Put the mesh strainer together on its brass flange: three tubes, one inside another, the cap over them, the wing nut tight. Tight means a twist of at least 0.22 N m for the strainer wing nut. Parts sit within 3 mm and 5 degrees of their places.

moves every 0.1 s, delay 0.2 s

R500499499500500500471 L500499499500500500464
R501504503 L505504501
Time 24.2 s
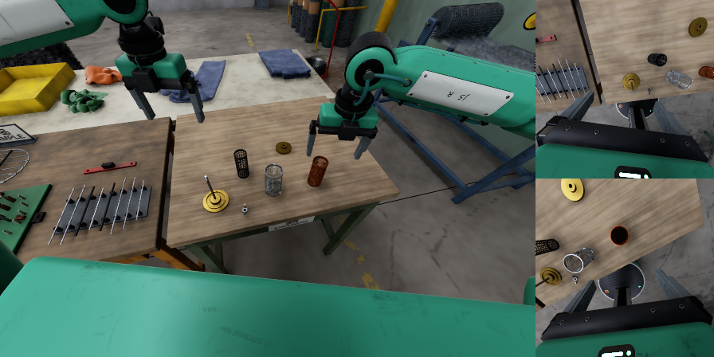C553 R541589337500600500600500491110e628546306 L446569347500600500600500491110e364526304

R501511509 L511512504
R502521517 L520523510
R503528524 L527531514
R503532527 L531536516
R503533527 L531537515e527508527
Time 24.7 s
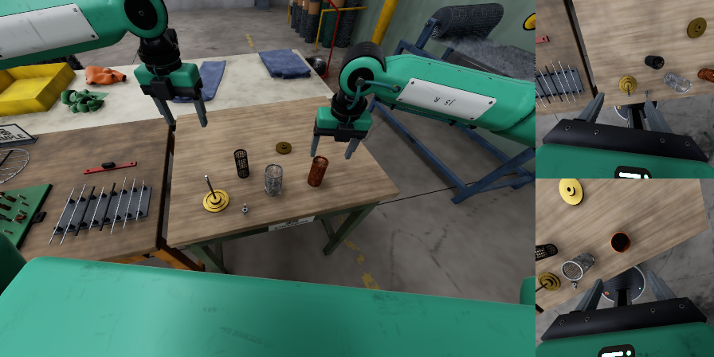C553 R542595342501600500600499491081e627549307 L452576351500600500600500491074e368527308

R502529524 L531537515e528509526
R502521518 L531537515e529511526
R501512510 L531537515
R500504503 L530536515
L524533512
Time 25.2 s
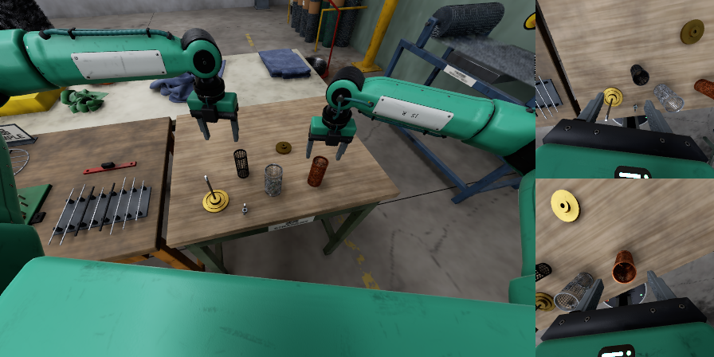C553 R543610355500600499600500491081e624557309 L468596359500600500600500491074e381532321

R500499499 L515527507
L506517502
L501507500
hold
hold
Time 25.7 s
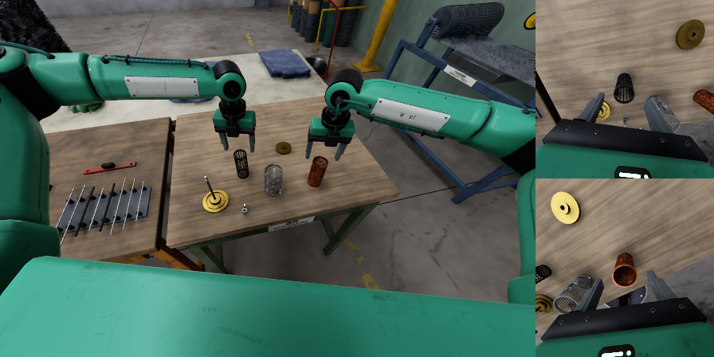C553 R543611355500600500600500491081e624557310 L477610364500600500600500491074e391539330

hold
hold
hold
R500498498 L500498498
hold
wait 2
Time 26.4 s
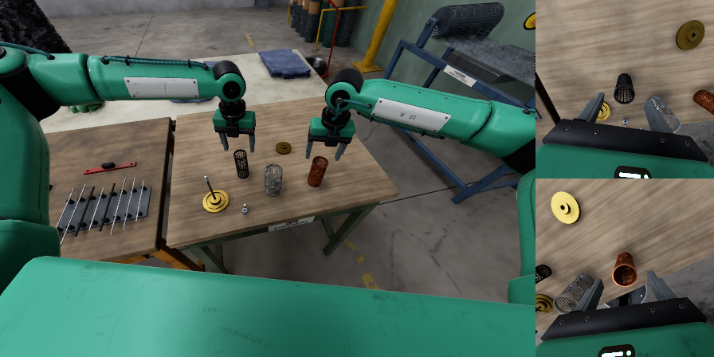C553 R543610355500600500600500491081e624557310 L477610364500600500600500491074e391539330

L499512500
L499525501e505510504
L499535501
L500535501
L500528499
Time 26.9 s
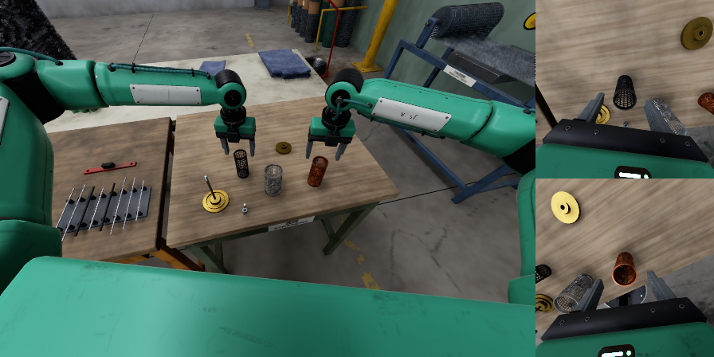C553 R543610355500600500600500491081e624557310 L476617364500600500600500491074e392541330

L500518499
L500509498
hold
hold
hold
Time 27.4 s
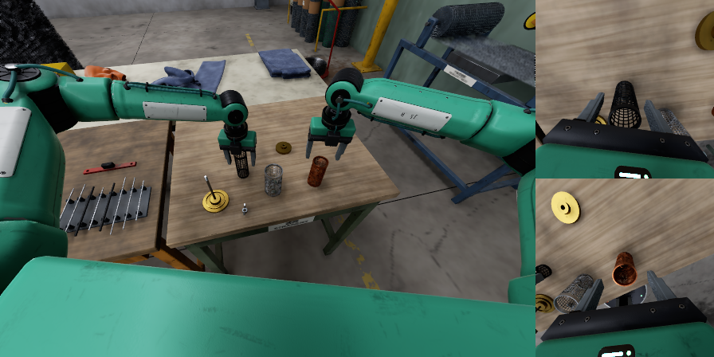C553 R543610355500600500600500491081e624557310 L476628364500600500600500491074e393548331

L500499499500500500460
L500499499500500500460
L500499499500500500460
L500499499500500500460
L500499499500500500490
L500499499500500500490
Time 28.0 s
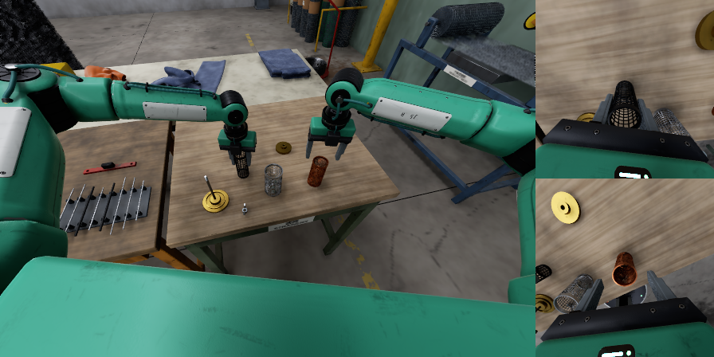C553 R543610355500600500600500491081e624557310 L476628364500600500600500491043e393548331

L499492498500500500490
L498479497
L493465490e491482493
L487457480e482477487
L481454472e476477482
L479455468
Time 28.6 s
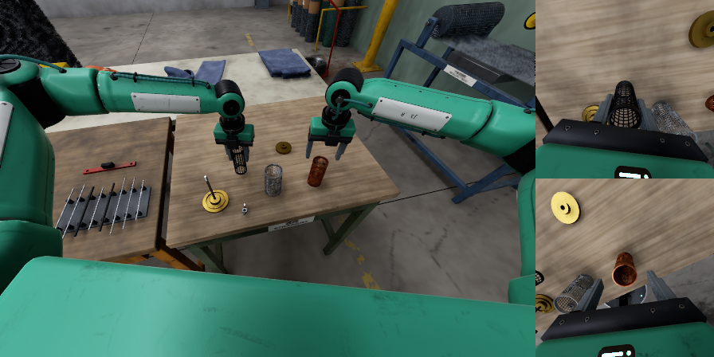C553 R543610355500600500600500491081e624557309 L474618361500600500600500491043e390544330

L478456467
L478456467
L480461470
L484468476
L490479484e491491489
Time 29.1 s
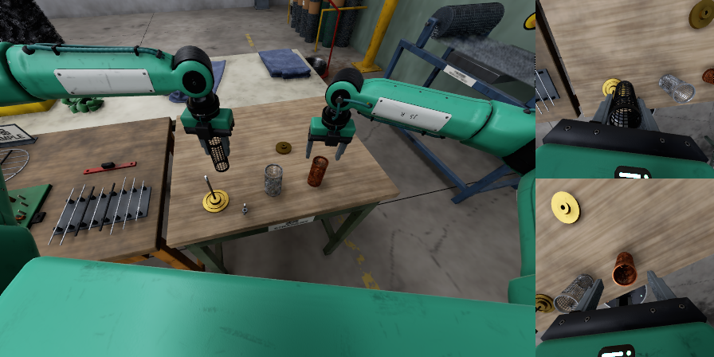C553 R543610355500600500600500491081e624557310 L463595346500600501600500491043e376533318

L496490493
hold
hold
L500499499
L499499497
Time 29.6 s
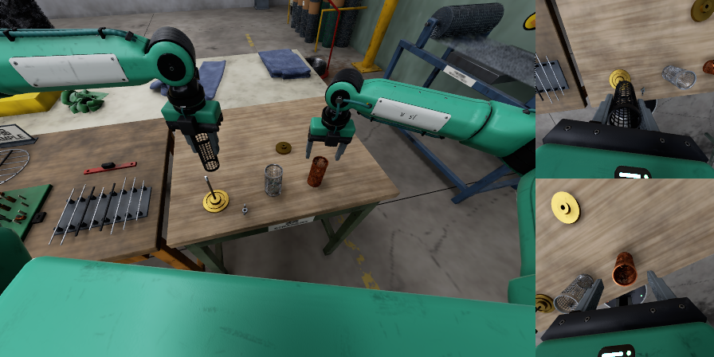C553 R543610355500600500600500491081e624557310 L460589341500600500600500491043e371530313

L494501489
L489505482
L489511483
L492518488
L497528494
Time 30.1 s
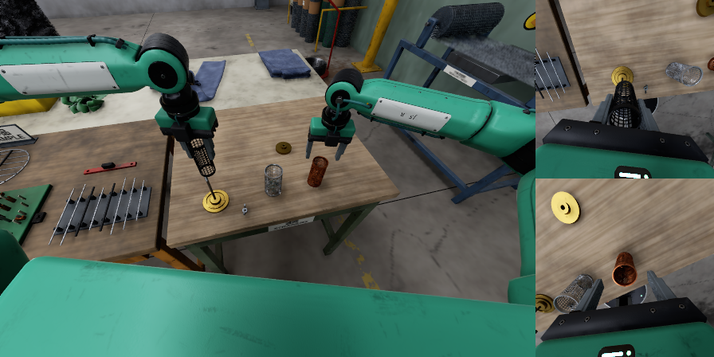C553 R543610355500600500600500491081e624557310 L457590336500600500600500491043e368531310

L500537498e501514505
L501543499e502517507
L500544499e503517507
L500541499e503517507
L500535499
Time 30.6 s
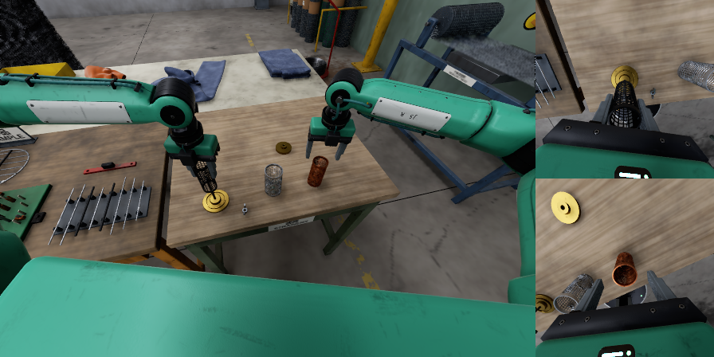C553 R543610355500600500600500491081e624557310 L456608334500600500600500491043e366538311

L501525499
L501517499
L500512499
L500510498
L500505499
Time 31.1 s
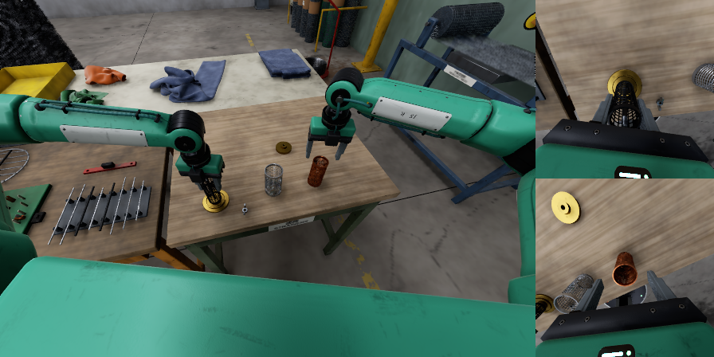C553 R543610355500600500600500491081e624557310 L456624334500600500600500491043e368545313

L501501499
hold
hold
R501511498 L500499499
R501524498
R501533498
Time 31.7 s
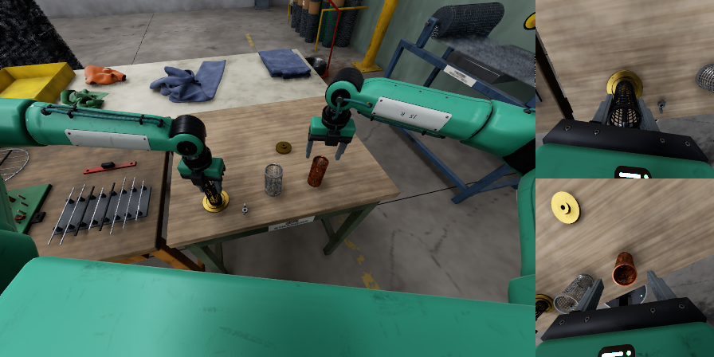C553 R543610355500600500600500491081e624557310 L456626334500600500600500491043e368547314

R500533499
R500526498
R500517498
R500508499
hold
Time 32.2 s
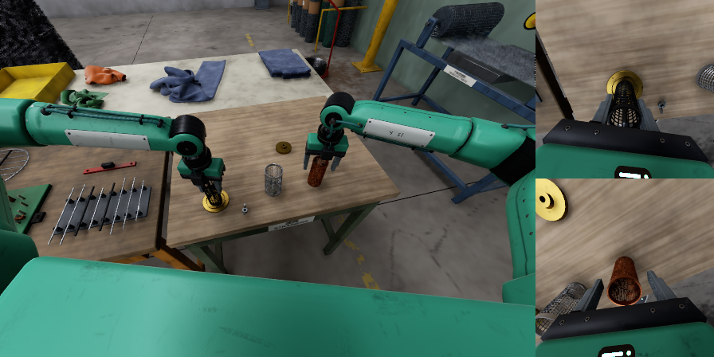C553 R543625355500600500600500491081e624564309 L455626334500600500600500491043e368547314

hold
hold
R500499498500500501460 L500499499500500500529
R501499499500500500460
R501499499500500500460
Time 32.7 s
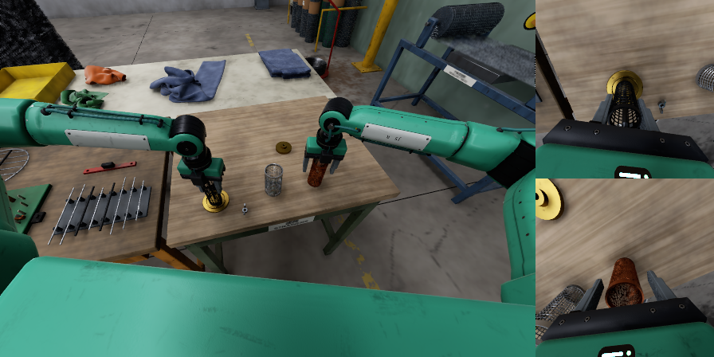C553 R543627355500600500600500491079e624566309 L455626334500600500600500491044e368547314

R500499499500500500460
R500499499500500500490
R500499499500500500490
R500499499500500500490 L501494499500497500500
L501484499500491500500
L500475499500486500500
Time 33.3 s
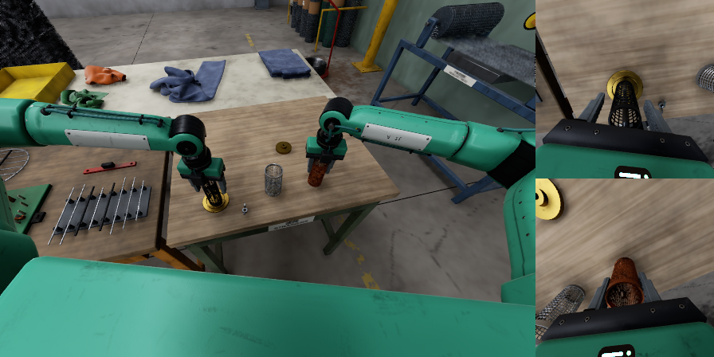C553 R543627355500600500600500491050e624566309 L455626334500600500600500491072e368547314

L500470498500484500500
R500493499 L500469499500482500500
R500482499e500489501 L498470502500482501500e500486497
R498467499 L496474506500482501500e498485496
R495455498 L494477511500482500500
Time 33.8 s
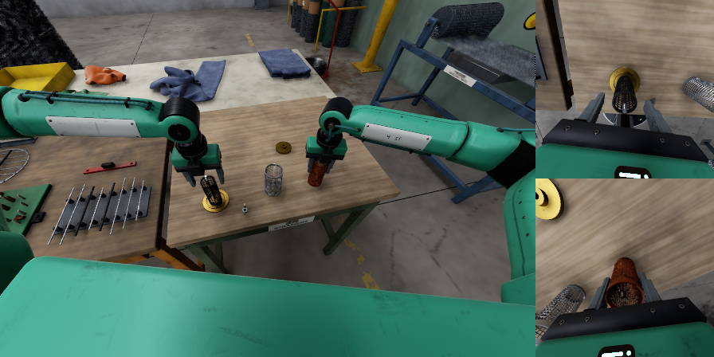C553 R543626355500600499600500491050e624565309 L455614334500600500599500515072e366542312

R488450496 L491481515500482500500
R480452494 L487485520500482500500
R470458492 L486487523500482500500
R462464490 L486488524500482500500
R456473489 L486488524500482500500
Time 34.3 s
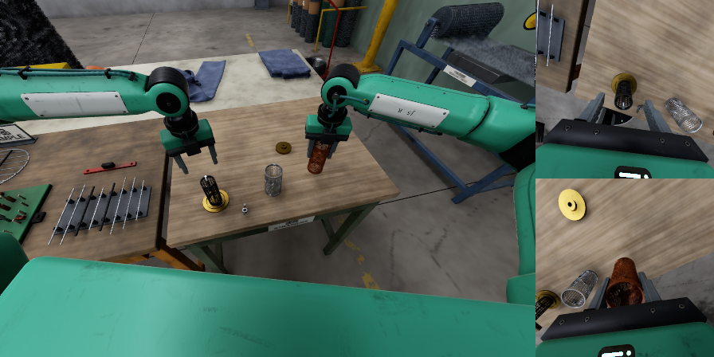C553 R538605354500600500600500491050e621555312 L451603341500600500588500547072e365537309

R452482487 L486487524501482500500
R450489487e460489519 L486487524501482501500
R449492486e460491517 L486487523501482501500
R450494487 L486488523500483500500e503493501
R450495486 L486488524500483500500e503494502
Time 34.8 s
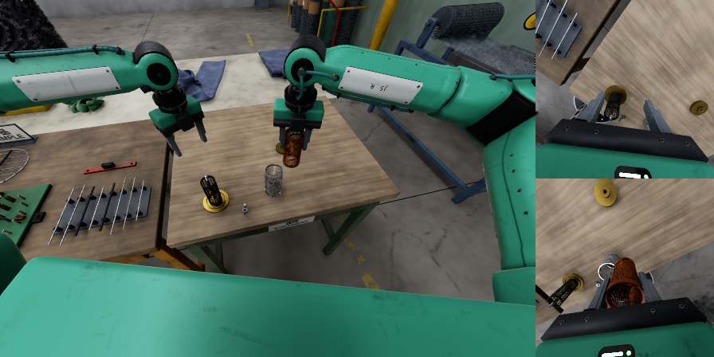C553 R515593348501600500600499491050e603547322 L444597355500600500568500573072e364536307

R450495486 L487487524501482500500
R450495486 L487488523501482500500
R450495487 L486487524500482500500
R450495487 L486487524500482501500
R456496488 L487487524500482501500
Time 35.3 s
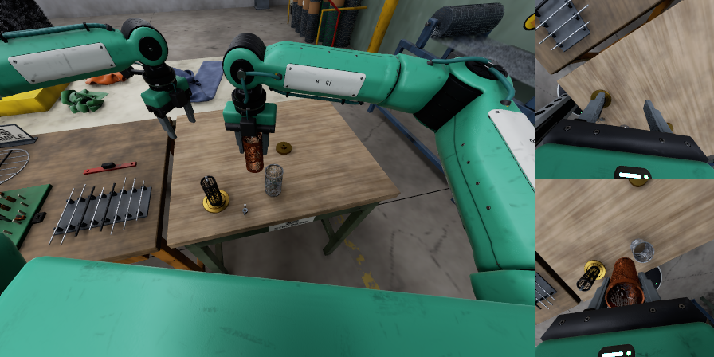C553 R488591342501600499600499491050e579544329 L436591368500600500541500591072e365534307

R466496490 L487487523501482500500
R479497493 L488488522501483500500
R491498496 L489489520500485501500e509494507
L493491515500489501500
L497495507
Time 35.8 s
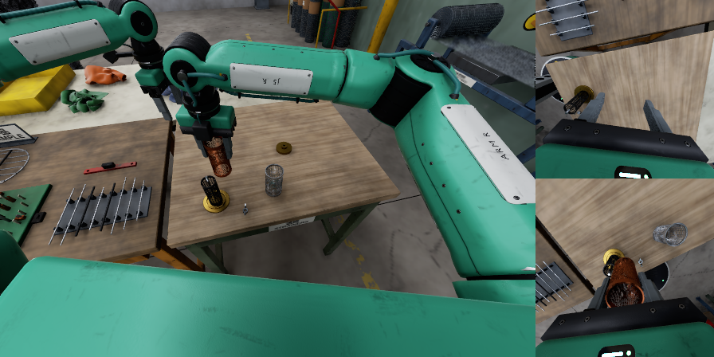C553 R467589337501600500600499491050e560542330 L428585381501600500509500600072e368532310

L500498500501498500500
hold
hold
hold
hold
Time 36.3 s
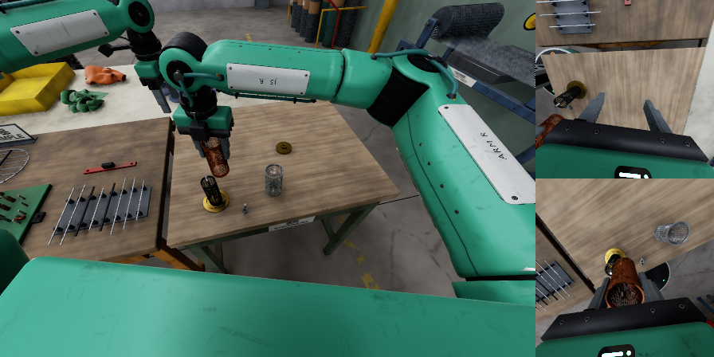C553 R467589336500600500600500491050e559542330 L426583385500600500499500600072e369531311

R503498499 L502499499
hold
L502498499
hold
hold
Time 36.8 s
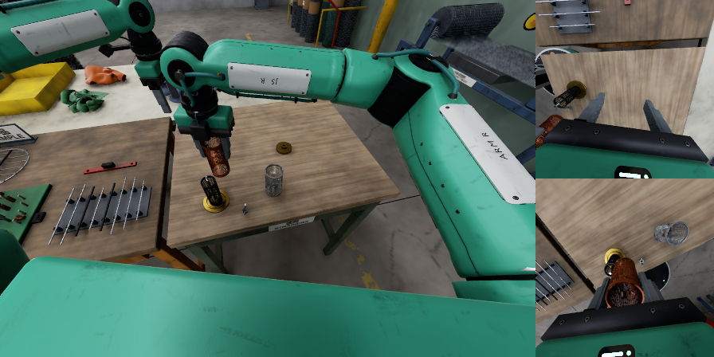C553 R467589337500600500600500491050e559542330 L426583385500600500499500600072e369531311

R490500495
R479502492
R474507491
R477512493
R487516495
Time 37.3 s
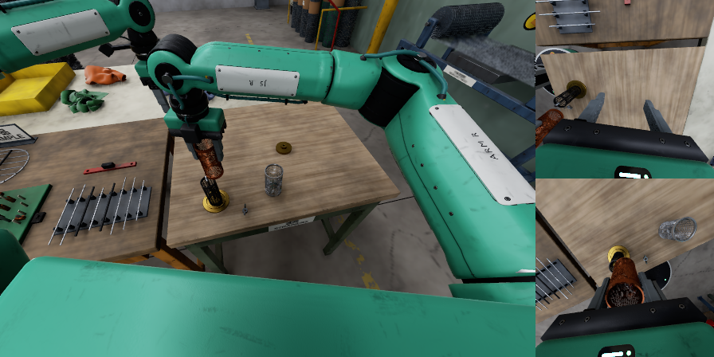C553 R461590335500600500600499491050e555542330 L426583385500600500499500600072e369531311

R496517498
R501514499
R502511498
R501513498
R501519499
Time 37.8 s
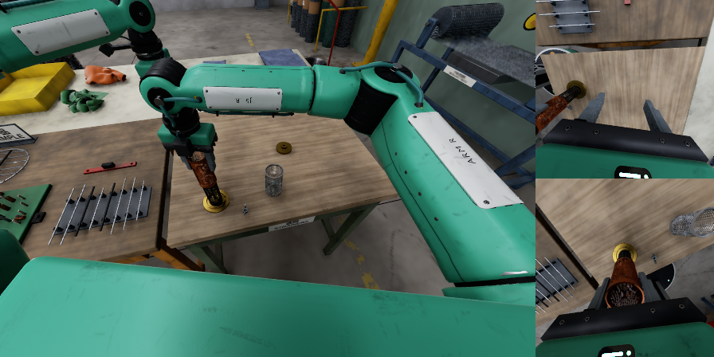C553 R456598333500600500600500491050e549546329 L427583385500600500499500600072e370531311

R501528499
R501534499
R501537499
R501536499
R501528499
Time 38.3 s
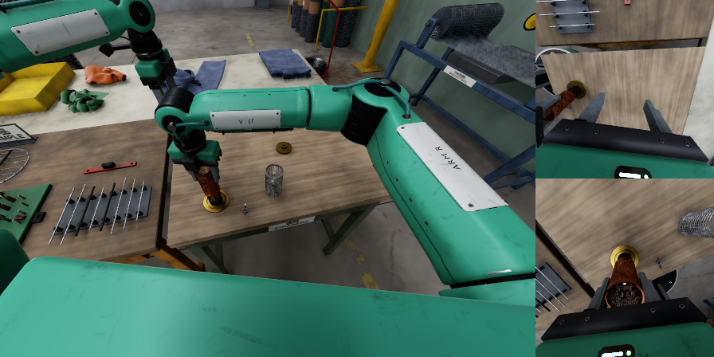C553 R456612334500600499600500491050e549553330 L427583385500600500499500600072e370531311

R501519498
R501513498
R501510499
hold
R501501499
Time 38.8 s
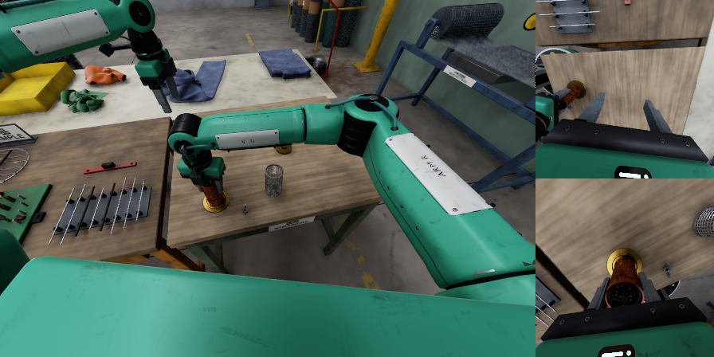C553 R456625333500600500600500491050e549560330 L427583385500600500499500600072e370531311

hold
hold
R501500499500500500538
hold
hold
hold
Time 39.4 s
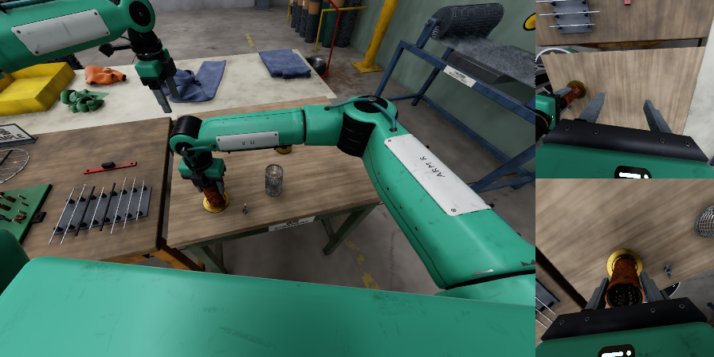C553 R456625334500600500600500491067e549561330 L426583385500600500499500600072e370531311

hold
hold
R501492499
R501480499
R501466499
R501453499
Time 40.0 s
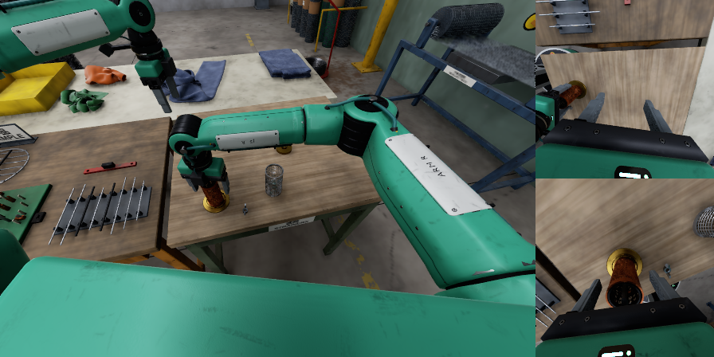C553 R456624334500600500600500491088e549561330 L427583385500600500499500600072e370531311

R511453501
R528463505
R543481510
R551497512 L502499499
R554507512
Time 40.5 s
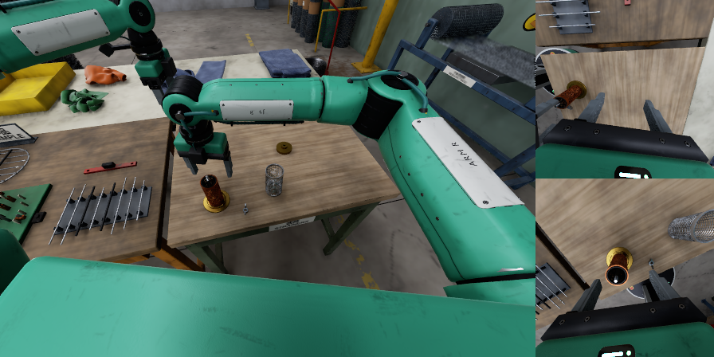C553 R464604335500600500600500491088e555550331 L427583385500600500499500600072e370531311

R554510512500501500500
R554510512
R553510511500500500500
R548508510
R538506508
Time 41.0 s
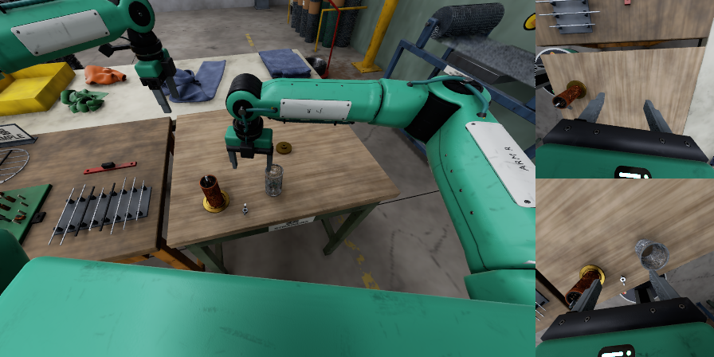C553 R491607342499600500600501490088e581552329 L426583385500600500499500600072e369531311

R525504505
R511502502
hold
hold
hold
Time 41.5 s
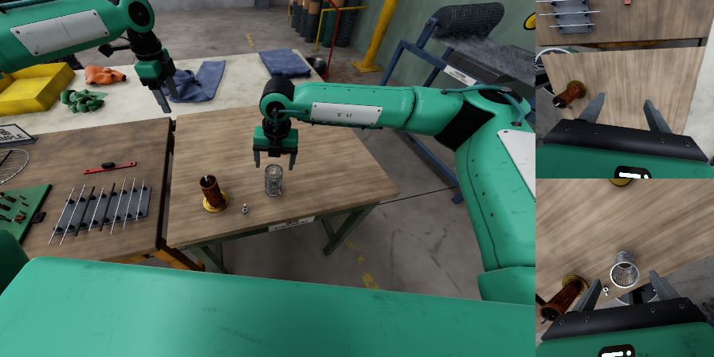C553 R505610346499600500600501491088e596554325 L426583385500600500499500600072e369531311

hold
R502511498
R502523498
R502531498
R501532499
R500526498
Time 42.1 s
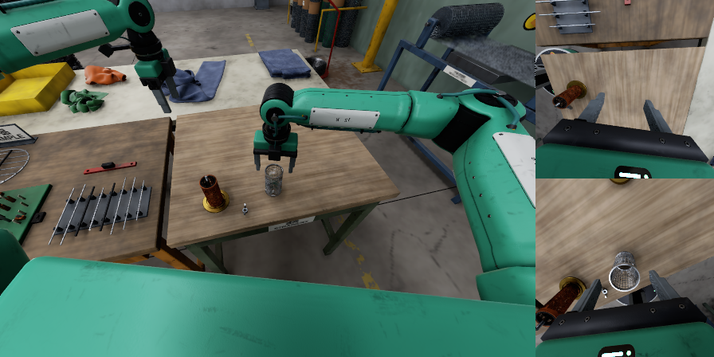C553 R505615345500600500600500491088e596556325 L426583385500600500499500600072e369531311

R501518498
R501508499
R501502499
hold
hold
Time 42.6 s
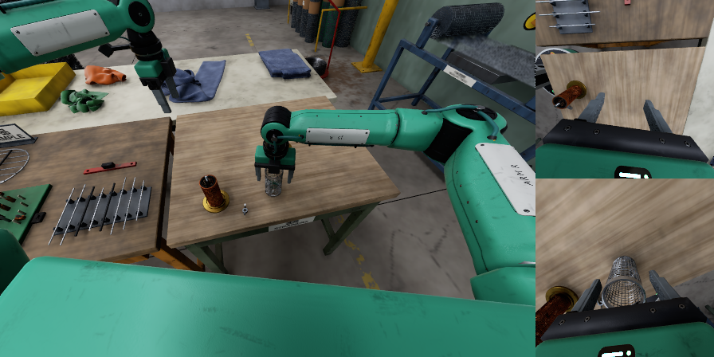C553 R505627345500600500600500491088e596563325 L426583385500600500499500600072e369531311

hold
hold
hold
R500499498
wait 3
R501499499500500500460
R501499499500500500460
R501499499500500500460
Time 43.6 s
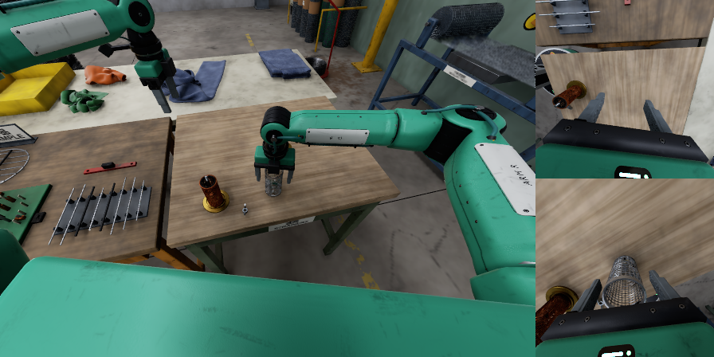C553 R505627345500600500600500491087e595563325 L426583385500600500499500600072e369531311

R501499499500500500460
R501499499501500500490
R501499499501500500490
R500493499500500500490
R498481499
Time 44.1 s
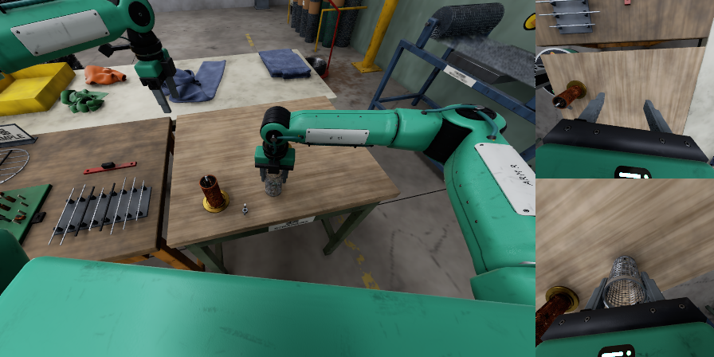C553 R505627345500600500600500491058e595563325 L426583385500600500499500600072e369531311

R489470498
R476463496
R465462494
R459463494
R458465494
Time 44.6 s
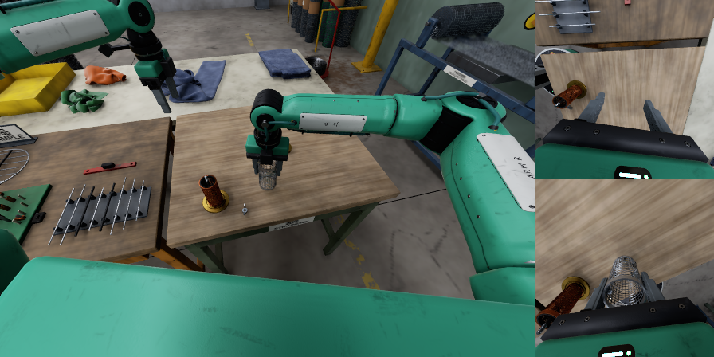C553 R498614344500600500600500491058e591557327 L426583385500600500499500600072e369531311

R459466494
R459466493
R459466494
R463469494
R471476495
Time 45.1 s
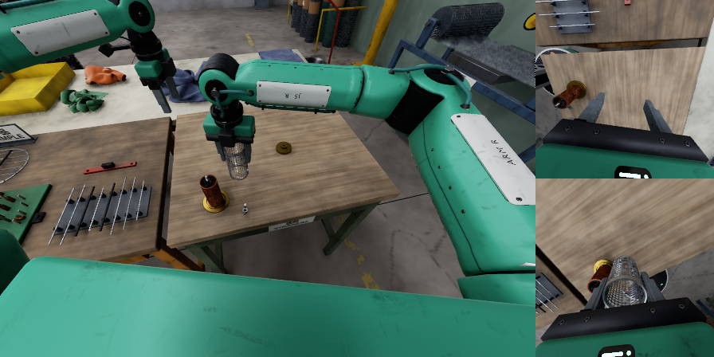C553 R476596342500600500600500491058e570548330 L426583385500600500499500600072e369531311

R482484497
R493492498
hold
hold
hold
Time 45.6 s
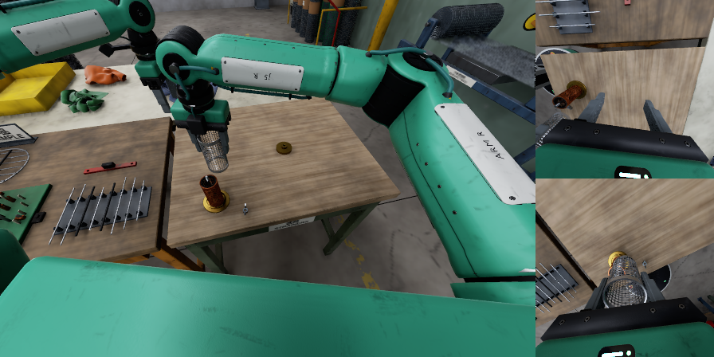C553 R465588340500600500600500491058e557542330 L427583385500600500499500600072e370531311

R492501491
R483503484
R480509481
R483513483
R491517490
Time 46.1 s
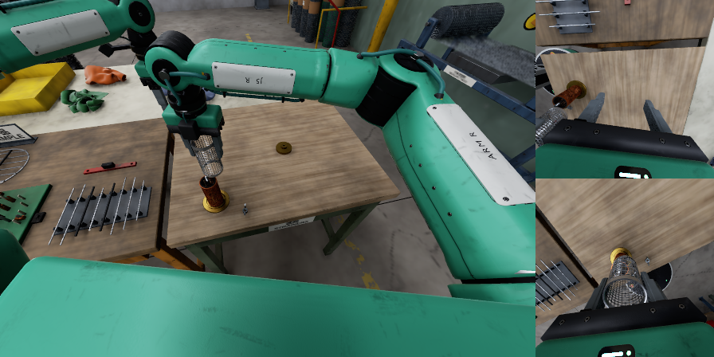C553 R460589337500600500600500491058e553542330 L426583385500600500499500600072e369531311

R498517496
R502514499
R502511499
R501513499
R500519499
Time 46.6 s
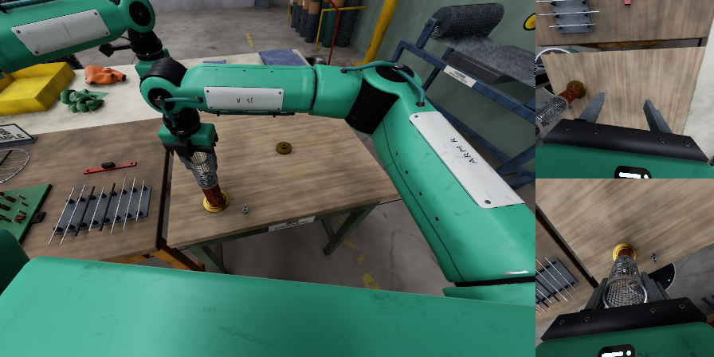C553 R457598333500600500600500491058e549546329 L427583385500600500499500600072e370531311

R501528498
R501535498
R501536499
R501535499
R501528499
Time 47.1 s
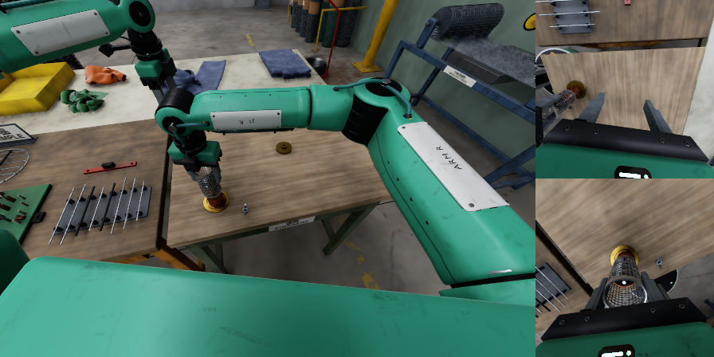C553 R456612333500600500600500491058e549553330 L426583385500600500499500600072e370531311

R501520499
R501513499
R501509499
R501505499
hold
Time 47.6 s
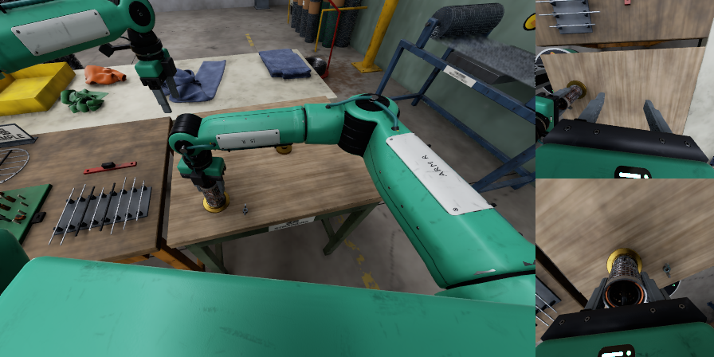C553 R456624333500600500600500491058e549560330 L427583385500600500499500600072e370531311

hold
R501501499500500500539
hold
hold
hold
hold
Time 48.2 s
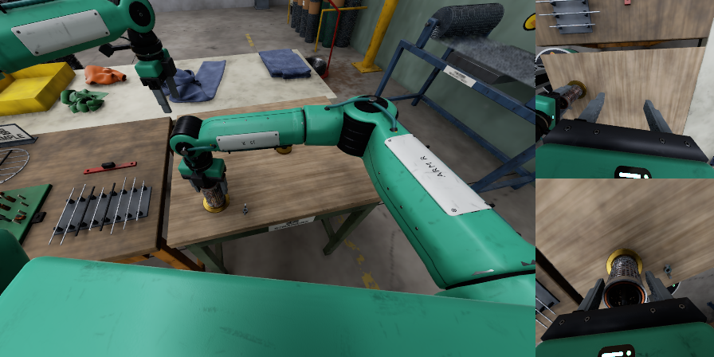C553 R456626334500600500600500491085e549561330 L426583385500600500499500600072e370531311

hold
R501492499
R501479499
R505465503
R511455509
R520459519
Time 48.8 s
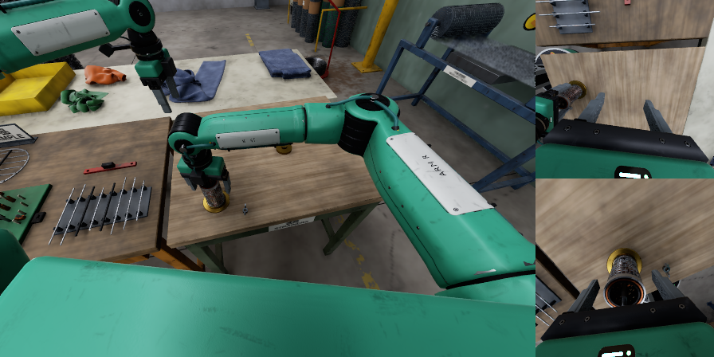C553 R457622334500600500600500491097e549559330 L426583385500600500499500600072e370531311

R530473529
R537490536
R539504538
R539512539
R538515538
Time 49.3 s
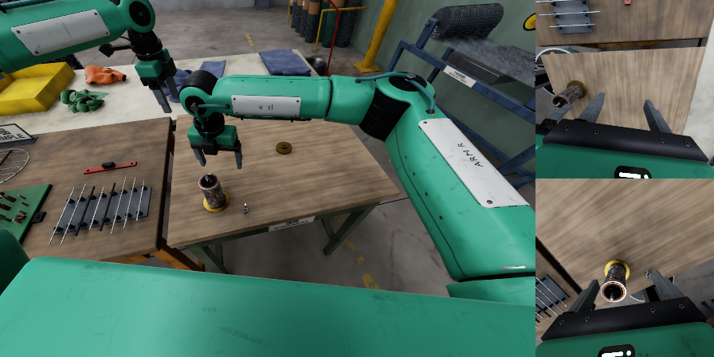C553 R468606346500600500600500491097e560551331 L427583385500600500499500600072e370531311

R538515538
R538515538501500500500
R539515538
R539515538
R539515538
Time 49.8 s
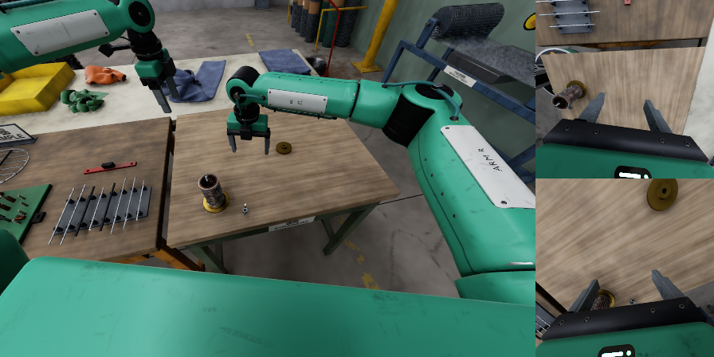C553 R488614366500600500600500491097e574555330 L426583385500600500499500600072e369531311

R538515538
R538515538
R538515538
R533516531
R522518520
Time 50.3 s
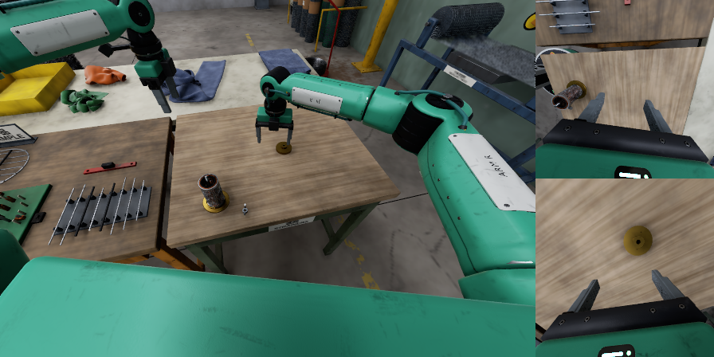C553 R507622387500600500600500491097e581560329 L426583385500600500499500600072e369531311

R511515509
R504507503
hold
hold
hold
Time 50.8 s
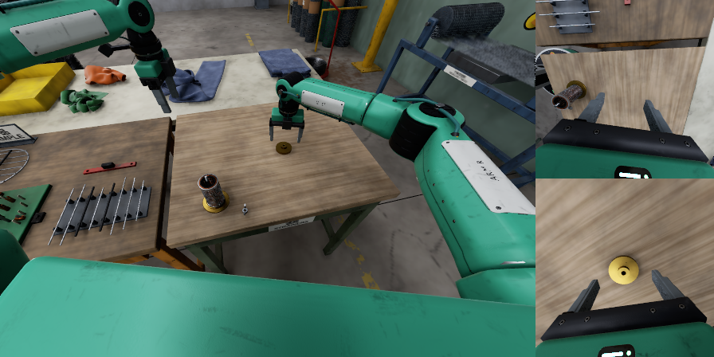C553 R517630397500600500600500491097e580564329 L426583385500600500499500600072e369531310

R500508499
R499517499
R499522498
R500520499
R500517499
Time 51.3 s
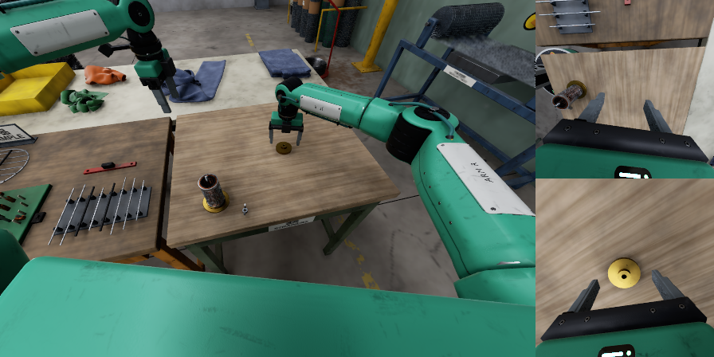C553 R517635397500600500600500491097e580566329 L426583385500600500499500600072e369531311

R501513498
R501506499
R501501499
hold
hold
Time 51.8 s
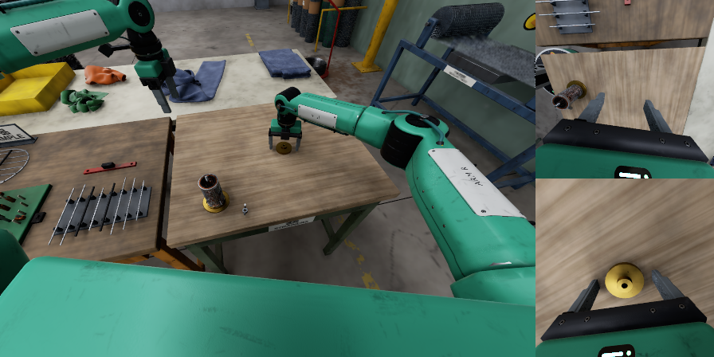C553 R517642397500600500600500490097e578570328 L426583385500600500499500600072e369531311

R501500499500500500460
R501500499500500500460
R501500498500500500460
R501500498500500500460
R501500498500500500490
R501500499500500500490
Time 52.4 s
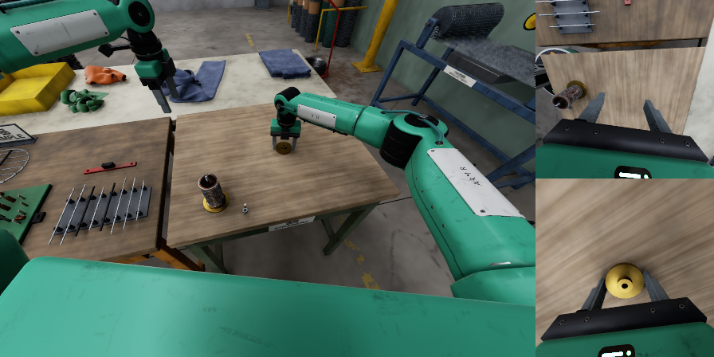C553 R517642397500600500600500490066e578570329 L426583385500600500499500600072e369531311

R500493497500500500490
R498481495
R490470487
R478466474
R469469464
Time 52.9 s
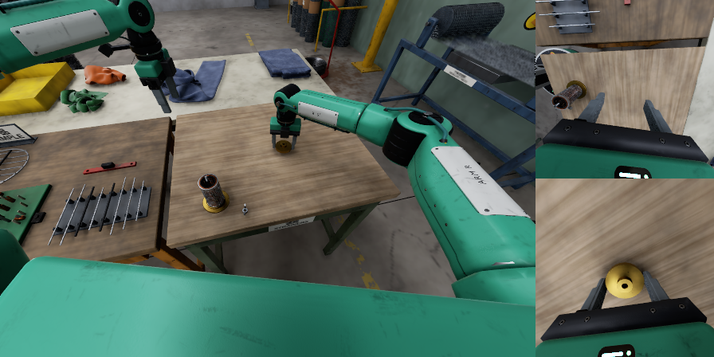C553 R516637396500600500600500490066e579569328 L426583385500600500499500600072e369531310

R466472461
R465476460
R465476460
R465476459
R464475459
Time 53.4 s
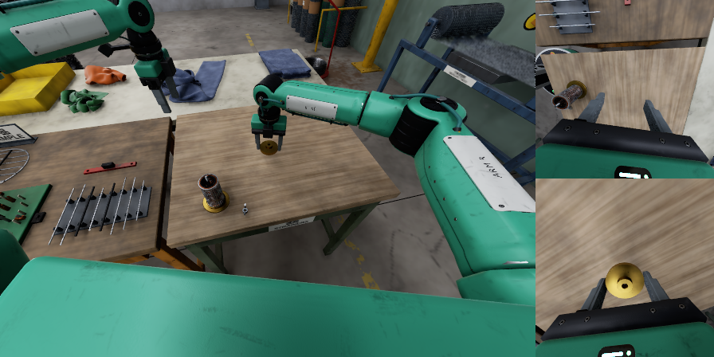C553 R499623378501600500600499490066e579561329 L426583385500600500499500600072e369531310

R465476459
R465476459
R465476459
R465476459
R469478464
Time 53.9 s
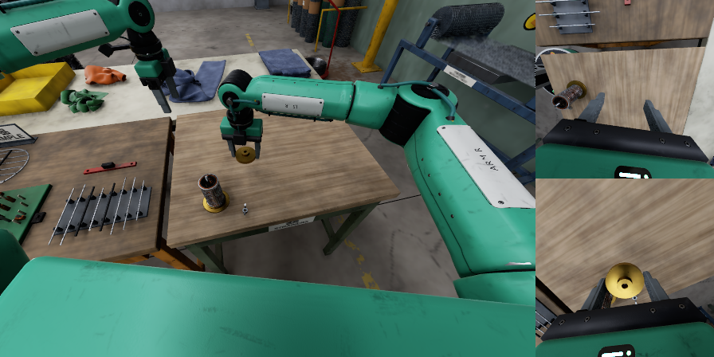C553 R480611357501600500600499490066e571555330 L426583385500600500499500600072e369531311

R476483471
R485489481
R494494491
hold
hold
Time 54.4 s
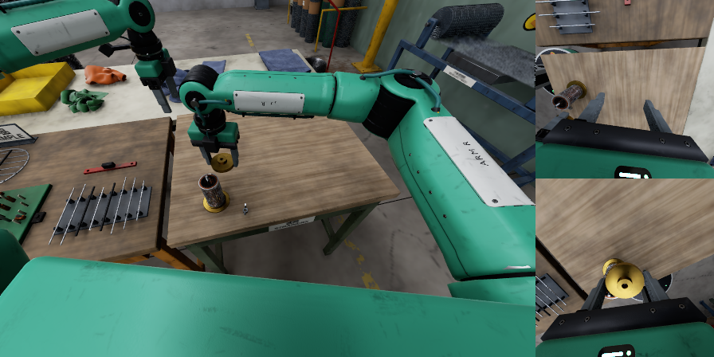C553 R467603342501600500600499491066e560550331 L426583385500600500499500600072e370531311

R501498499
R495498495
R485499487
R477500480
R475502478
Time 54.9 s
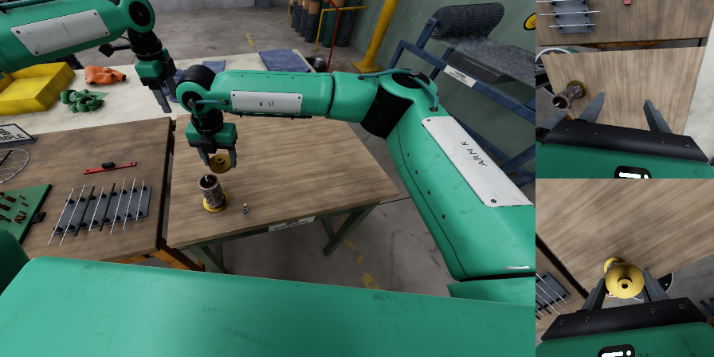C553 R466603341500600500600500490066e558550331 L426583385500600500499500600072e369531311

R481504482
R491508491
R499510497500500501500
R502509499
R502509499
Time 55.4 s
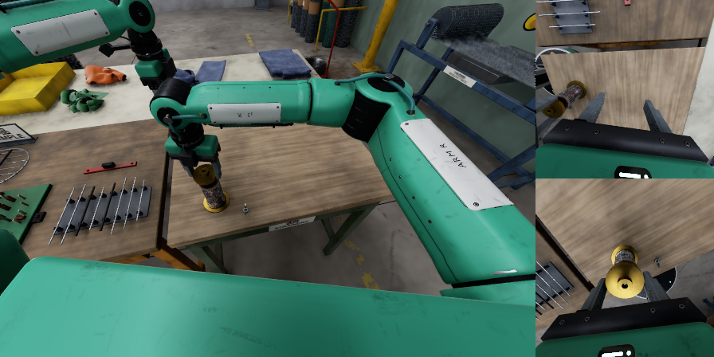C553 R456606334501600500600499490066e549551330 L427583385500600500499500600072e370531311

R501510498
R501512499
R501512499
R501509499
hold
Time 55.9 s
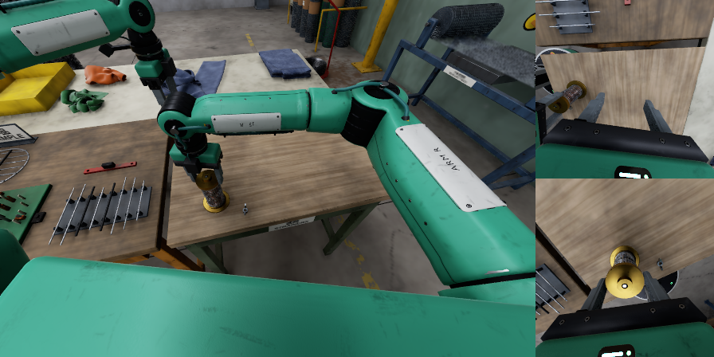C553 R456613334500600500600500491066e549554330 L426583385500600500499500600072e370531311

hold
hold
R501500499500500500540
R501500499500500500540
R501500499500500500531
hold
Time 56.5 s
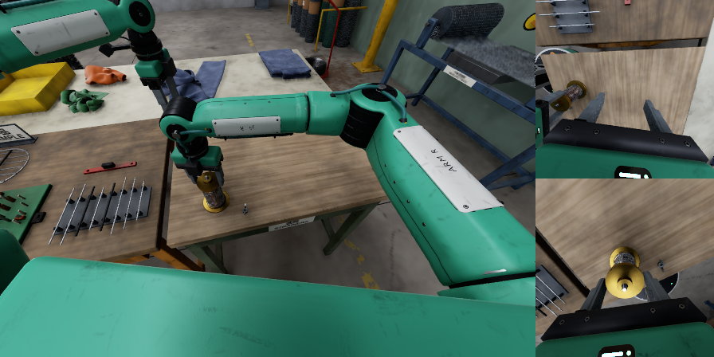C553 R456614334500600500600500491079e549555330 L426583385500600500499500600072e369531311

hold
hold
R502494499500503500500 L501499499500508500500
R503487500500510501500 L501499499500522500500
R508484503500515501500 L501499499500532500500
R514487506500518500500 L501499498500535500500e501501501
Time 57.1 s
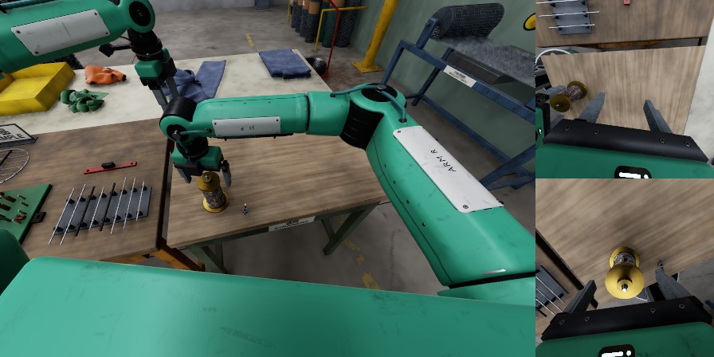C553 R457614334501600500599499489110e549555330 L427583385500600500503500600072e370531311

R518490509500519500500 L501499498500535500500
R521493510500519500500 L501498499501535500500
R523495511500518500500 L501499499500535500500
R523496512500518500500 L501499499500536500500
R523496512500518500500 L501498499500536500500e502501502
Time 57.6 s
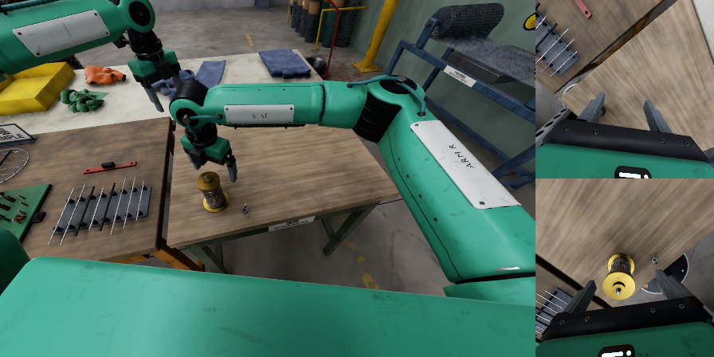C553 R463608338500600500591500459110e556552331 L426583385500600500560500580072e369532311

R523496511500518500500 L501498498500535500500
R523495511500519500500 L501499498500535500500
R523495511500519500500 L501499498500535500500
R523495512500518500500 L501499499500535500500e501502502
R523496512500518500500 L501499499501535500500
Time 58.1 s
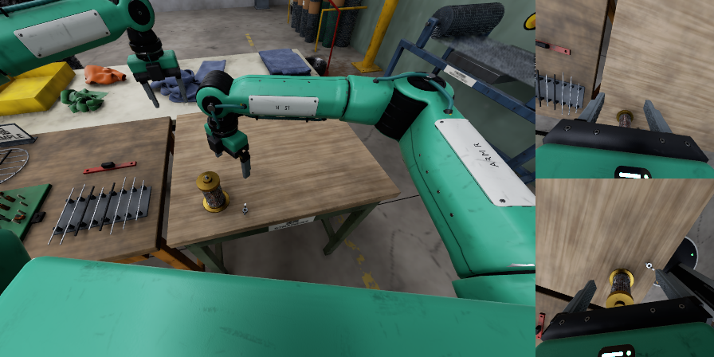C553 R475606344500600500572500431110e567551331 L426583385500600500596500527072e369533311

R523496511500518500500 L501498499501536500500
R523496511500518500500 L501499499500536500500
R523495512500519499500 L505501494500529500500e502501502
R524495512500519499500 L512505486500519500500
R523495511500518500500e518495496 L521509476500513500500
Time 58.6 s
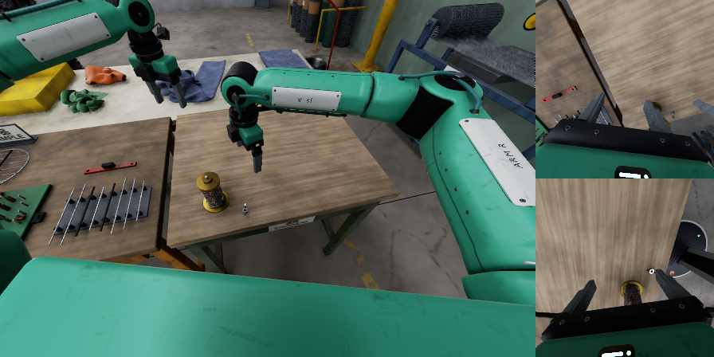C553 R487605351499600500545500411110e578550330 L426583385500600500593500463072e369536312

R523495511500518500500 L529513468500513500500
R523496511500518500500 L534515463500514500500
R523496512500519500500 L535516462500515500500
R523495512500519500500 L536517462500515500500e505503506
R523495511501518500500 L535517461500515500500e508501508
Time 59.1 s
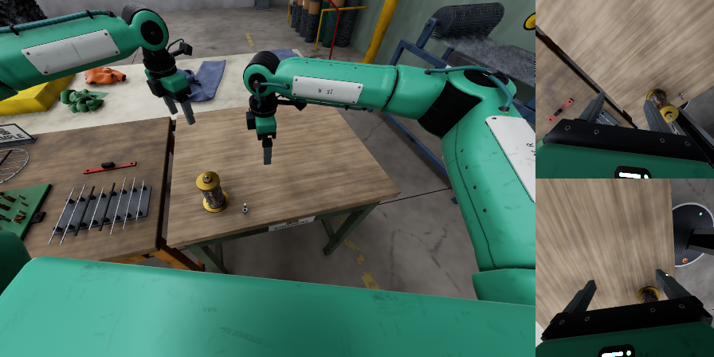C553 R498602358500600500513500401110e587547328 L438589373500600500578500437072e367537311

R523495511501518500500 L535517461500515500500
R522496510500517500500 L535516461499515500500
R516497508500513500500 L535516462499515500500
R508498503 L535516462500516500500
L535518462500516500500e520503518
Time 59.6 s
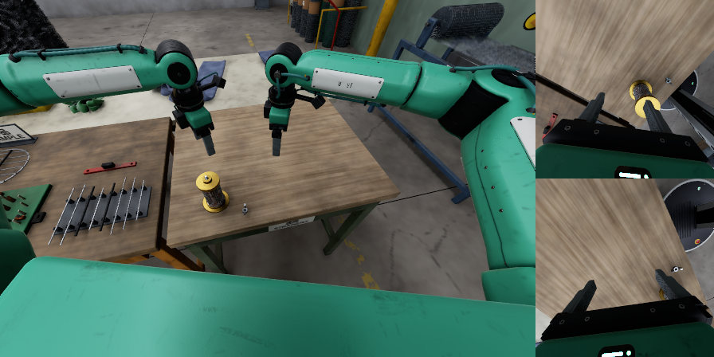C553 R510601364500600500479500402110e595546325 L456598353500600500558500418072e371538315

L534518462500515499500e525504519
L532522464499516500500e525506520
L529528467499517500500
L524535474500517500500
L517543481500518499500
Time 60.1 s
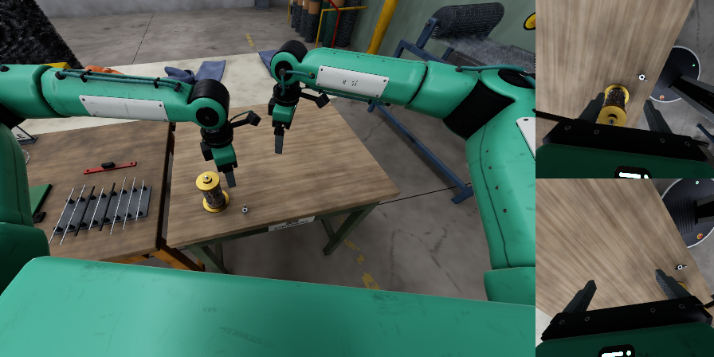C553 R512600365500600500474500403110e596546325 L474608334500600500532500405072e382540324

L510542488500516499500
L505535493500512500500
L502522497500507500500
L500510499
hold
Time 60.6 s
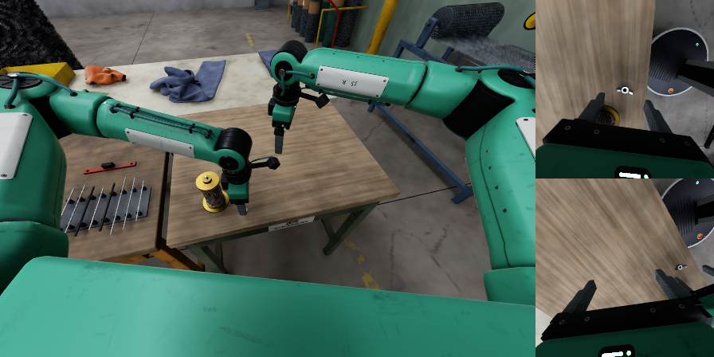C553 R512600365500600500474500403110e596546325 L482629325500600500503500400072e392552331

L500499499
hold
L500503500e501500501
L499510500e502502500
L499516499e501508501
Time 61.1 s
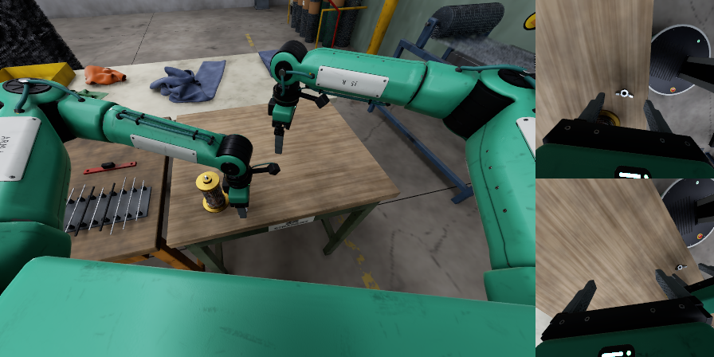C553 R512600365500600500474500403110e596546325 L482631325500600500501500400072e392553331

L500518499
L501515500
L500513498
L500508498
L500503499
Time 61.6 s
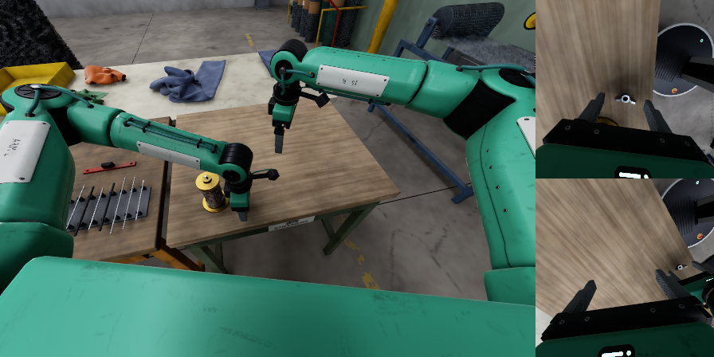C553 R512600365500600500474500403110e596546325 L481639325500600500501500400072e393557332

hold
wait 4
L500500499
hold
hold
L500499499
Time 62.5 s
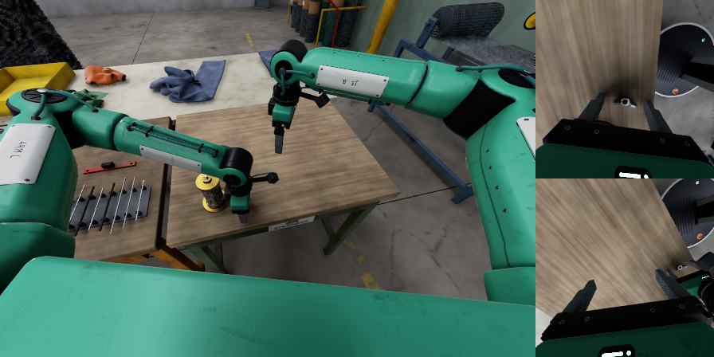C553 R512600365500600500474500403110e596546325 L481641325500600500501500400072e393558332

hold
L500499499500501500460
hold
hold
hold
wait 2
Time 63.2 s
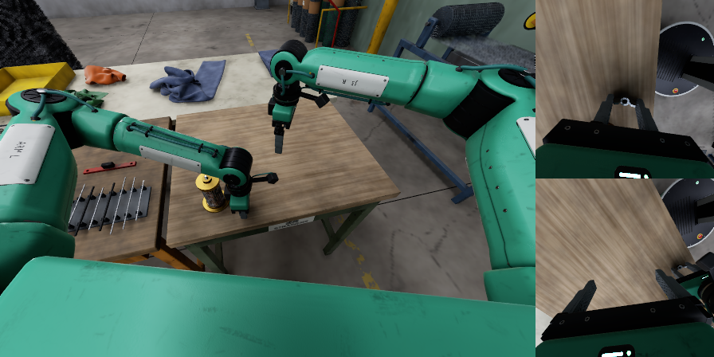C553 R512600365500600500474500403110e596546325 L481641325500600500500500400041e393558332

L501492499501499500500
L501479499501497500500
L500464499500496500500
L500451498500495500500e494472496
R496503495501500503500 L497445500500494500500e493467494
R487509489502500508500 L491444502500494501500
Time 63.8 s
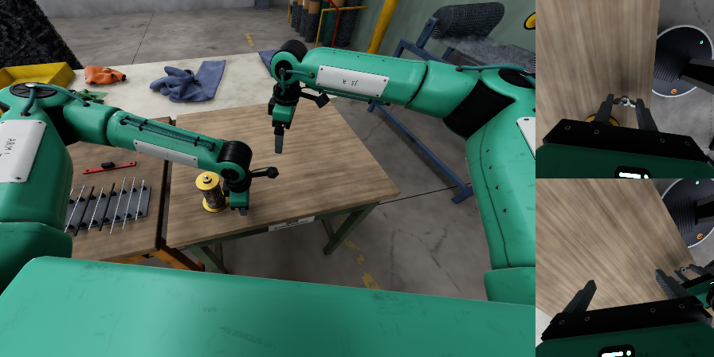C553 R512600365500600500474500403110e596546325 L481633325500600500504500400041e391554331

R479515483504500513500 L481448506499493501500
R474521479504500517500 L470456509499493500500
R472521478505500519500 L462463513500493500500
R471521478505500519500 L456469515500494500500
R471520477505500519500 L460480514500494500500e466497469
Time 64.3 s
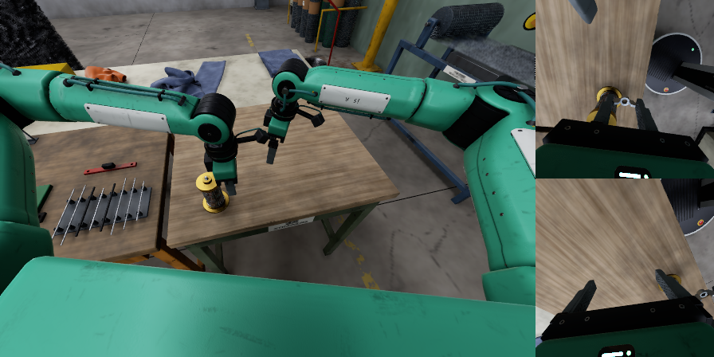C553 R504607359483598505474500403110e600554324 L473607328500600500515500401041e381540324

R472519477505500519500 L471495511500495501500e479501480
R473520477505500519500 L484503506500496501500e490503490
R474519478505500519500 L495503502
R473519477505500519500
R472519476505500519500
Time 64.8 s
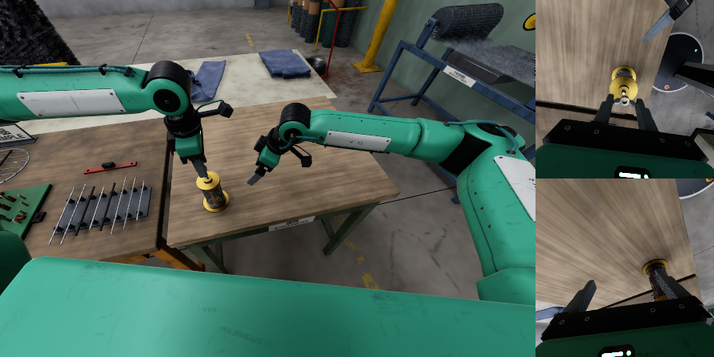C553 R489618348451586514474501403110e606570320 L456599334500600500525500403041e366539310

R473519476505500519500
R474518477505500519500
R476517479504500517500
R478515480504500515500
R485509485503500511500
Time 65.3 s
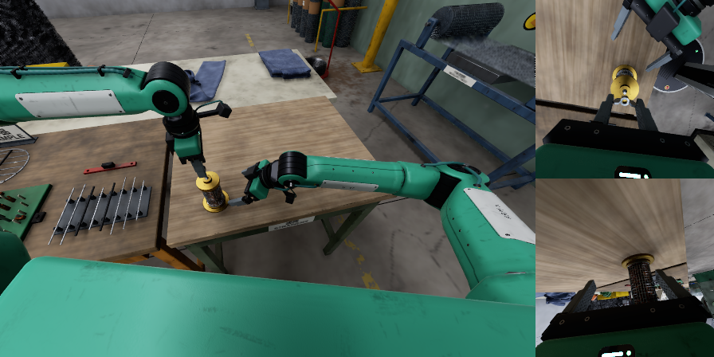C553 R474628337426564520474500403110e607594312 L456599334500600500526500403041e366539310

R493504492502500506500
hold
hold
hold
R493503501e493498505 L501506499
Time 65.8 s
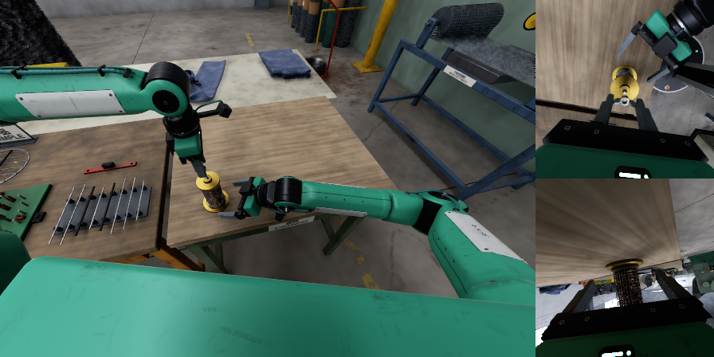C553 R467633331416550523474500403110e605608305 L456599335500600500526500403041e366539310

R486507503 L501513499
R481509504 L501515499
R481510504 L500513499
R483509504500500500500 L501509499
R485508503 L501506499
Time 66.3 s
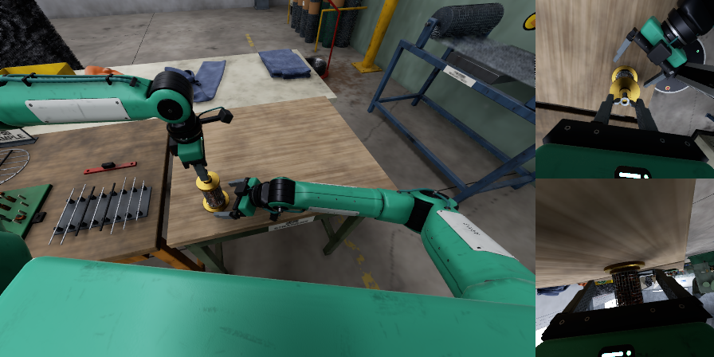C553 R462635333416550523474500403110e600610306 L456604335500600500526500403041e366541311

R488506502 L501504499
R492505501 L501504499
R496503501
hold
hold
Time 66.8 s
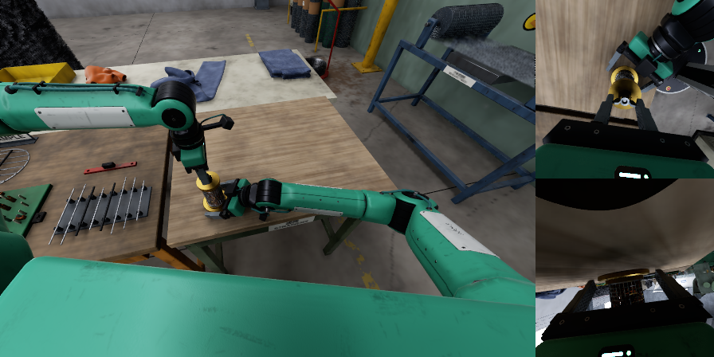C553 R454640335416550522474500403110e592613308 L456608335500600500526500403041e366543312

hold
R500499499500500500460
R500499499500500500460
R501499499500500500460
R501499499500500500490
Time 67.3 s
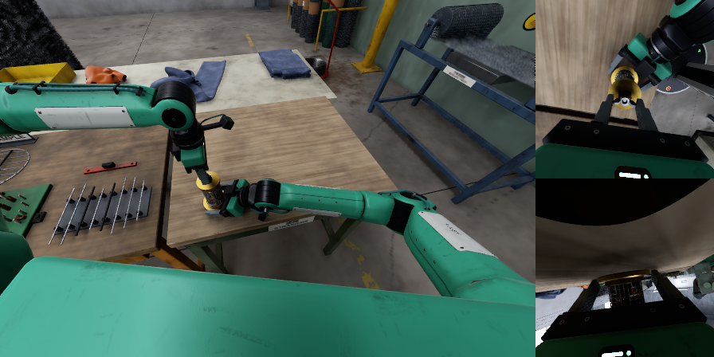C553 R454640335417550523474500404089e591613308 L456608335500600500526500403041e366543312

R501499499500500500490 L501502499500511500500
R501499499500500500490 L501502500500529500500
L501501500500543500500e500503501
L501501499501548500500
L501501499501548500500e502500501
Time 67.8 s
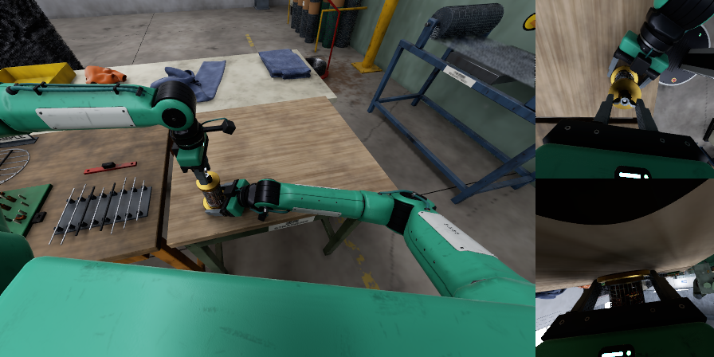C553 R454640335417550523474500404089e591613308 L456608335500600500499500400041e366543312

L501501499500548500500
L501501499500538500500
L501501499500520500500
hold
hold
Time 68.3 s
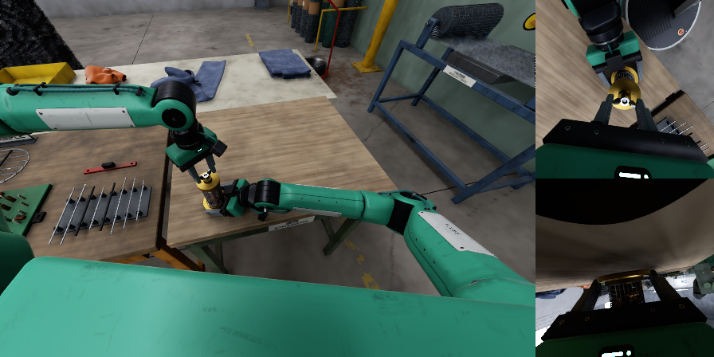C553 R454640335417550523474500404089e591613307 L456607335500600500430500428041e366544312

L501501499500500500515
hold
hold
hold
L502499497
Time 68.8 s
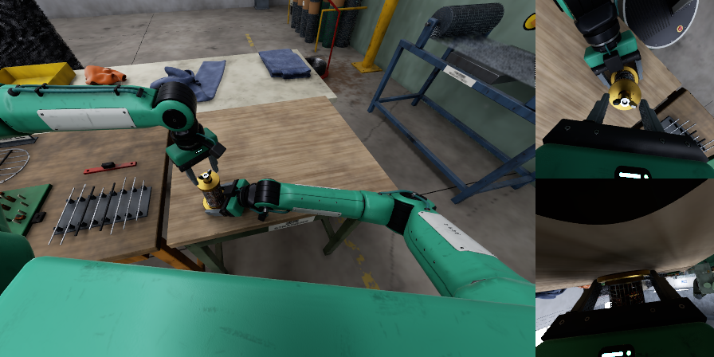C553 R454640335417550523474500404089e591613307 L456608335500600500429500430056e366544312

L507497491
L511494484
L502494477
L490495473
L482497477e481501480
L482499485e484499481
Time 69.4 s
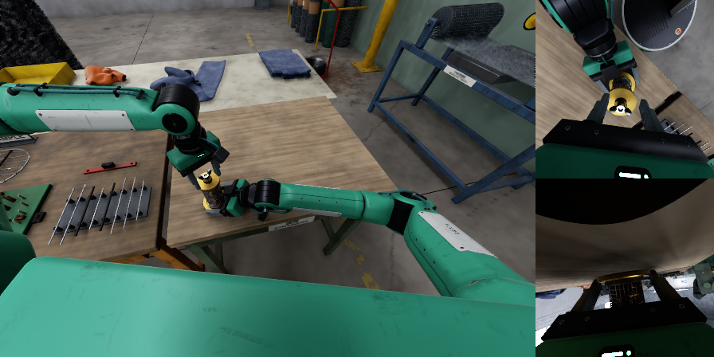C553 R454640335417550523474500403089e591613307 L458607329500600500429500430056e367543312

L482499497
L482499506
L483499513
L486500516
L494500519
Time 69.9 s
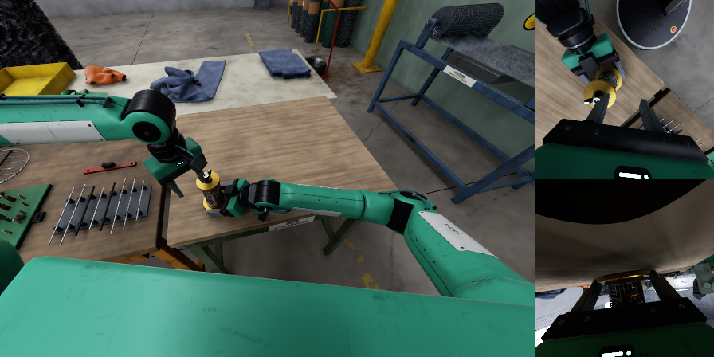C553 R454640335417550523474500403089e592613308 L448606324500600500429500430056e358544302

L502499519
L511499516
L516499511
L520499503
L522499494
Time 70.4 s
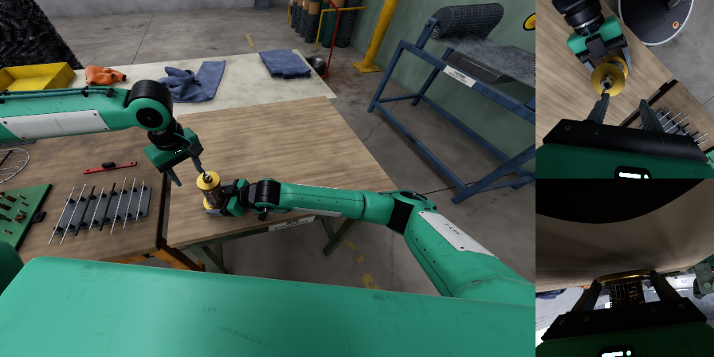C553 R454640335417550523474500404089e592613308 L446606333500600500429500430055e359545303

L520499487
L516499481e509496509
L509499478e503496503
L501499479
L492500482
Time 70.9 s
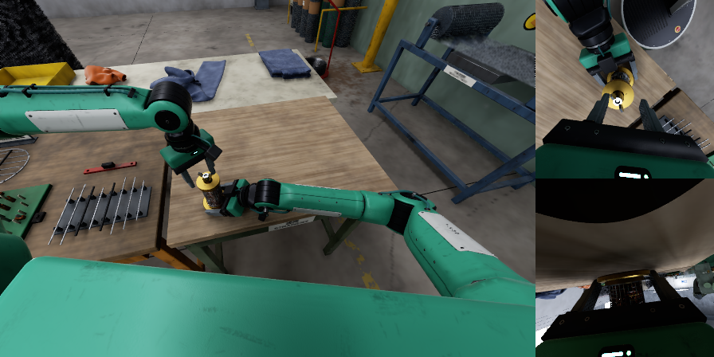C553 R454640335417550523474500404089e591613307 L455606330500600500429500430056e365543310

L487500486
L482500493
L480499502
L481499510
L485499516
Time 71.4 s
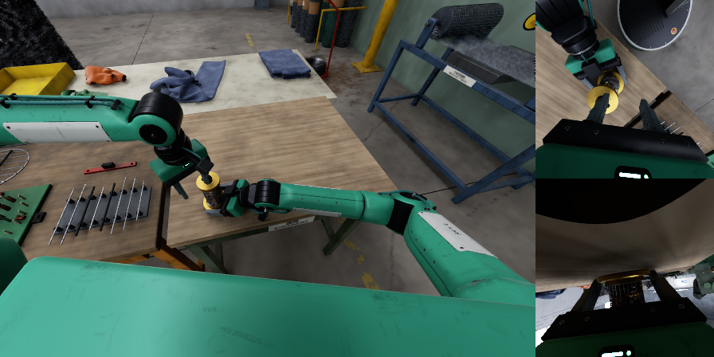C553 R454640335417550523474500403089e591613307 L451607323500600500429500430056e360544305

L492500519
L500500520
L509499517
L514499513e513494516
L519499505
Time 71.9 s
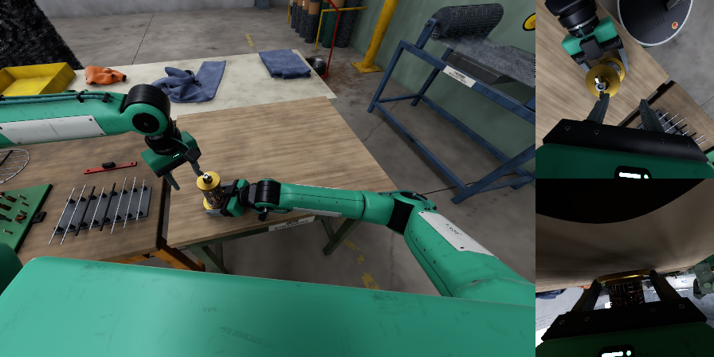C553 R454640335417550523474500404089e592613308 L445607331500600500429500430055e357546301

L521499497
L521499489
L518499483
L511499478
L503499478
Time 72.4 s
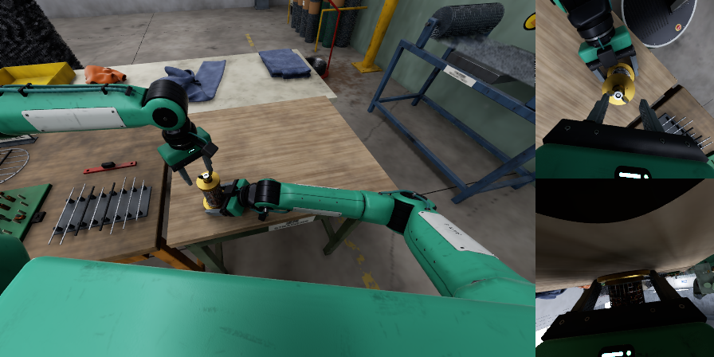C553 R454640335417550523474500404089e592613307 L453606333500600500429500430055e364543309

L495500480
L489500485
L483499492
L480499499
L481499507
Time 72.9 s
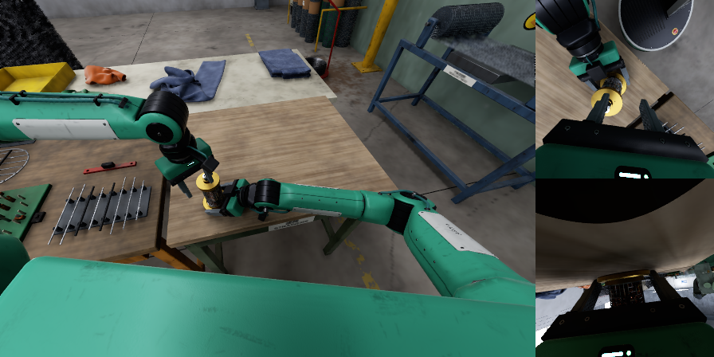C553 R454640335417550523474500404089e591613307 L453607323500600500429500430056e362544307

L484500514
L490499519e497498496
L496499521
L505499518
L512500514
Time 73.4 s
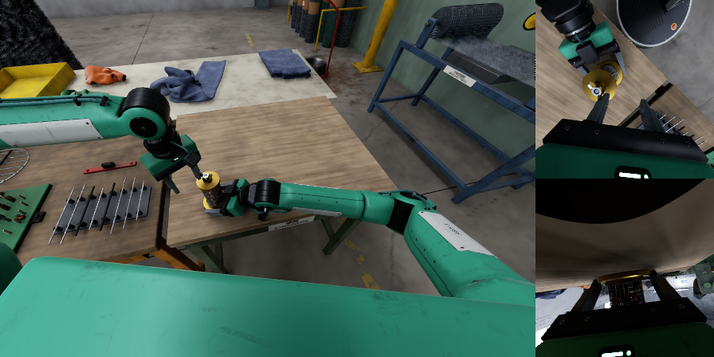C553 R454640335417550523474500404089e592613308 L445607328500600500429500430055e357545300

L518499507
L521499500
L522499492
L519500485
L513500479
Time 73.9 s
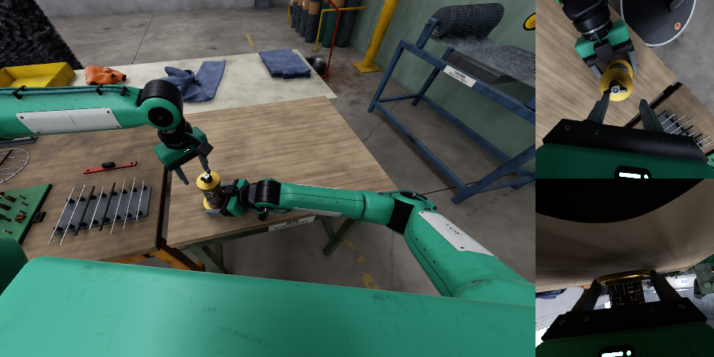C553 R454640335417550523474500404089e592613307 L450607334500600500429500430055e362544307

L506499477
L498499479
L491499483e490500489
L484500490e485499483
L481499496e484501481
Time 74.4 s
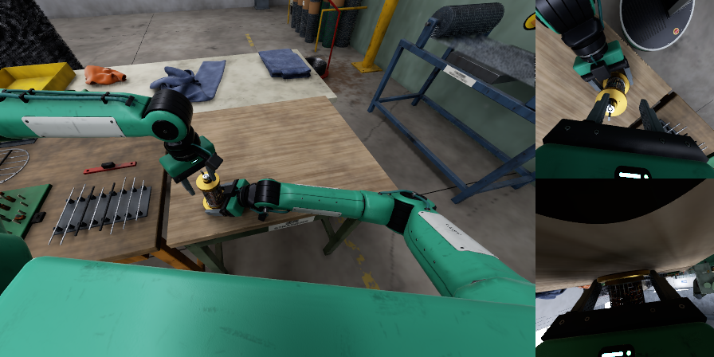C553 R454640335417550523474500403089e591613307 L455607325500600500429500430056e364544309

L480499505
L483500512
L488500518
L493500520
L502499519
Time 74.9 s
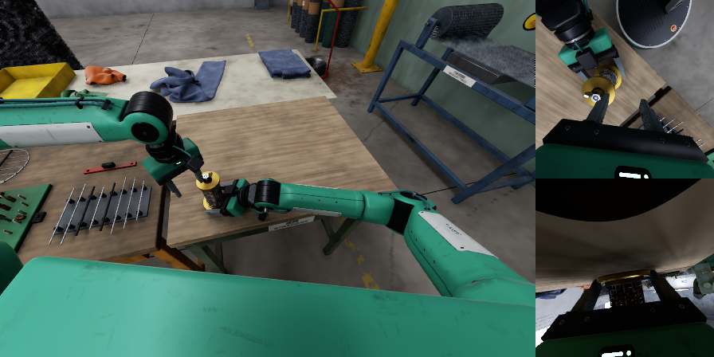C553 R454640335417550523474500404089e591613308 L446607326500600500429500430056e357545301

L511499515
L518499510
L521499504
L521499494
L519499486
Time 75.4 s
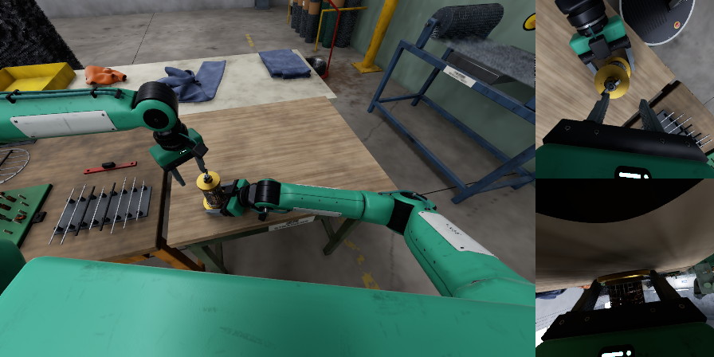C553 R454640335417550523474500404089e592613307 L448608334500600500429500430055e360545305

L515499480e507497508
L511499479e505496505
L507500489
L504502502
L501504515
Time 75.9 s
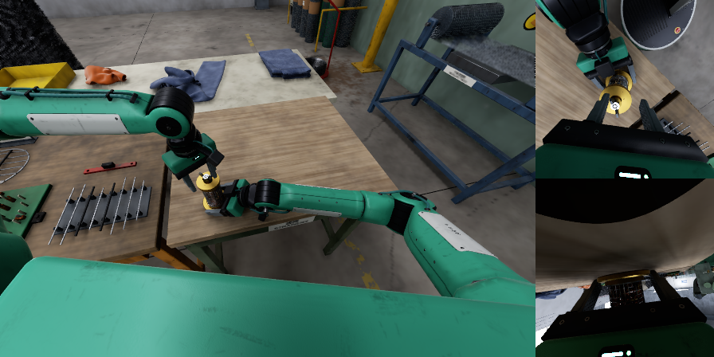C553 R454640335417550523474500404089e591613307 L456607328500600500429500430056e365543311

L498505521
L497503515
hold
hold
hold
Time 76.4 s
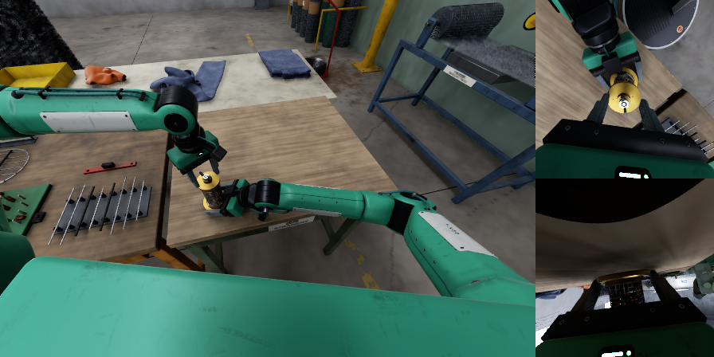C553 R454640335417550523474500404089e591613307 L456610334500600500429500430056e366545312

hold
hold
L501499499500500500460
L501499499500500500460
L501499499500500500460
L501499499500500500478
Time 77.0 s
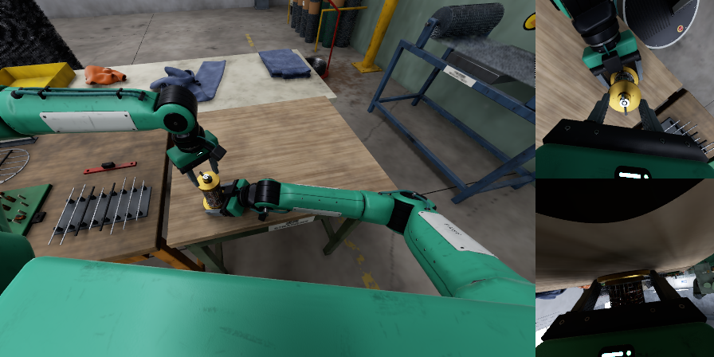C553 R454640335417550523474500403089e591613307 L456610334500600500429500430043e366545312

hold
hold
L501499499500512500500
L501499499500533500500e501500501
L501499499500548500500
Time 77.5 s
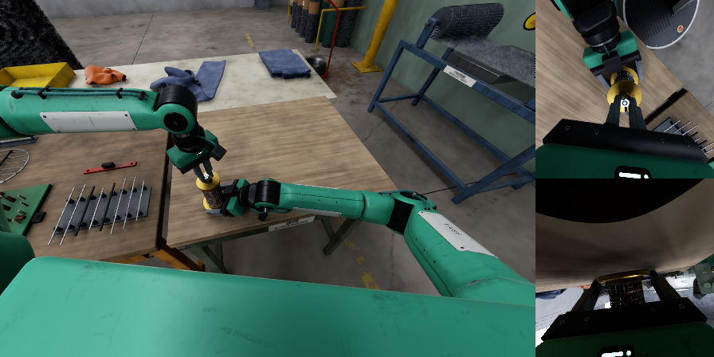C553 R454640335417550523474500403089e591613307 L456609334500600500429500430015e366545312

L501499499500553500500
L501499499500553500500e500502501
L501499499500553500500
L501499499500554500500e499498500
L501499499500554499500
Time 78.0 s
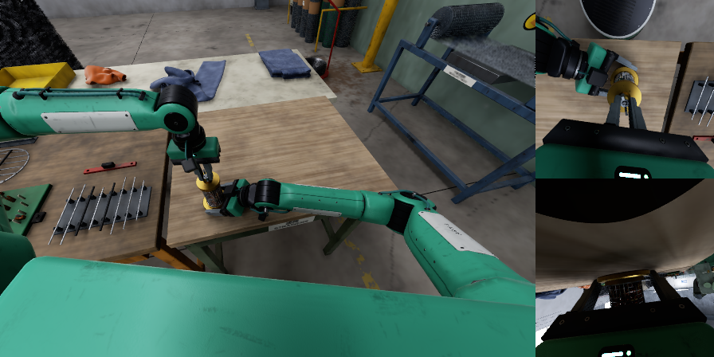C553 R454640335417550523474500404089e591613307 L456610334500600500400500501015e366545312

L501499499500543500500
L501499498500522500500
hold
hold
R500499499500499500521 L501499499500502500540
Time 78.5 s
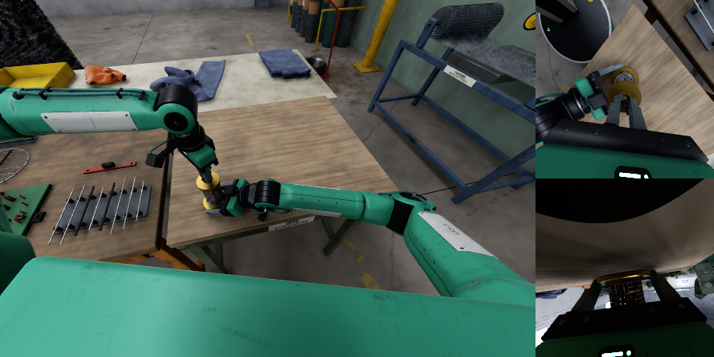C553 R454640335417550524473500404089e591614307 L456609335500600500428500570015e366545312

L501499499500502500540
L501499499500501500540
L501499499500500500521
hold
hold
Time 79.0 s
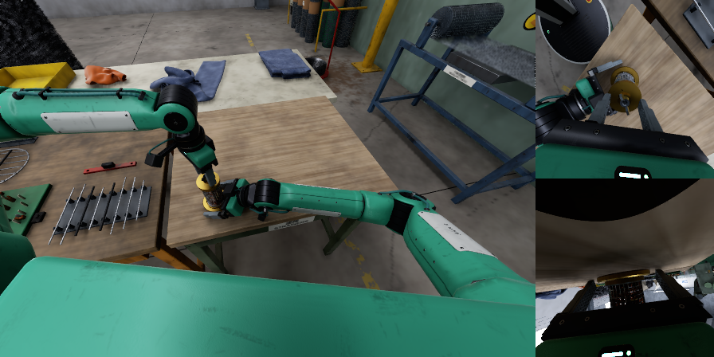C553 R454640335417550523473500404110e591613307 L456609335500600500430500571055e366545312

R503499498 L501497498
R509495497e509492502 L501487498
R517489494 L501474498
R525483492 L501463498
R531480491 L500457496e500482496
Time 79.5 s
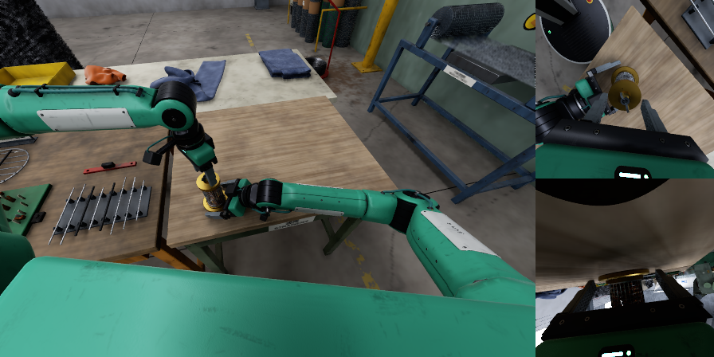C553 R456639334417550523474500404110e593612307 L456606334500600500430500571062e366545312

R533474491 L499452491e500478494
R532471491 L498451487e500478493
R531469490 L498459486e500483494
R529468491 L499469489e500488496
R523473493 L500483493
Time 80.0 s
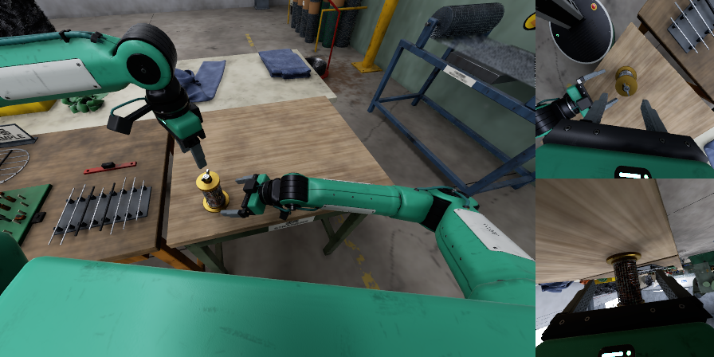C553 R472626330417550523474500404110e608605305 L455583331500600500429500571062e365535308

R517480495
R509489497
hold
hold
hold
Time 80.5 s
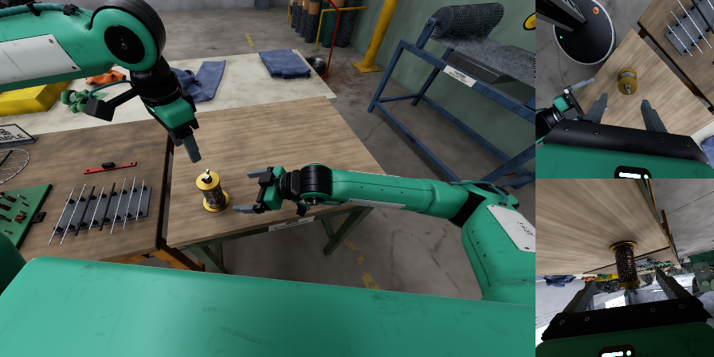C553 R481616328417550523474500404110e618596303 L455577329500600500429500571062e365532307

hold
hold
hold
hold
hold
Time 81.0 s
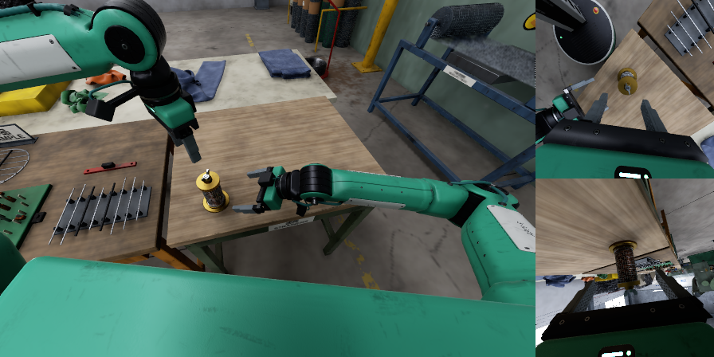C553 R481616328417550523474500404110e618596303 L455577329500600500429500571062e365532307

hold
hold
hold
hold
hold
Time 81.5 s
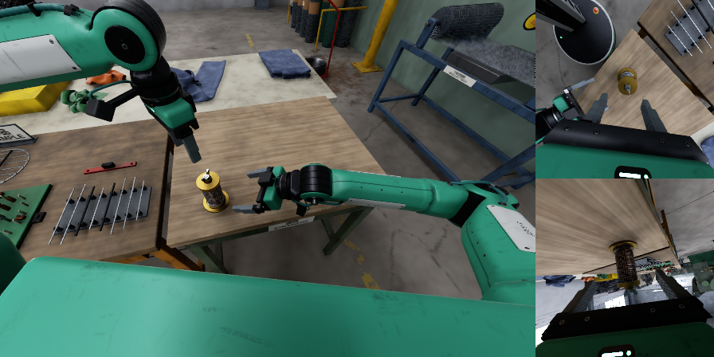C553 R481616328417550523474500403110e618596303 L455577329500600500429500571062e365532307

done
